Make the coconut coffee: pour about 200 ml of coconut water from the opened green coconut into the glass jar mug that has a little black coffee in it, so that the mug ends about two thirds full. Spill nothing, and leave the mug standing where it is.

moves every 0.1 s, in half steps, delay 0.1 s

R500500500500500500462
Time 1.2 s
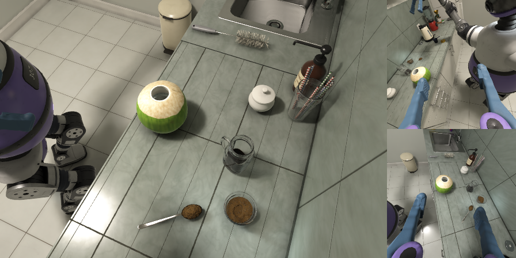C561 R429586311554567551568501426100e363615254 L391598440498550413400503504100e352632521

R498510498498496500500
R493528495492492497500
R492550497486484496500
R494568503483478494500
R501576510481474494500
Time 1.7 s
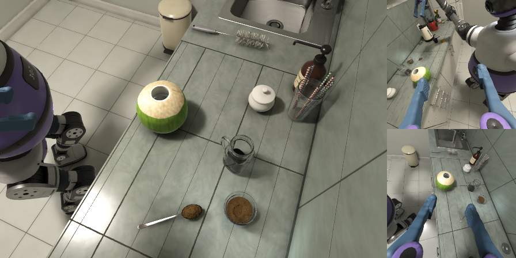C561 R428594310551569551574494433062e365621253 L391598440498550413400503504100e352632521

R508576519479472494500
R517572528476472495500
R526568535476472495500
R535564544479474494500
R540562551479474494500
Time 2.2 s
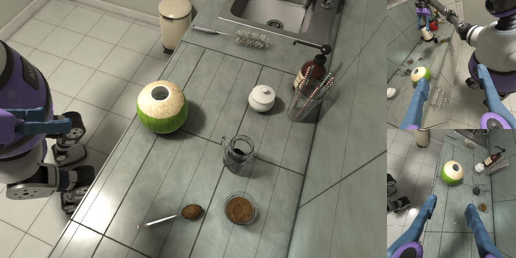C561 R432614318543577548588478457062e366628252 L391598440498550413400503504100e352632521

R546556556479472494500
R553554560479472494500
R557550565479474494500
R559548567481474494500
R558544569481474492500
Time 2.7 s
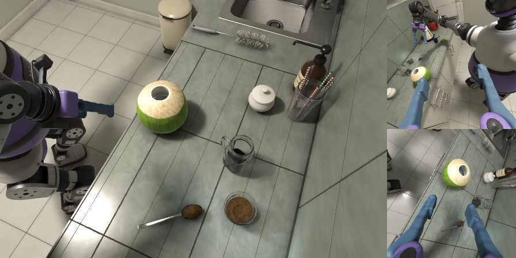C561 R446629334536584542593467487062e387631258 L391598440498550413400503504100e352632521

R560542569481476492500
R560538571481476494500e592526573
R562536572479474494500
R562534572479474492500
R560534571481474492500
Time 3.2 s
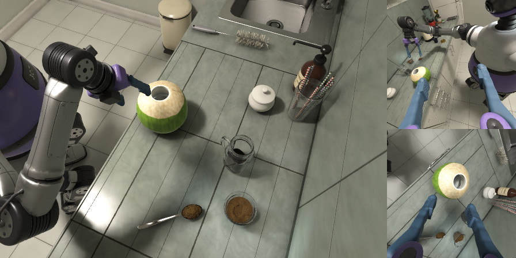C561 R463640354531589533591462517062e414640277 L391598440498550413400503504100e352632521

R558534571481474492500
R556532571479474492500
R549528562481476494500
R539520549485480494500
R528514533489486495500
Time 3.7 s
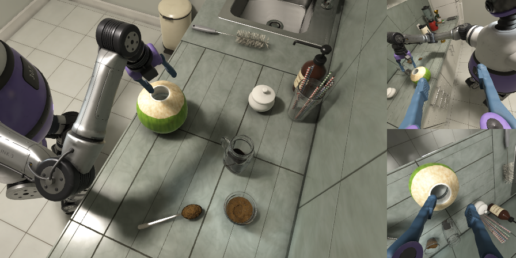C561 R477649372529593524581463545062e429642299 L391598440498550413400503504100e352632521

R520510522493490495500
R511506513496494498500
R504502504
hold
hold
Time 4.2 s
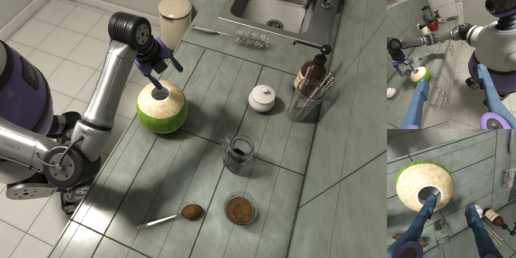C561 R481651377530593521577464553062e432641305 L391598440498550413400503504100e352632521

hold
R500504500
R500508500
R500510498
R500512498
R500512498
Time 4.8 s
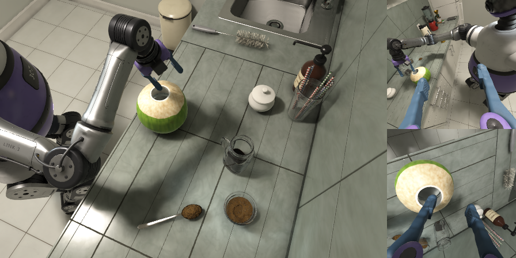C561 R481652377530593521577463553062e431642305 L391598440498550413400503504100e352632521

R500512500
R500510500
R500510500
R500512498
R502512500
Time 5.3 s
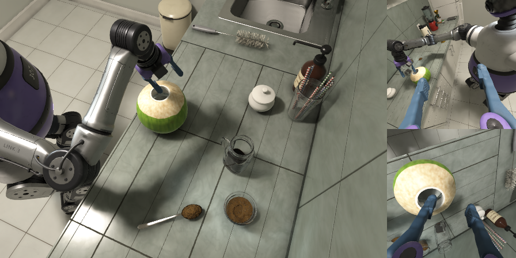C561 R481655377530593521577463553062e431643304 L391598440498550413400503504100e352632521

R502510500
R502510502
R502512502
R502512502
R504510502
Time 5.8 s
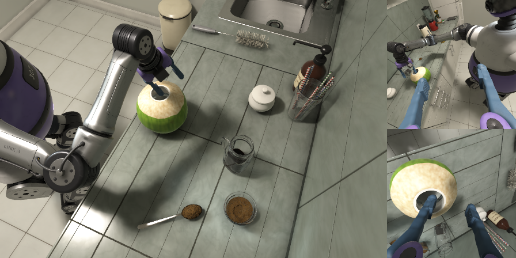C561 R482659377530593521577464553062e430645303 L391598440498550413400503504100e352632521

R504510502
R502510502
R502512502
R502512500
R504510500
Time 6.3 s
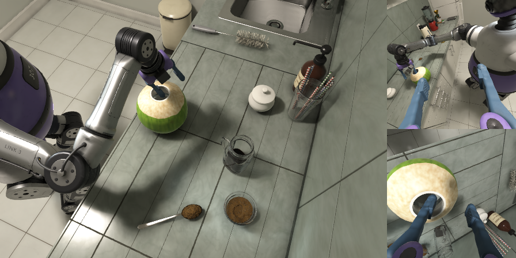C561 R482662377530593521577464553062e430646303 L391598440498550413400503504100e352632521

R504510502
R504510502
R502510502
R502512502
R502512502
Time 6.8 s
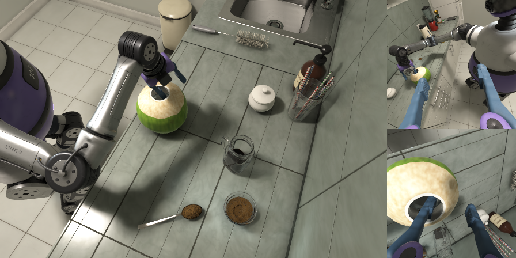C561 R483664378530593521577463553062e430647303 L391598440498550413400503504100e352632521

R504512502
R504510502
R504510502
R504510502
R504510502
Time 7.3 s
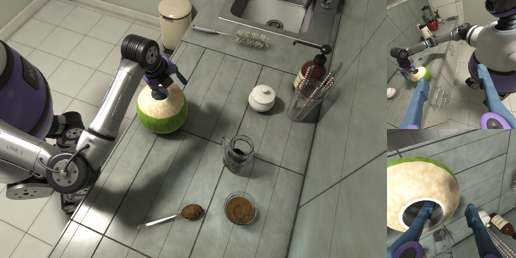C561 R484668379530593521577464553062e430648304 L391598440498550413400503504100e352632521

R504510502
R504510502
R504510502
R504510502
R504510502
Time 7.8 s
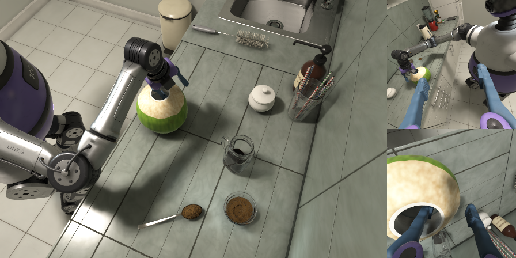C561 R485670379530593521577464553062e430649304 L391598440498550413400503504100e352632521

R504510502
R504512502
R504512502
R504510502
R504508502
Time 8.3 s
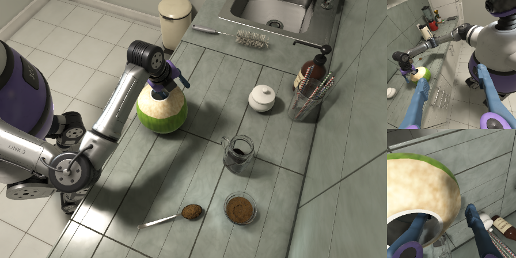C561 R486673380530593521577464553062e430650305 L391598440498550413400503504100e352632521

R504510502
R504512502
R504512502
R504510502
R502506502
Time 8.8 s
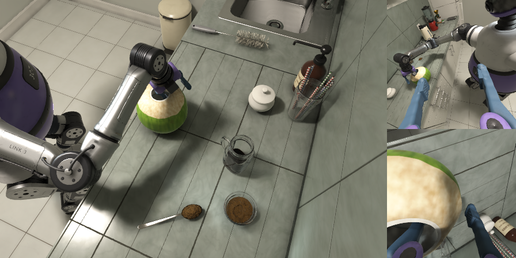C561 R487676381530593521577464553062e430651305 L391598440498550413400503504100e352632521

hold
hold
R500500500500500500482
hold
hold
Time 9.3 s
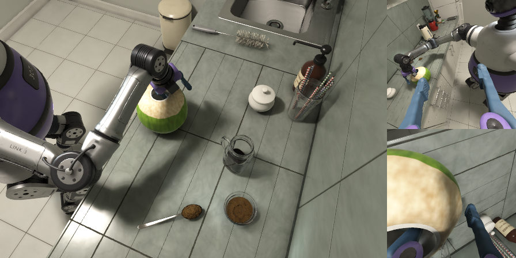C561 R487677381530593521577464553062e430652305 L391598440498550413400503504100e352632521

hold
R502500500500500498486
hold
R504496502
hold
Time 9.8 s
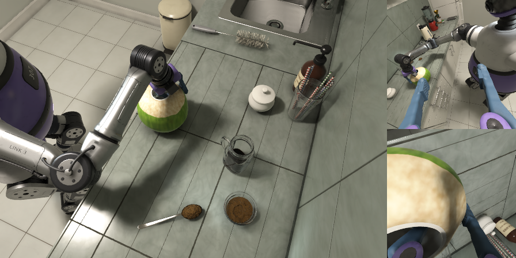C561 R487678380530593520577464553033e430652305 L391598440498550413400503504100e352632521

R502496502500500500490
R502496502500500500490
R502496502502500498490
hold
hold
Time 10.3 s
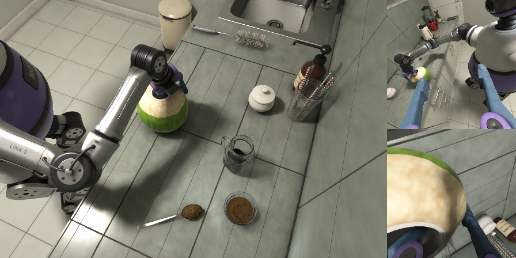C561 R487677380530593520577464553032e430652305 L391598440498550413400503504100e352632521

R502494502
R502490502
R502484502
R502478502
R502472502
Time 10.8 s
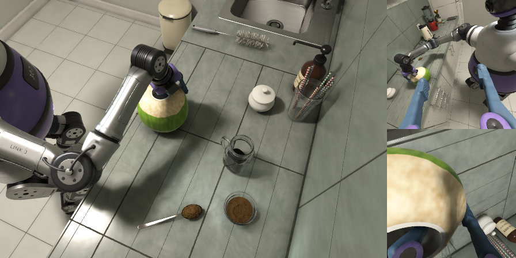C561 R487677380530593520577464553032e430652305 L392598440498550413400503504100e352632521

R502468502
R502468502
R502468502
R502474502500498498500
R502482502500498498490
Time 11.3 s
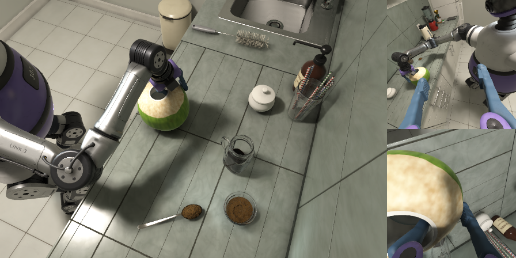C561 R487673381530593520577464552031e431650306 L392598440498550413400503504100e352632521

hold
hold
R496488500
hold
hold
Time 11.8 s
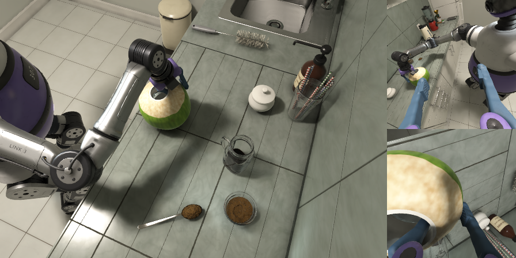C561 R488672381532592522576462553030e430650305 L392598440498550413400503504100e352632521

hold
hold
hold
hold
hold
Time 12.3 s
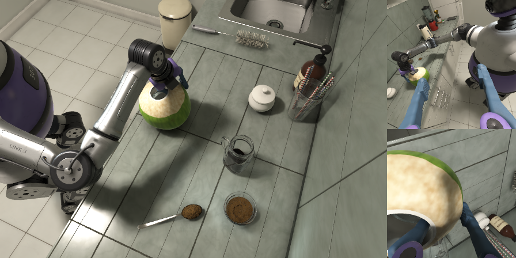C561 R488672381532592522576461553030e430650305 L392598440498550413400503504100e352632521

hold
hold
hold
hold
hold
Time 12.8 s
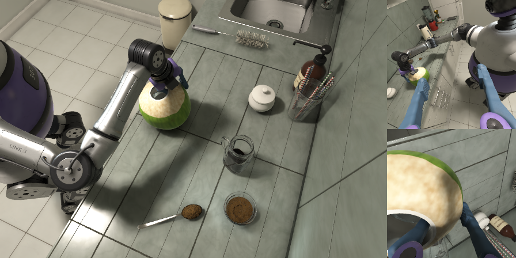C561 R488672381532592522576461553030e430650305 L392598440498550413400503504100e352632521

hold
hold
hold
hold
hold
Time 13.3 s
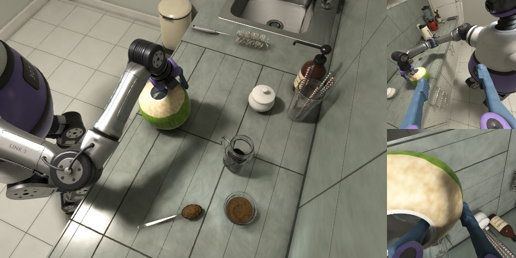C561 R488672381532592522576461553030e430650305 L392598440498550413400503504100e352632521

hold
hold
hold
hold
hold
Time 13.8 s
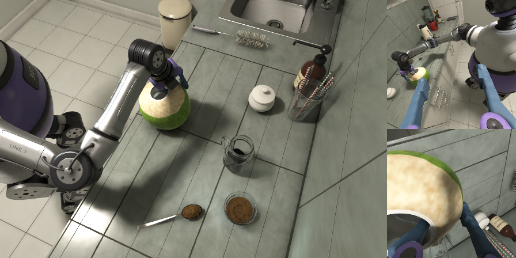C561 R488672381532592522576461553030e430650305 L392598440498550413400503504100e352632521

hold
hold
hold
hold
hold
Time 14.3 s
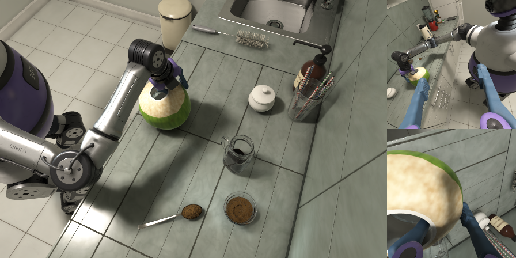C561 R488672381532592522576461553030e430650305 L392598440498550413400503504100e352632521

hold
hold
hold
hold
hold
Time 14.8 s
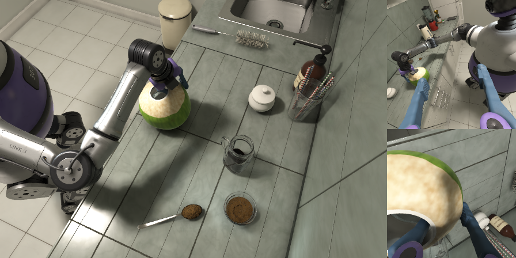C561 R488672381532592522576461553030e430650305 L392598440498550413400503504100e352632521

hold
hold
hold
hold
hold
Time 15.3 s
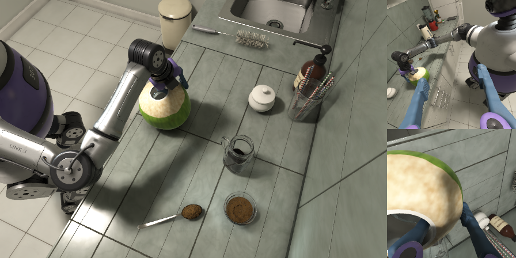C561 R488672381532592522576461553030e430650305 L392598440498550413400503504100e352632521

hold
hold
hold
hold
hold
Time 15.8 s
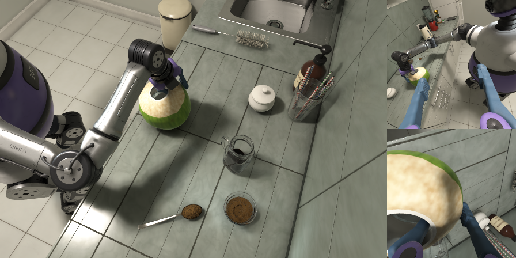C561 R488672381532592522576461553030e430650305 L392598440498550413400503504100e352632521

hold
hold
hold
hold
hold
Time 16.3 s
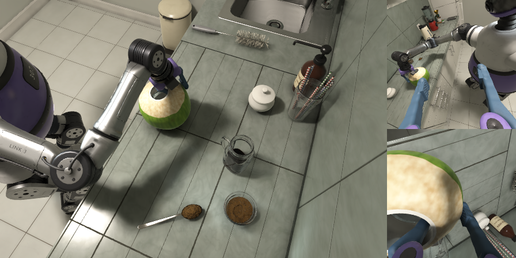C561 R488672381532592522576461553030e430650305 L392598440498550413400503504100e352632521

hold
hold
hold
hold
hold
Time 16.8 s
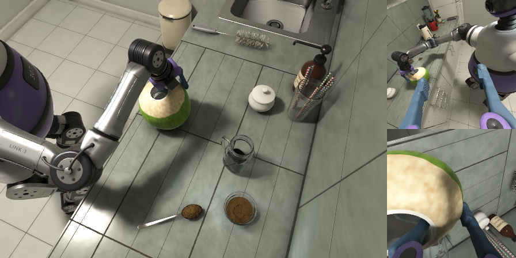C561 R488672381532592522576461553030e430650305 L392598440498550413400503504100e352632521

hold
hold
hold
hold
hold
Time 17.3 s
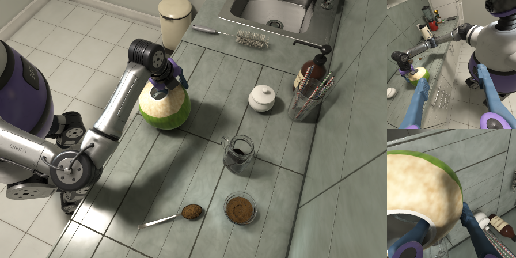C561 R488672381532592522576461553030e430650305 L392598440498550413400503504100e352632521

hold
hold
hold
hold
hold
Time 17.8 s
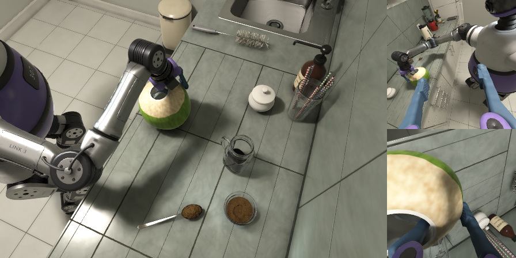C561 R488672381532592522576461553030e430650305 L392598440498550413400503504100e352632521

hold
hold
hold
hold
hold
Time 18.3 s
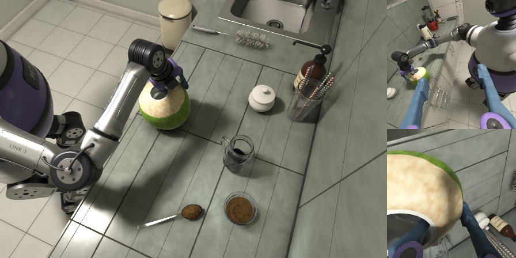C561 R488672381532592522576461553030e430650305 L392598440498550413400503504100e352632521

hold
hold
hold
hold
hold
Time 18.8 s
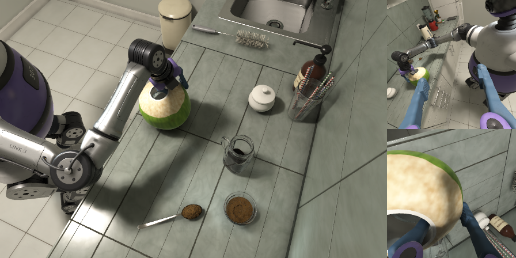C561 R488672381532592522576461553030e430650305 L392598440498550413400503504100e352632521

hold
hold
hold
hold
hold
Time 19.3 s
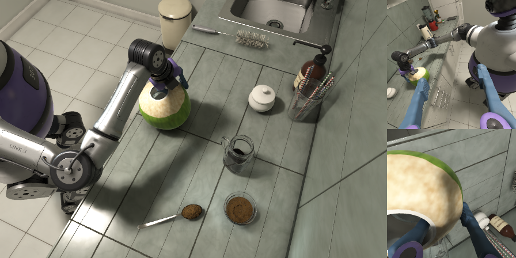C561 R488672381532592522576461553030e430650305 L392598440498550413400503504100e352632521

hold
hold
hold
hold
R496484498500502502500
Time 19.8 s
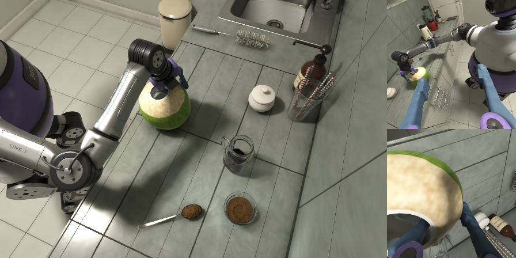C561 R488672381532592522576461553030e430650305 L392598440498550413400503504100e352632521

R496476498502502496500
R494468495503502492500
R495462493505502489500
R497448492510502485500
R499446492510504485500
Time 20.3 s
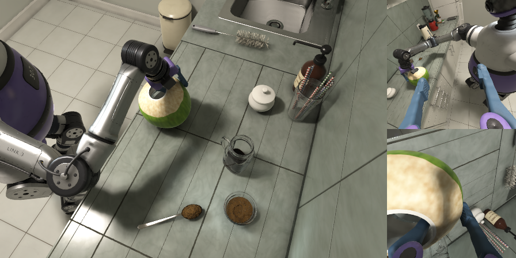C561 R488669381538589525574454550030e429650302 L392598440498550413400503504100e352632521

R499452492510504485500
R501458490510504483500
R505458489510504481500
R507458489510504481500
R507458489510502483500
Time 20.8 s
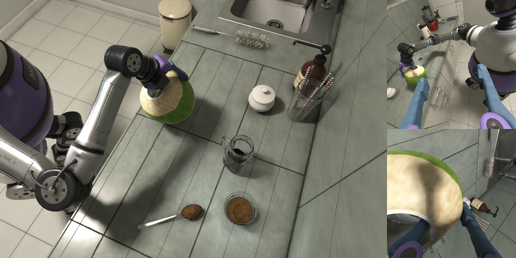C561 R489658378557575534563433540030e425649294 L392598440498550413400503504100e352632521

R507462489510502483500
R509464489510504483500
R509468491510504485500
R507474493505502491500
R503480494503500494500
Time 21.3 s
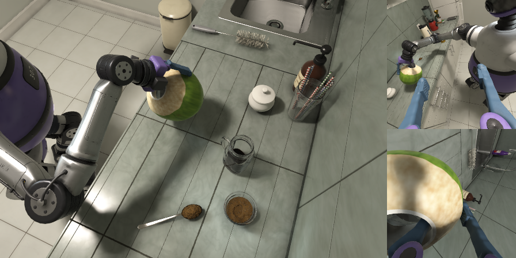C561 R493650376570559540551419529030e421650288 L392598440498550413400503504100e352632521

R498484496
R496488498500502500500
R494490499500502500500
hold
hold
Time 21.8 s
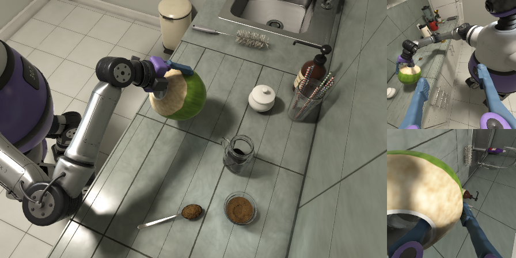C561 R494648375573555541548417527030e421650287 L392598440498550413400503504100e352632521

R496490498
hold
hold
R494488497
hold
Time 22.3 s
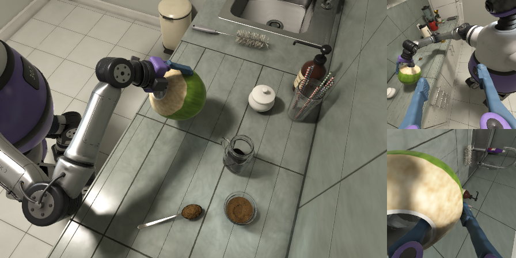C561 R494649375573555541548417527030e421650287 L392598440498550413400503504100e352632521

hold
hold
hold
hold
hold
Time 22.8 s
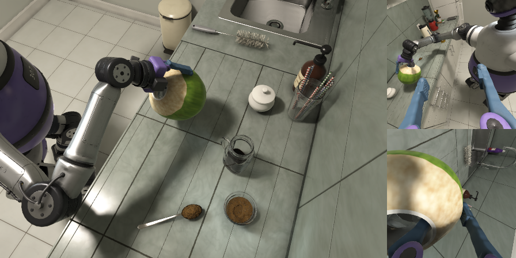C561 R494648375573555541548417527030e421650287 L392598440498550413400503504100e352632521

hold
hold
hold
hold
R502480498
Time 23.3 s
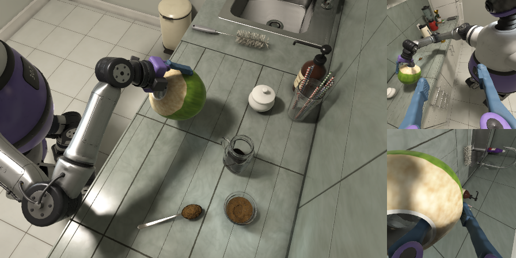C561 R494648375573555541548417527030e421650287 L392598440498550413400503504100e352632521

R510470497
R523458495500502500500
R533452490500504500500
R542446487500506498500
R548446483500506498500
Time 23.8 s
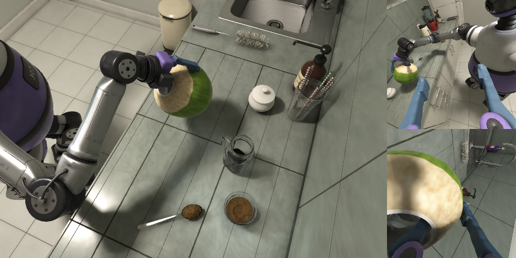C561 R500642374573555540549417526030e423648290 L392598440498550413400503504100e352632521

R552448482500506498500
R557452478
R557456476500504498500
R557458474502506496500
R558462472502506496500
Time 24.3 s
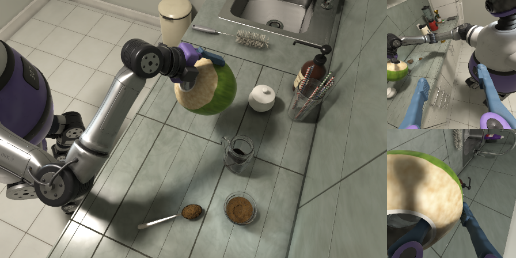C561 R516631368576553537548416524030e428644297 L392598440498550413400503504100e352632521

R558466470502504496500
R558470466501504494500
R558472464503506492500
R557474460503506492500
R555478460503504492500
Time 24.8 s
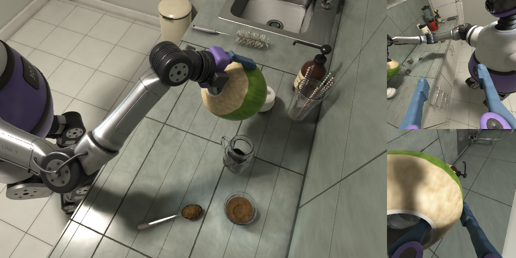C561 R532626361580549535545413520030e431640303 L392598440498550413400503504100e352632521

R551482456503506492500
R550486453503506492500
R544488453503504490500
R536492454503504490500
R525494461503504490500
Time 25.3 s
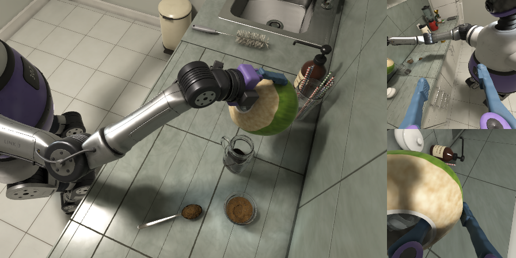C561 R549625348585542532539409515030e433637308 L392598440498550413400503504100e352632521

R518492468503504492500
R511490477503502494500
R504490486
R497488494500500496500
hold
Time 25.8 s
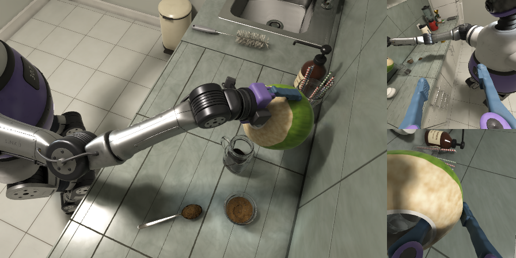C561 R556627339589535531533406511030e433637309 L392598440498550413400503504100e352632521

hold
hold
hold
hold
R494486501
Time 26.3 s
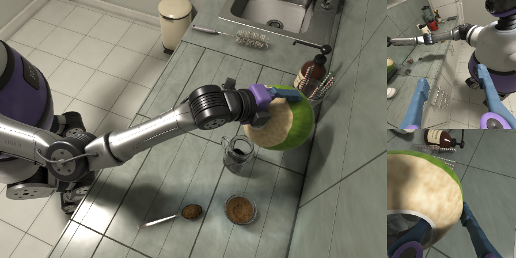C561 R556627339589534531532406511030e433637309 L392598440498550413400503504100e352632521

hold
R494486503
hold
hold
hold
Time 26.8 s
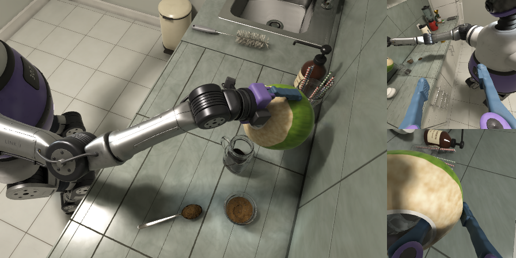C561 R556626339589534531532406511030e433637309 L392598440498550413400503504100e352632521

R494488499
hold
hold
hold
hold
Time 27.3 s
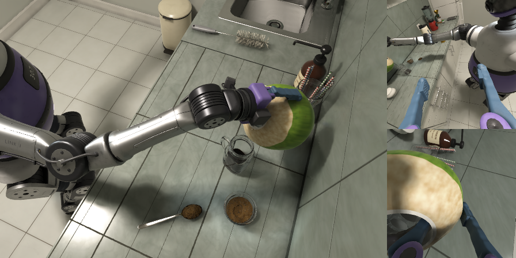C561 R556626339589534531532406511030e433637309 L392598440498550413400503504100e352632521

hold
hold
hold
hold
hold
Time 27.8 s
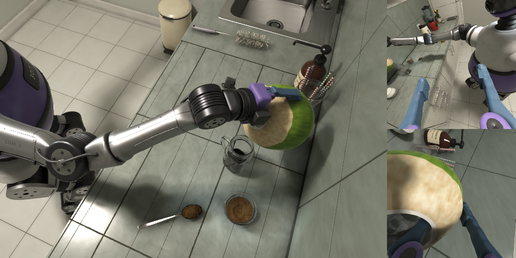C561 R556626339589534531532406511030e433637309 L392598440498550413400503504100e352632521

hold
hold
hold
hold
hold
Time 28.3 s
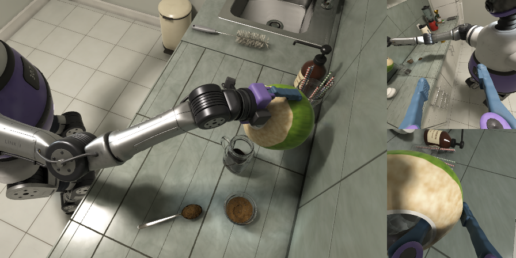C561 R556626339589534531532406511030e433637309 L392598440498550413400503504100e352632521

hold
hold
hold
hold
hold
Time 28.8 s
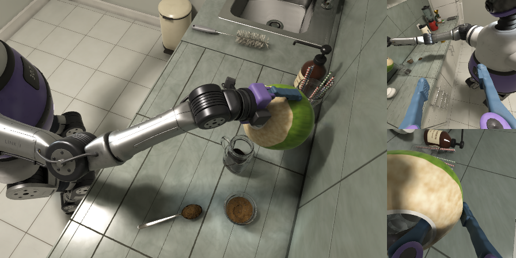C561 R556626339589534531532406511030e433637309 L392598440498550413400503504100e352632521

hold
hold
hold
hold
hold
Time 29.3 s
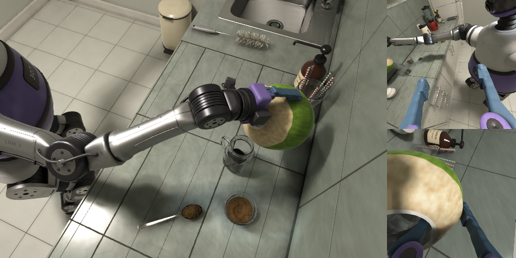C561 R556626339589534531532406511030e433637309 L392598440498550413400503504100e352632521

hold
hold
hold
hold
hold
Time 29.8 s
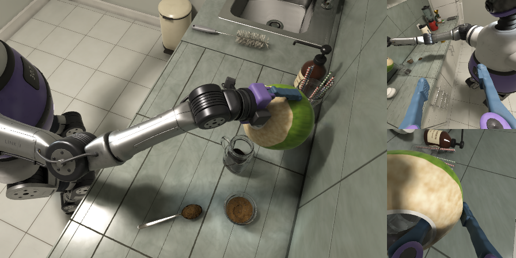C561 R556626339589534531532406511030e433637309 L392598440498550413400503504100e352632521

hold
hold
hold
hold
hold
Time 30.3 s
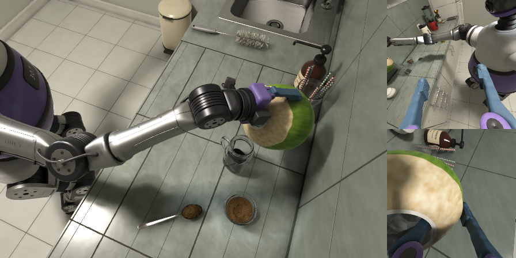C561 R556626339589534531532406511030e433637309 L392598440498550413400503504100e352632521

hold
hold
hold
hold
hold
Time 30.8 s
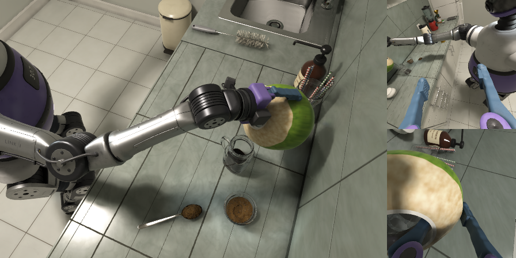C561 R556626339589534531532406511030e433637309 L392598440498550413400503504100e352632521

hold
hold
hold
hold
hold
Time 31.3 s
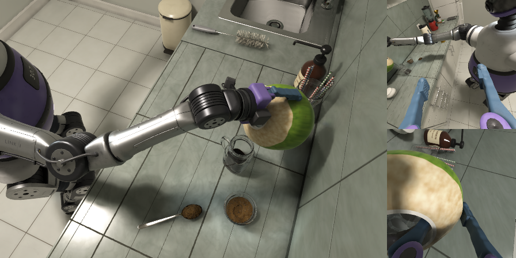C561 R556626339589534531532406511030e433637309 L392598440498550413400503504100e352632521

hold
hold
hold
hold
hold
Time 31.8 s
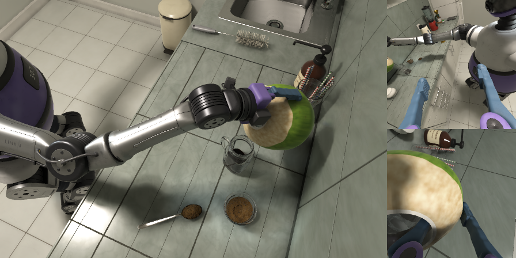C561 R556626339589534531532406511030e433637309 L392598440498550413400503504100e352632521

hold
hold
hold
hold
hold
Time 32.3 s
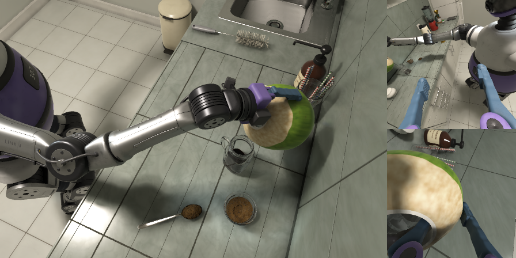C561 R556626339589534531532406511030e433637309 L392598440498550413400503504100e352632521

hold
hold
hold
hold
hold
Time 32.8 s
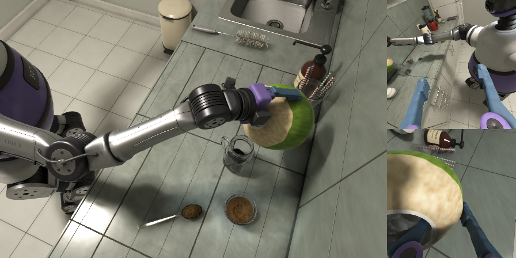C561 R556626339589534531532406511030e433637309 L392598440498550413400503504100e352632521

hold
hold
hold
hold
hold
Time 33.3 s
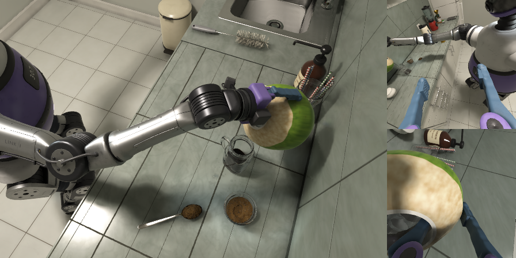C561 R556626339589534531532406511030e433637309 L392598440498550413400503504100e352632521

hold
hold
hold
hold
hold
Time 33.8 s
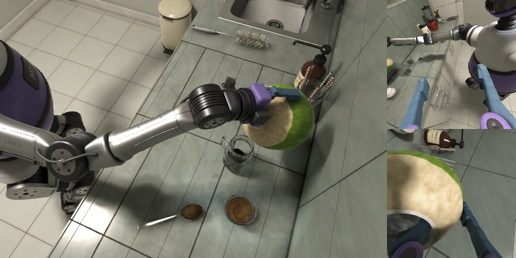C561 R556626339589534531532406511030e433637309 L392598440498550413400503504100e352632521

hold
hold
hold
hold
hold
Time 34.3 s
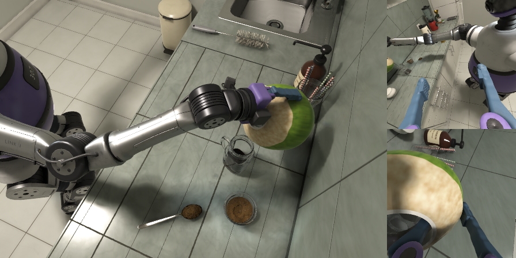C561 R556626339589534531532406511030e433637309 L392598440498550413400503504100e352632521

hold
hold
hold
R494488501500500498500
R492490499503500494500
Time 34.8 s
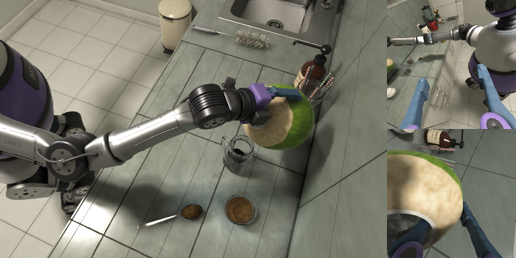C561 R556626339589534531532406511030e433637309 L392598440498550413400503504100e352632521

R492492499503500492500
R494496499503500490500
R494498501503500492500
R494500499501500492500
R494496499501500492500
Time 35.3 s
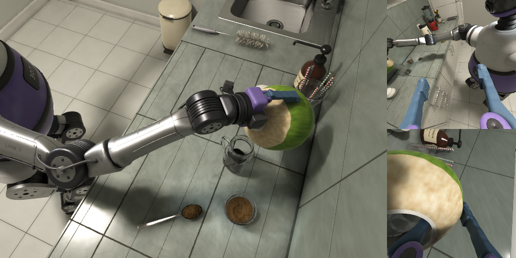C561 R555628339591528531527404509030e432641306 L392598440498550413400503504100e352632521

R494496499503500492500
R494492501503500492500
R494490499503500492500
R494488499503500492500
R494490499503500492500
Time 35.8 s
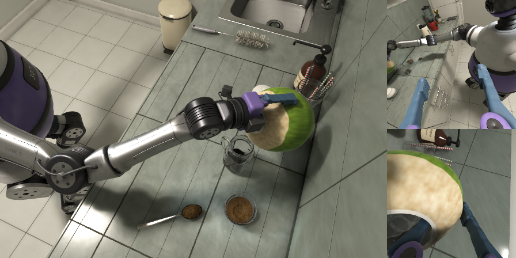C561 R555630339592522532521402507030e431645304 L392598440498550413400503504100e352632521

R494488501503500490500
R494488499501500490500
R494488499501500492500
R494486499503500492500
R494488501503500490500
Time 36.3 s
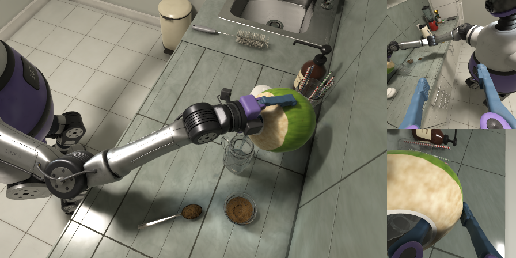C561 R555630338593516532515401505030e430647302 L392598440498550413400503504100e352632521

R494488499503500490500
R492488499503500490500
R490486499503500490500
R492488499503500492500
R492486499503500490500
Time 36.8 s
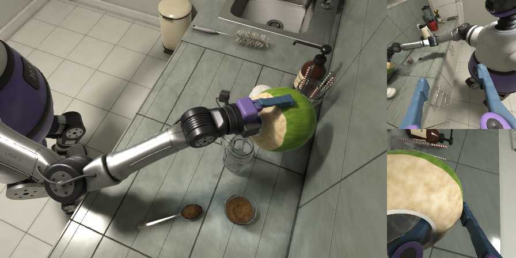C561 R554630338594509533508400503030e428650300 L392598440498550413400503504100e352632521

R492486501503500490500
R492486501503500490500
R492486499503500490500
R492486499503500490500
R492488499503500490500
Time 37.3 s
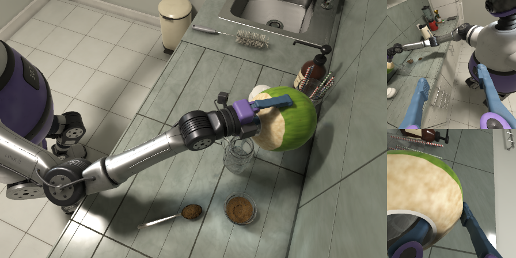C561 R553629338595502533502400500030e427652299 L392598440498550413400503504100e352632521

R492486499503500490500
R492488499503500490500
R492488499503500488500
R492488499503500488500
R492486499503500490500
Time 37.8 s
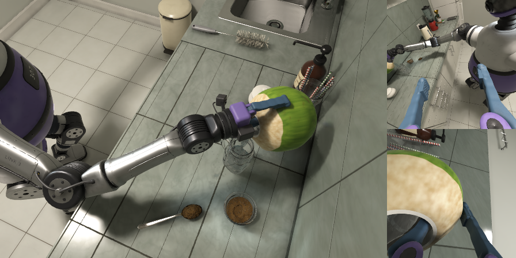C561 R552629338594495533495400498030e426655298 L392598440498550413400503504100e352632521

R490486499503500490500
R490488499503500490500
R492488499503500490500
R492488501503500488500
R492486501503500488500
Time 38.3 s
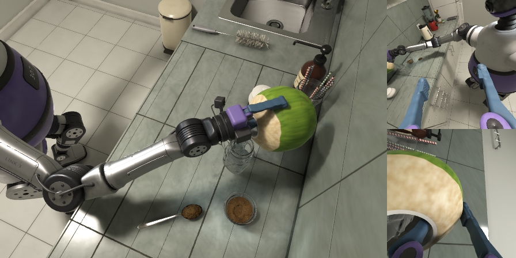C561 R551629337594489532489401496030e425658297 L392598440498550413400503504100e352632521

R492488501503500488500
R492488499503500490500
R492488501503500490500
R492486499503500488500
R492488501503500488500
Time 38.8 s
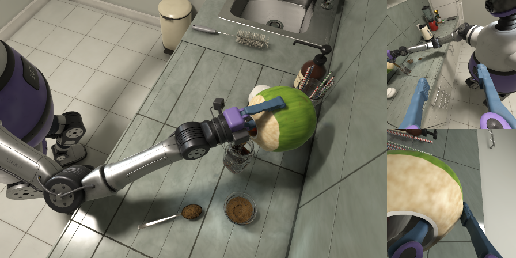C561 R550629337593482532483402494030e424660297 L392598440498550413400503504100e352632521

R492488499503500488500
R490488501505500489500
R492488499503500490500
R494488501
hold
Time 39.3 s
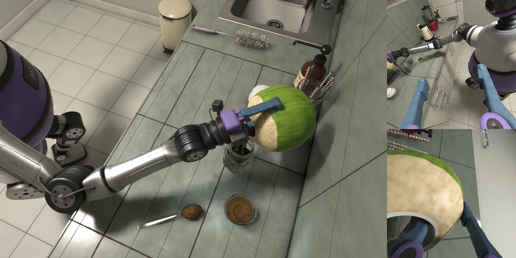C561 R548628336592475532477403492030e423663297 L392598440498550413400503504100e352632521

R502490504499500506500
R509492507494500515500
R513490508491500523500
R513488506491500527500
R509488505491500525500
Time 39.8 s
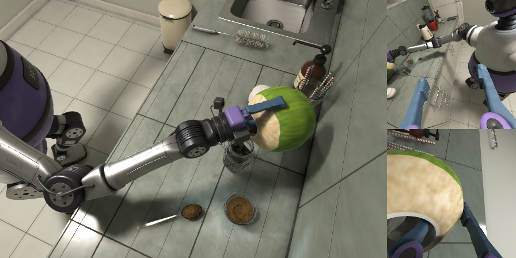C561 R551629337594489532490401496030e425658297 L392598440498550413400503504100e352632521

R506488503492500521500
R502488502495500509500
R500486502500500500500
hold
R496486502
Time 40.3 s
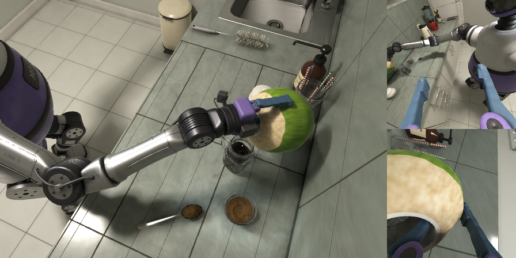C561 R553629338594508532507400503030e428651299 L392598440498550413400503504100e352632521

hold
hold
hold
hold
hold
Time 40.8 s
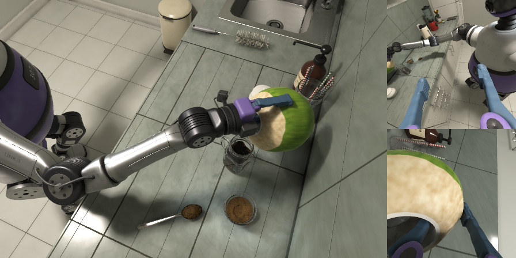C561 R553629338594508532507400502030e428651299 L392598440498550413400503504100e352632521

hold
hold
hold
hold
hold
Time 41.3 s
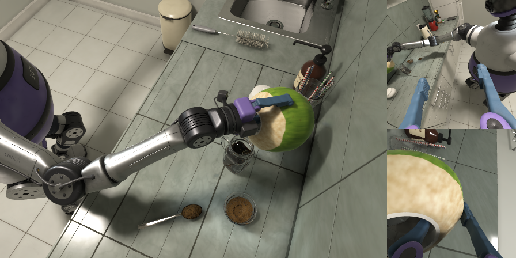C561 R553629338594508532507400502030e428651299 L392598440498550413400503504100e352632521

hold
hold
hold
hold
hold
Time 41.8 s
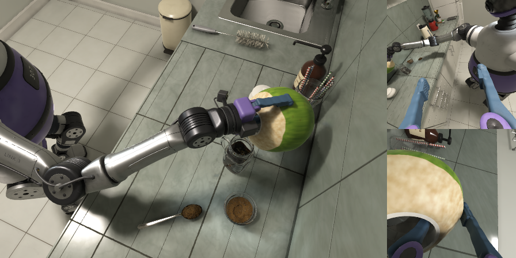C561 R553629338594508532507400502030e428651299 L392598440498550413400503504100e352632521

hold
hold
hold
hold
hold
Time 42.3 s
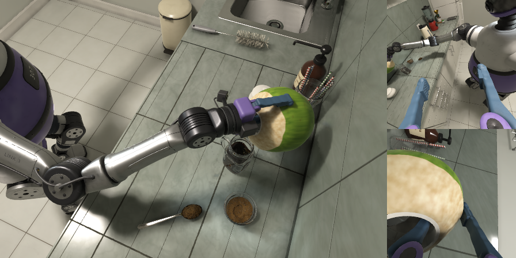C561 R553629338594508532507400502030e428651299 L392598440498550413400503504100e352632521

hold
hold
hold
hold
hold
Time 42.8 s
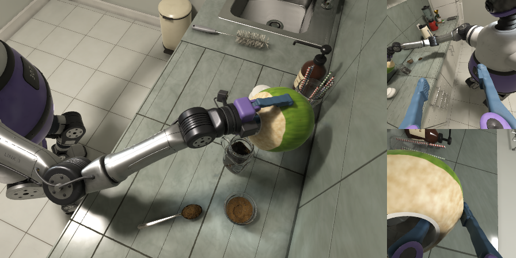C561 R553629338594508532507400502030e428651299 L392598440498550413400503504100e352632521

hold
hold
hold
hold
hold
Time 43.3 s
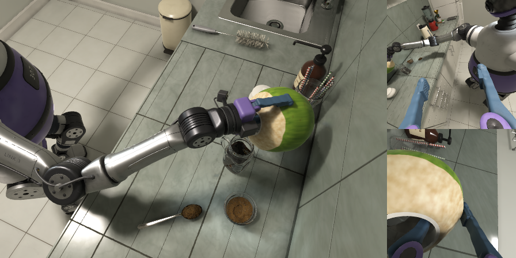C561 R553629338594508532507400502030e428651299 L392598440498550413400503504100e352632521

hold
hold
hold
hold
hold
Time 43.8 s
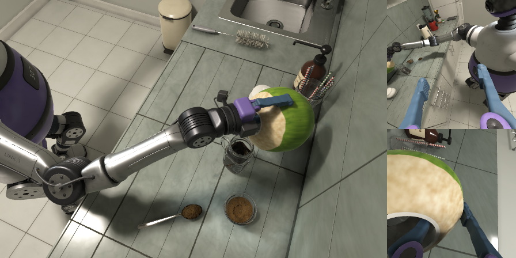C561 R553629338594508532507400502030e428651299 L392598440498550413400503504100e352632521

hold
hold
hold
hold
hold
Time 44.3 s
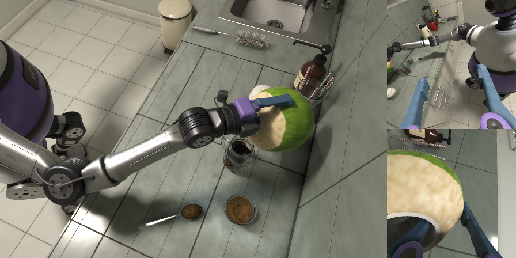C561 R553629338594508532507400502030e428651299 L392598440498550413400503504100e352632521

hold
hold
hold
hold
hold
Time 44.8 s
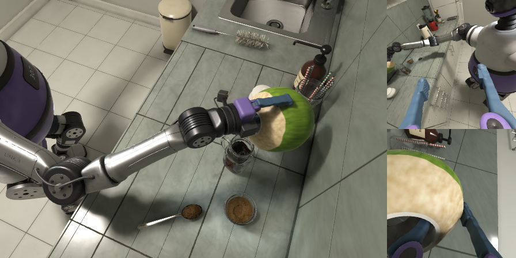C561 R553629338594508532507400502030e428651299 L392598440498550413400503504100e352632521

hold
hold
hold
hold
hold
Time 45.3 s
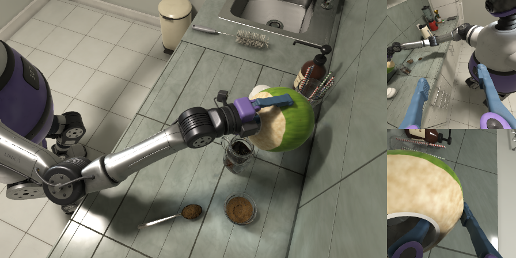C561 R553629338594508532507400502030e428651299 L392598440498550413400503504100e352632521

hold
hold
hold
hold
hold
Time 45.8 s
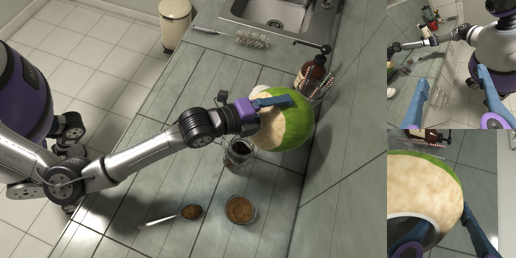C561 R553629338594508532507400502030e428651299 L392598440498550413400503504100e352632521

hold
hold
hold
hold
hold
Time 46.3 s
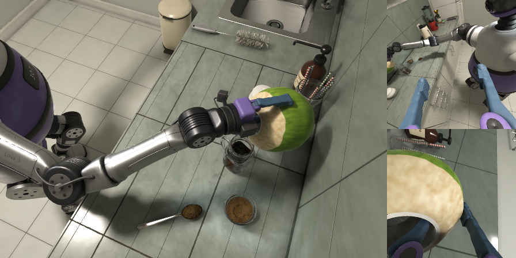C561 R553629338594508532507400502030e428651299 L392598440498550413400503504100e352632521

hold
hold
hold
hold
hold
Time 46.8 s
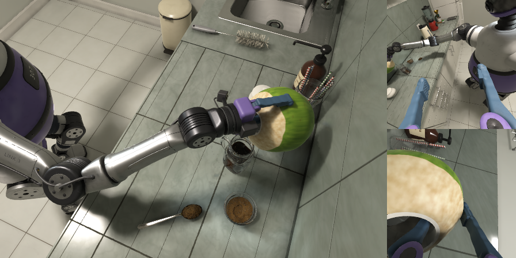C561 R553629338594508532507400502030e428651299 L392598440498550413400503504100e352632521

hold
hold
hold
hold
hold
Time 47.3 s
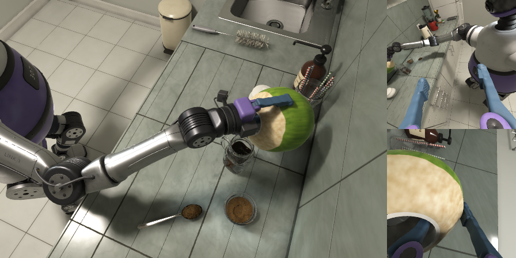C561 R553629338594508532507400502030e428651299 L392598440498550413400503504100e352632521

hold
hold
hold
hold
hold
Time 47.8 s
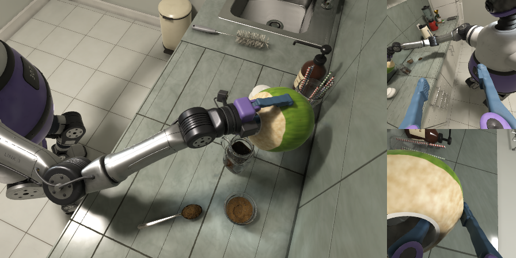C561 R553629338594508532507400502030e428651299 L392598440498550413400503504100e352632521

hold
hold
hold
hold
hold
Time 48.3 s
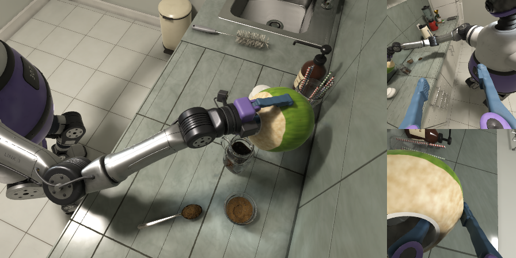C561 R553629338594508532507400502030e428651299 L392598440498550413400503504100e352632521

hold
hold
hold
hold
hold
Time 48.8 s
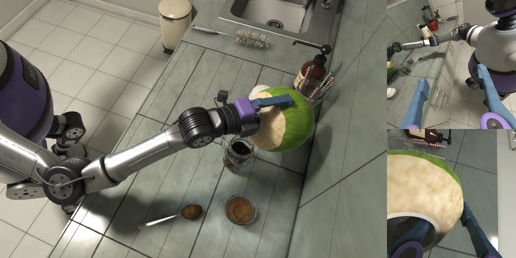C561 R553629338594508532507400502030e428651299 L392598440498550413400503504100e352632521

hold
hold
hold
hold
hold
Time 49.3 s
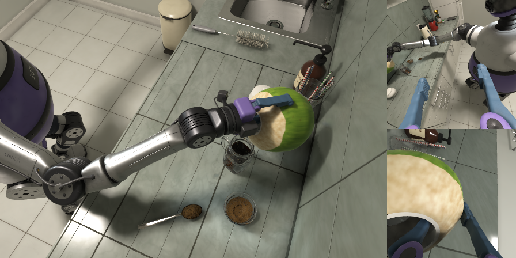C561 R553629338594508532507400502030e428651299 L392598440498550413400503504100e352632521

hold
hold
hold
hold
hold
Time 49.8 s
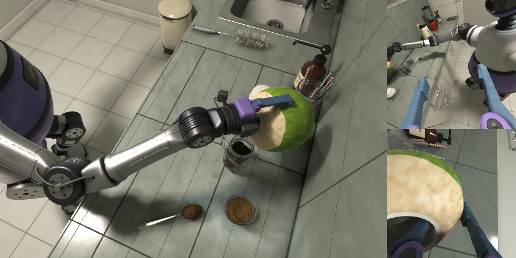C561 R553629338594508532507400502030e428651299 L392598440498550413400503504100e352632521

hold
hold
hold
hold
hold
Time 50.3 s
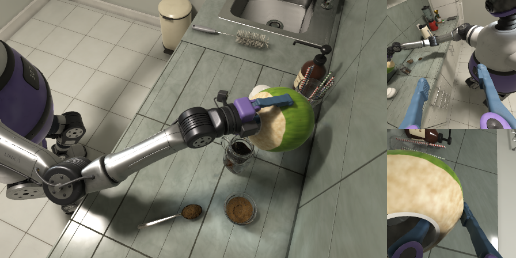C561 R553629338594508532507400502030e428651299 L392598440498550413400503504100e352632521

hold
hold
hold
hold
hold
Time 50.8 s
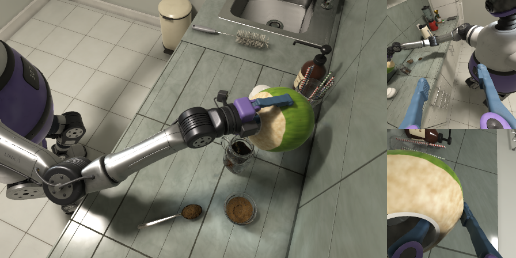C561 R553629338594508532507400502030e428651299 L392598440498550413400503504100e352632521

hold
hold
hold
hold
hold
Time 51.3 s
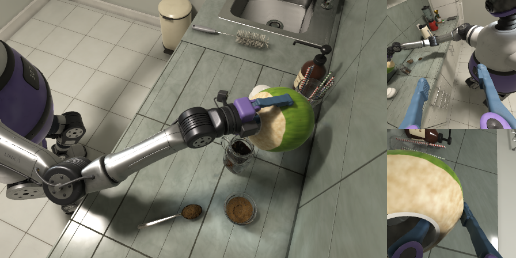C561 R553629338594508532507400502030e428651299 L392598440498550413400503504100e352632521

hold
hold
hold
hold
hold
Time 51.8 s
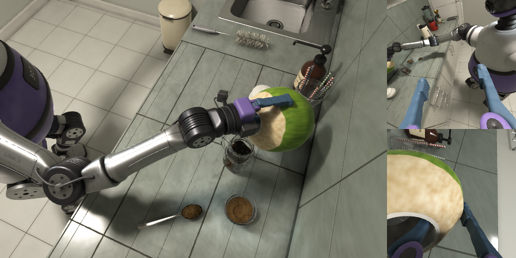C561 R553629338594508532507400502030e428651299 L392598440498550413400503504100e352632521

hold
hold
hold
hold
hold
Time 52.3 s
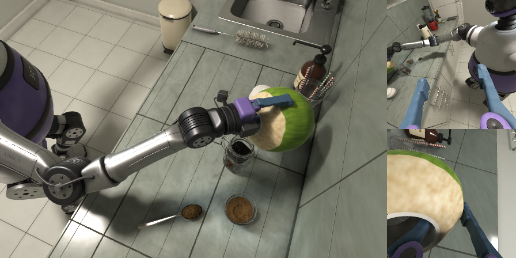C561 R553629338594508532507400502030e428651299 L392598440498550413400503504100e352632521

hold
hold
hold
hold
hold
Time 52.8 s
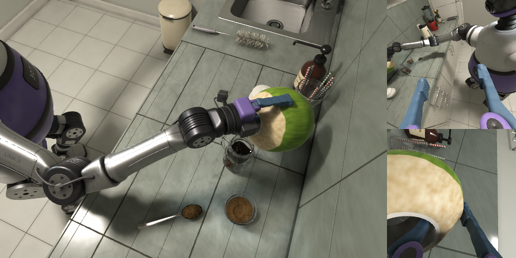C561 R553629338594508532507400502030e428651299 L392598440498550413400503504100e352632521

hold
hold
hold
hold
hold
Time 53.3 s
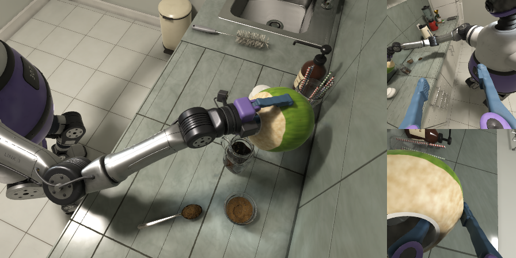C561 R553629338594508532507400502030e428651299 L392598440498550413400503504100e352632521

hold
hold
hold
hold
hold
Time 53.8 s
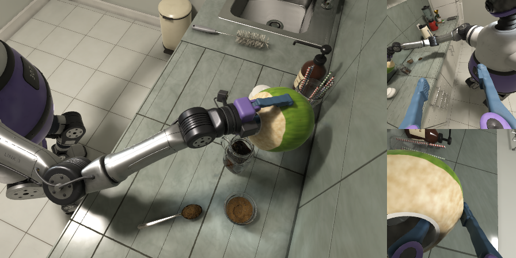C561 R553629338594508532507400502030e428651299 L392598440498550413400503504100e352632521

hold
hold
hold
hold
R496484504498500502500
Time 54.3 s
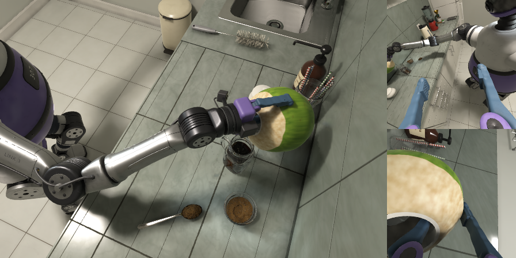C561 R553629338594508532507400502030e428651299 L392598440498550413400503504100e352632521

R495476507497498508500
R490468515494496515500
R486464520492496519500
R479462528491496523500
R470464533491496525500
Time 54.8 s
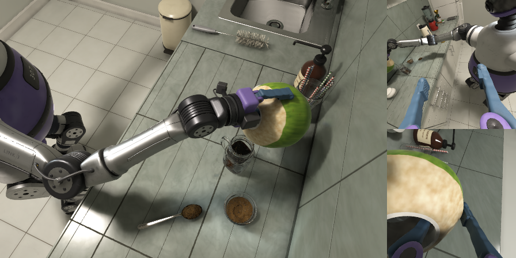C561 R552626340592519534518402507030e430645302 L392598440498550413400503504100e352632521

R457468539489494527500
R451474541489494527500
R443482544489494527500
R436490545487494527500
R430500546487492529500
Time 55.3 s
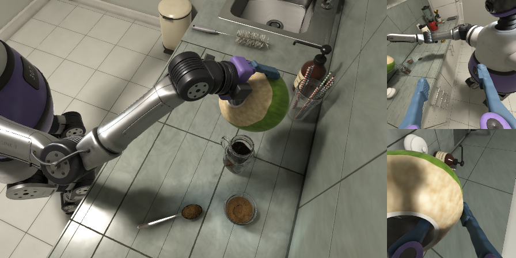C561 R541621351580548534545413519030e432635307 L392598440498550413400503504100e352632521

R424508548487492529500
R420516547487494529500
R420524545485494528500
R421532543485492526500
R421538539485494526500
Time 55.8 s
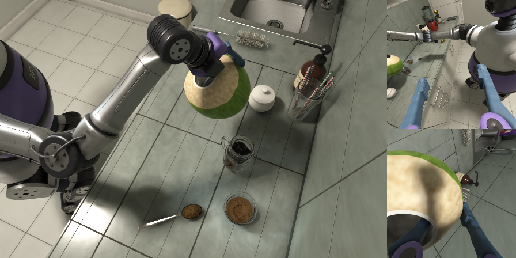C561 R522626363562572531564430532030e433632309 L392598440498550413400503504100e352632521

R423544535485494528500
R426548534485494528500
R430554530485494526500
R433560524485494526500
R437566521485494526500
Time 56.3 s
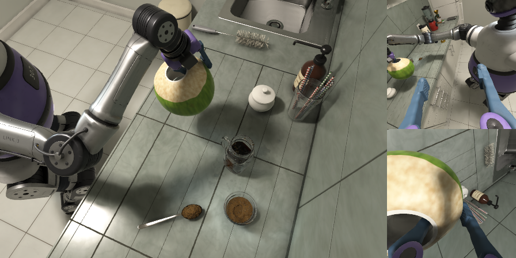C561 R503640373543587524576451543030e433635310 L392598440498550413400503504100e352632521

R443570520483494524500
R450574516483494524500
R458574513485494522500
R469566508488494519500e502532518
R477554505490496515500e502524516
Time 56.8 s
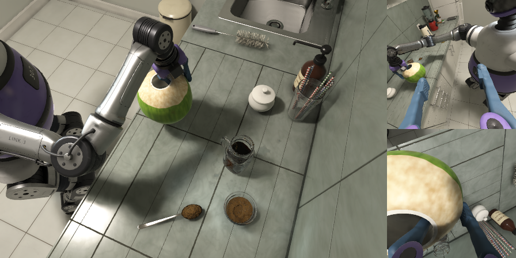C561 R489661378524596515580471552030e433642311 L392598440498550413400503504100e352632521

R486536502493498511500
R492520499495498507500
R494510499
R496504500
R496500500
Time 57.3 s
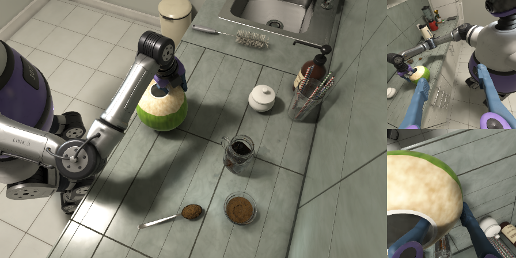C561 R486673380519597513580477555030e433648312 L392598440498550413400503504100e352632521

R496500498495500506500
R496500498495500507500
R498500500
R498498502
R496496500
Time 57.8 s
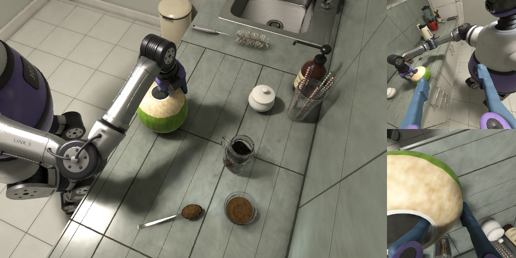C561 R487676380517598512581479555030e433649312 L392598440498550413400503504100e352632521

hold
R496492498498500504500
hold
hold
hold
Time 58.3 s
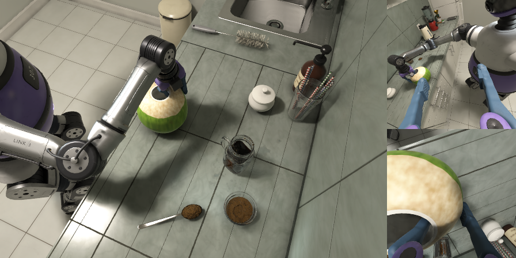C561 R487676380518598512580478555030e433649311 L392598440498550413400503504100e352632521

hold
hold
hold
hold
hold
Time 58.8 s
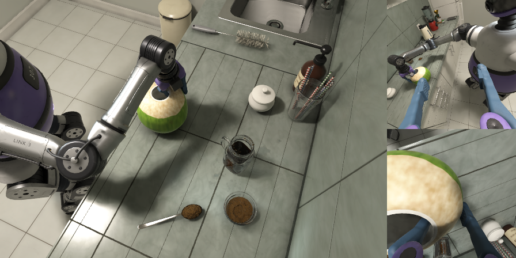C561 R487676380518598512580478555030e433649312 L392598440498550413400503504100e352632521

hold
hold
hold
hold
hold
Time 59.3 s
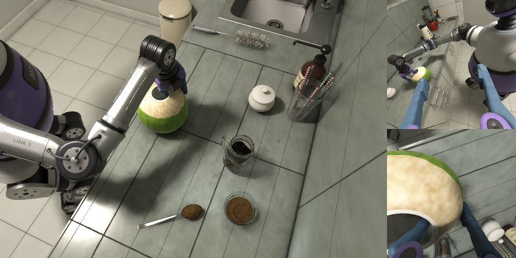C561 R487676380518598512580478555030e433649312 L392598440498550413400503504100e352632521

hold
hold
hold
hold
hold
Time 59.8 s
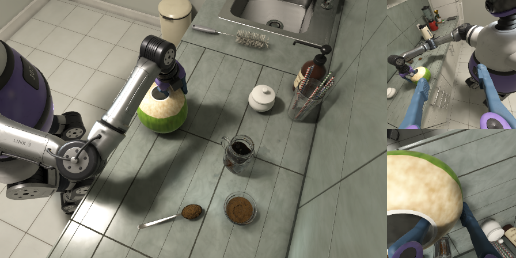C561 R487676380518598512580478555030e433649312 L392598440498550413400503504100e352632521

hold
hold
hold
hold
hold
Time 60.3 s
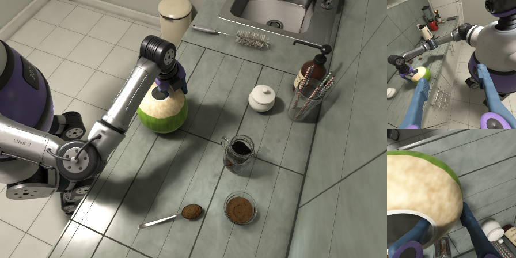C561 R487676380518598512580478555030e433649311 L392598440498550413400503504100e352632521

hold
hold
hold
hold
hold
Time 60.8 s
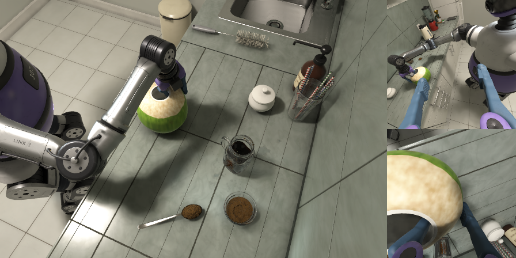C561 R487676380518598512580478555030e433649311 L392598440498550413400503504100e352632521

hold
hold
hold
hold
hold
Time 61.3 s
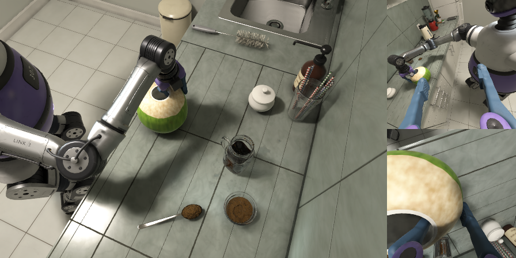C561 R487676380518598512580478555030e433649311 L392598440498550413400503504100e352632521

hold
hold
hold
hold
hold
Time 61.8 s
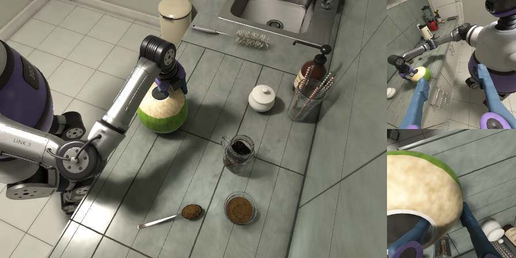C561 R487676380518598512580478555030e433649312 L392598440498550413400503504100e352632521

hold
hold
hold
hold
hold
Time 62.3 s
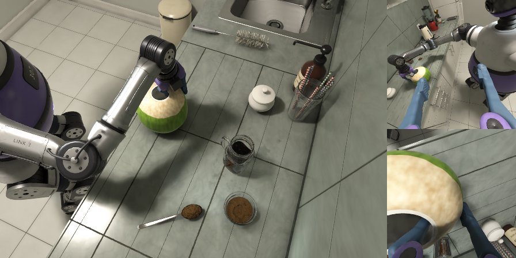C561 R487676380518598512580478555030e433649312 L392598440498550413400503504100e352632521

hold
hold
hold
hold
hold
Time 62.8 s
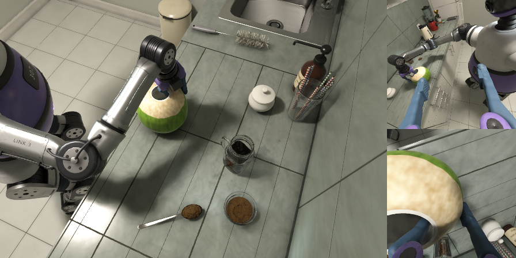C561 R487676380518598512580478555030e433649312 L392598440498550413400503504100e352632521

hold
hold
hold
hold
hold
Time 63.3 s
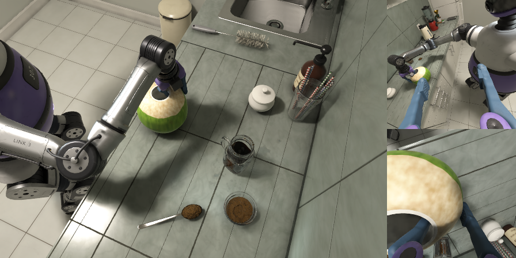C561 R487676380518598512580478555030e433649312 L392598440498550413400503504100e352632521

hold
hold
hold
hold
hold
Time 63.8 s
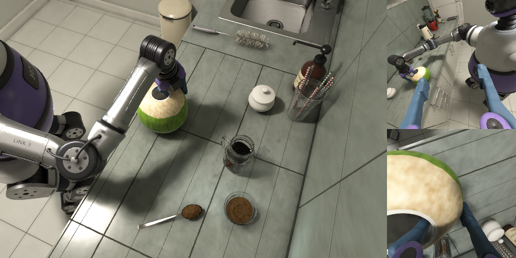C561 R487676380518598512580478555030e433649312 L392598440498550413400503504100e352632521

hold
hold
hold
hold
hold
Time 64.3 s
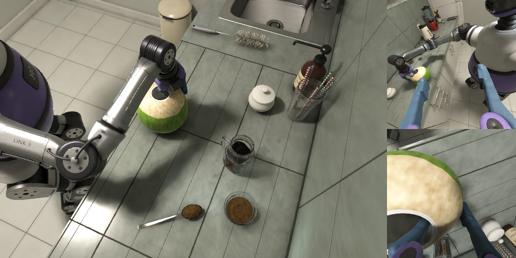C561 R487676380518598512580478555030e433649312 L392598440498550413400503504100e352632521

hold
hold
hold
hold
hold
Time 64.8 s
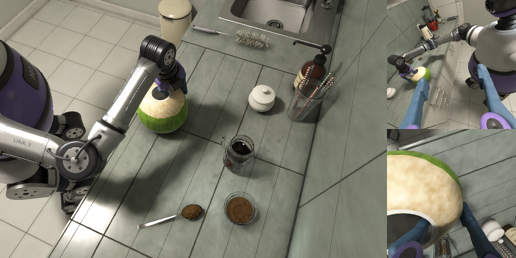C561 R487676380518598512580478555030e433649312 L392598440498550413400503504100e352632521

hold
hold
hold
hold
hold
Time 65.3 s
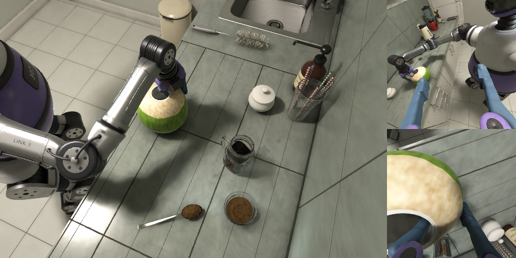C561 R487676380518598512580478555030e433649312 L392598440498550413400503504100e352632521

hold
hold
hold
hold
hold
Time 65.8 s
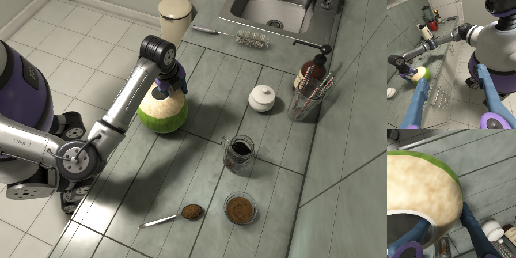C561 R487676380518598512580478555030e433649312 L392598440498550413400503504100e352632521

hold
hold
hold
hold
R498496500
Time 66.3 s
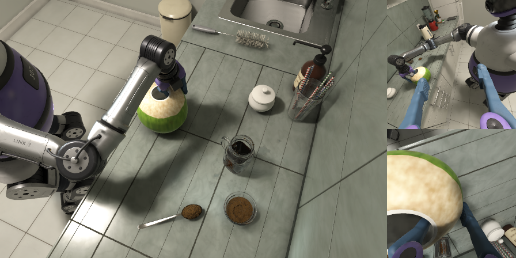C561 R487676380518598512580478555030e433649312 L392598440498550413400503504100e352632521

R498500500
R498504500
R498516500500500500510
R498516500500500500506
hold
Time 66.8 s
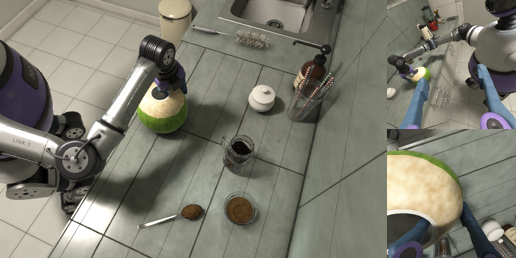C561 R486677380519597512580477555033e432650311 L391598440498550413400503504100e352632521

hold
hold
hold
R500502500500500502516
hold
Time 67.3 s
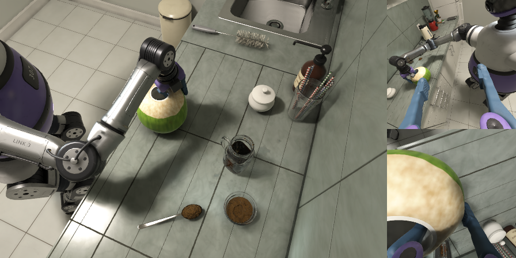C561 R486678380518598512580478556036e432650311 L391598440498550413400503504100e352632521

R500500500500500500500
hold
R500500498500500500514
hold
hold
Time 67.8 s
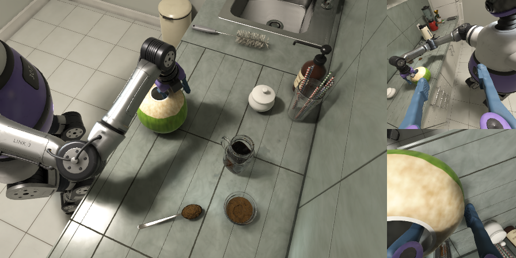C561 R486678380517598512580479556065e432650311 L391598440498550413400503504100e352632521

hold
hold
R498496498
R496488498
R493474495
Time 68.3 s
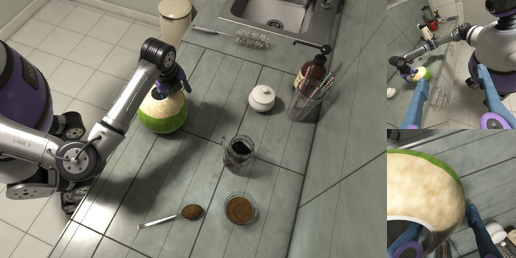C561 R486678380517598512580479556066e432650311 L391598440498550413400503504100e352632521

R489460493
R487446492
R487436492e504462496
R487428490e503444490
R485424488500500498500e500436484
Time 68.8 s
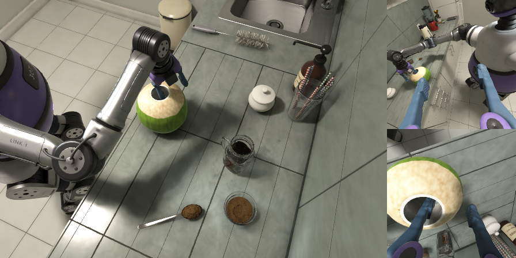C561 R483666378518598512580479556066e433644310 L391598440498550413400503504100e352632521

R482422486503500494500e493440477
R476422483507500491514e488452466
R467424476512500483500
R457426471517500478534
R453436468519500476500
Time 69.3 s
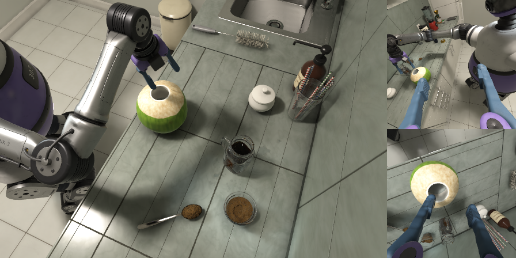C561 R477645373526595517578469554072e430631301 L391598440498550413400503504100e352631521

R453448468517500476500
R461462473514500480500
R470474478512500485500
R485488488507500493500
hold
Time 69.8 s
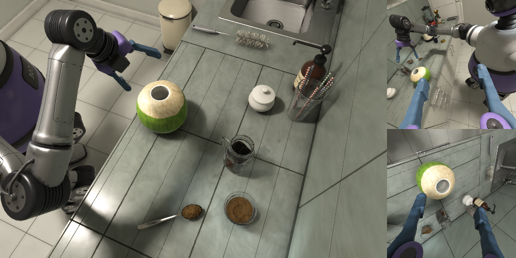C561 R466632365545584530570446548100e421630286 L391598440498550413400503504100e352631521

hold
hold
hold
R500502500
R504504498
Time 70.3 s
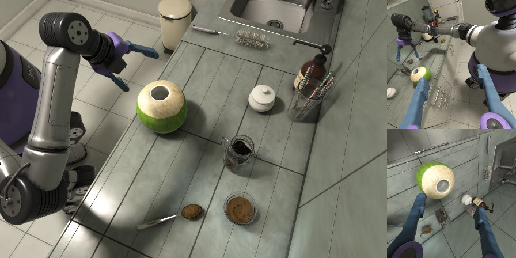C561 R465632365545584531569445547100e421631285 L391598440498550413400503504100e352631521

R504506498
hold
hold
hold
hold
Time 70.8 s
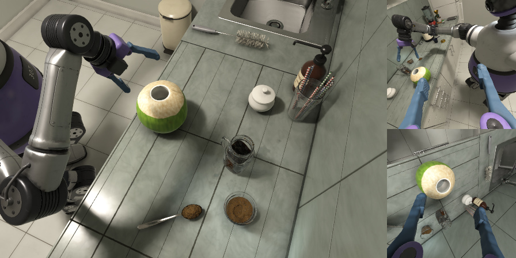C561 R466632365545584531569445547100e421631284 L391598440498550413400503504100e352631521

hold
hold
hold
hold
hold
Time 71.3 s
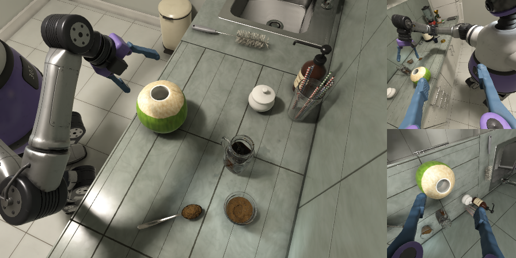C561 R466632365545584531569445547100e421631284 L391598440498550413400503504100e352631521

hold
hold
hold
hold
hold
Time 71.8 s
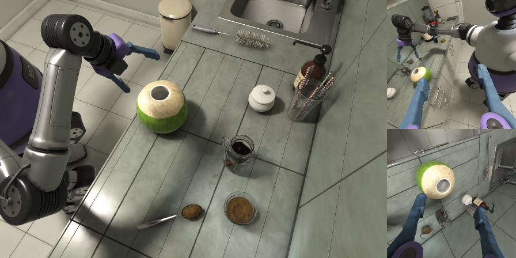C561 R466632365545584531569445547100e421631284 L391598440498550413400503504100e352631521

hold
hold
hold
hold
hold
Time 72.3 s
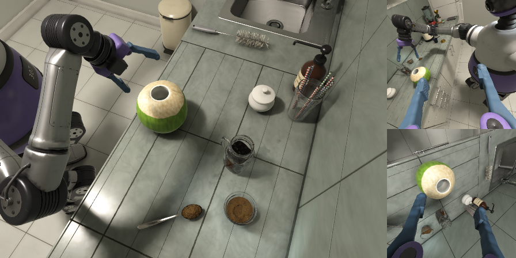C561 R466632365545584531569445547100e421631284 L391598440498550413400503504100e352631521

hold
hold
hold
hold
hold
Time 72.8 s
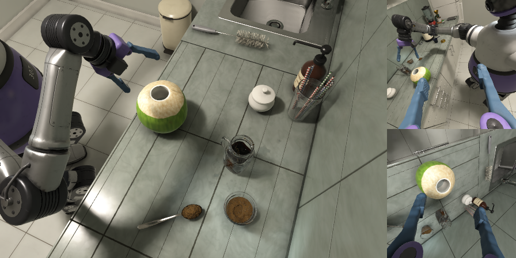C561 R466632365545584531569445547100e421631284 L391598440498550413400503504100e352631521

hold
hold
hold
hold
hold
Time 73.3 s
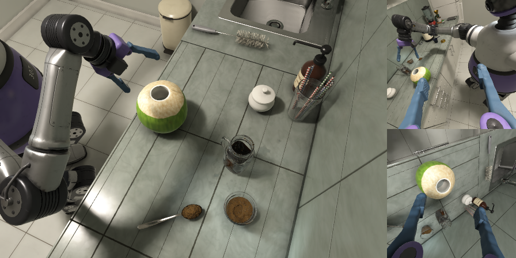C561 R466632365545584531569445547100e421631284 L391598440498550413400503504100e352631521

hold
hold
hold
hold
hold
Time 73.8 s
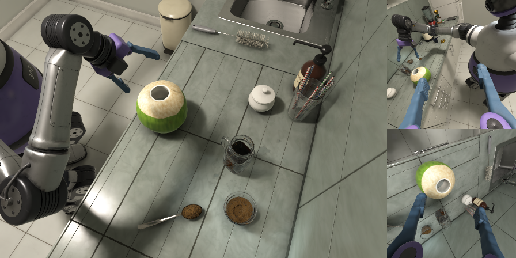C561 R466632365545584531569445547100e421631284 L391598440498550413400503504100e352631521

hold
hold
hold
hold
hold
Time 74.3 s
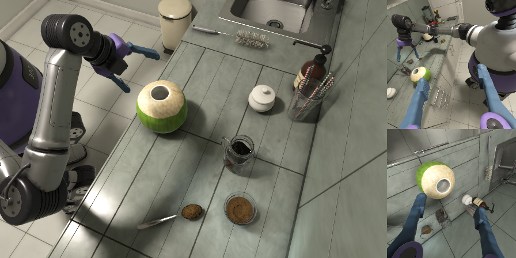C561 R466632365545584531569445547100e421631284 L391598440498550413400503504100e352631521

hold
hold
hold
hold
hold
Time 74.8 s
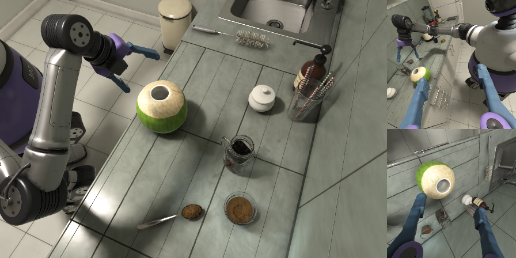C561 R466632365545584531569445547100e421631284 L391598440498550413400503504100e352631521

hold
hold
hold
hold
hold
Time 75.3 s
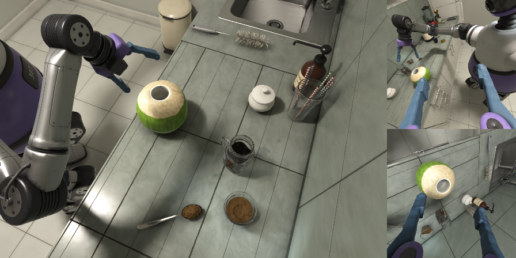C561 R466632365545584531569445547100e421631284 L391598440498550413400503504100e352631521

done
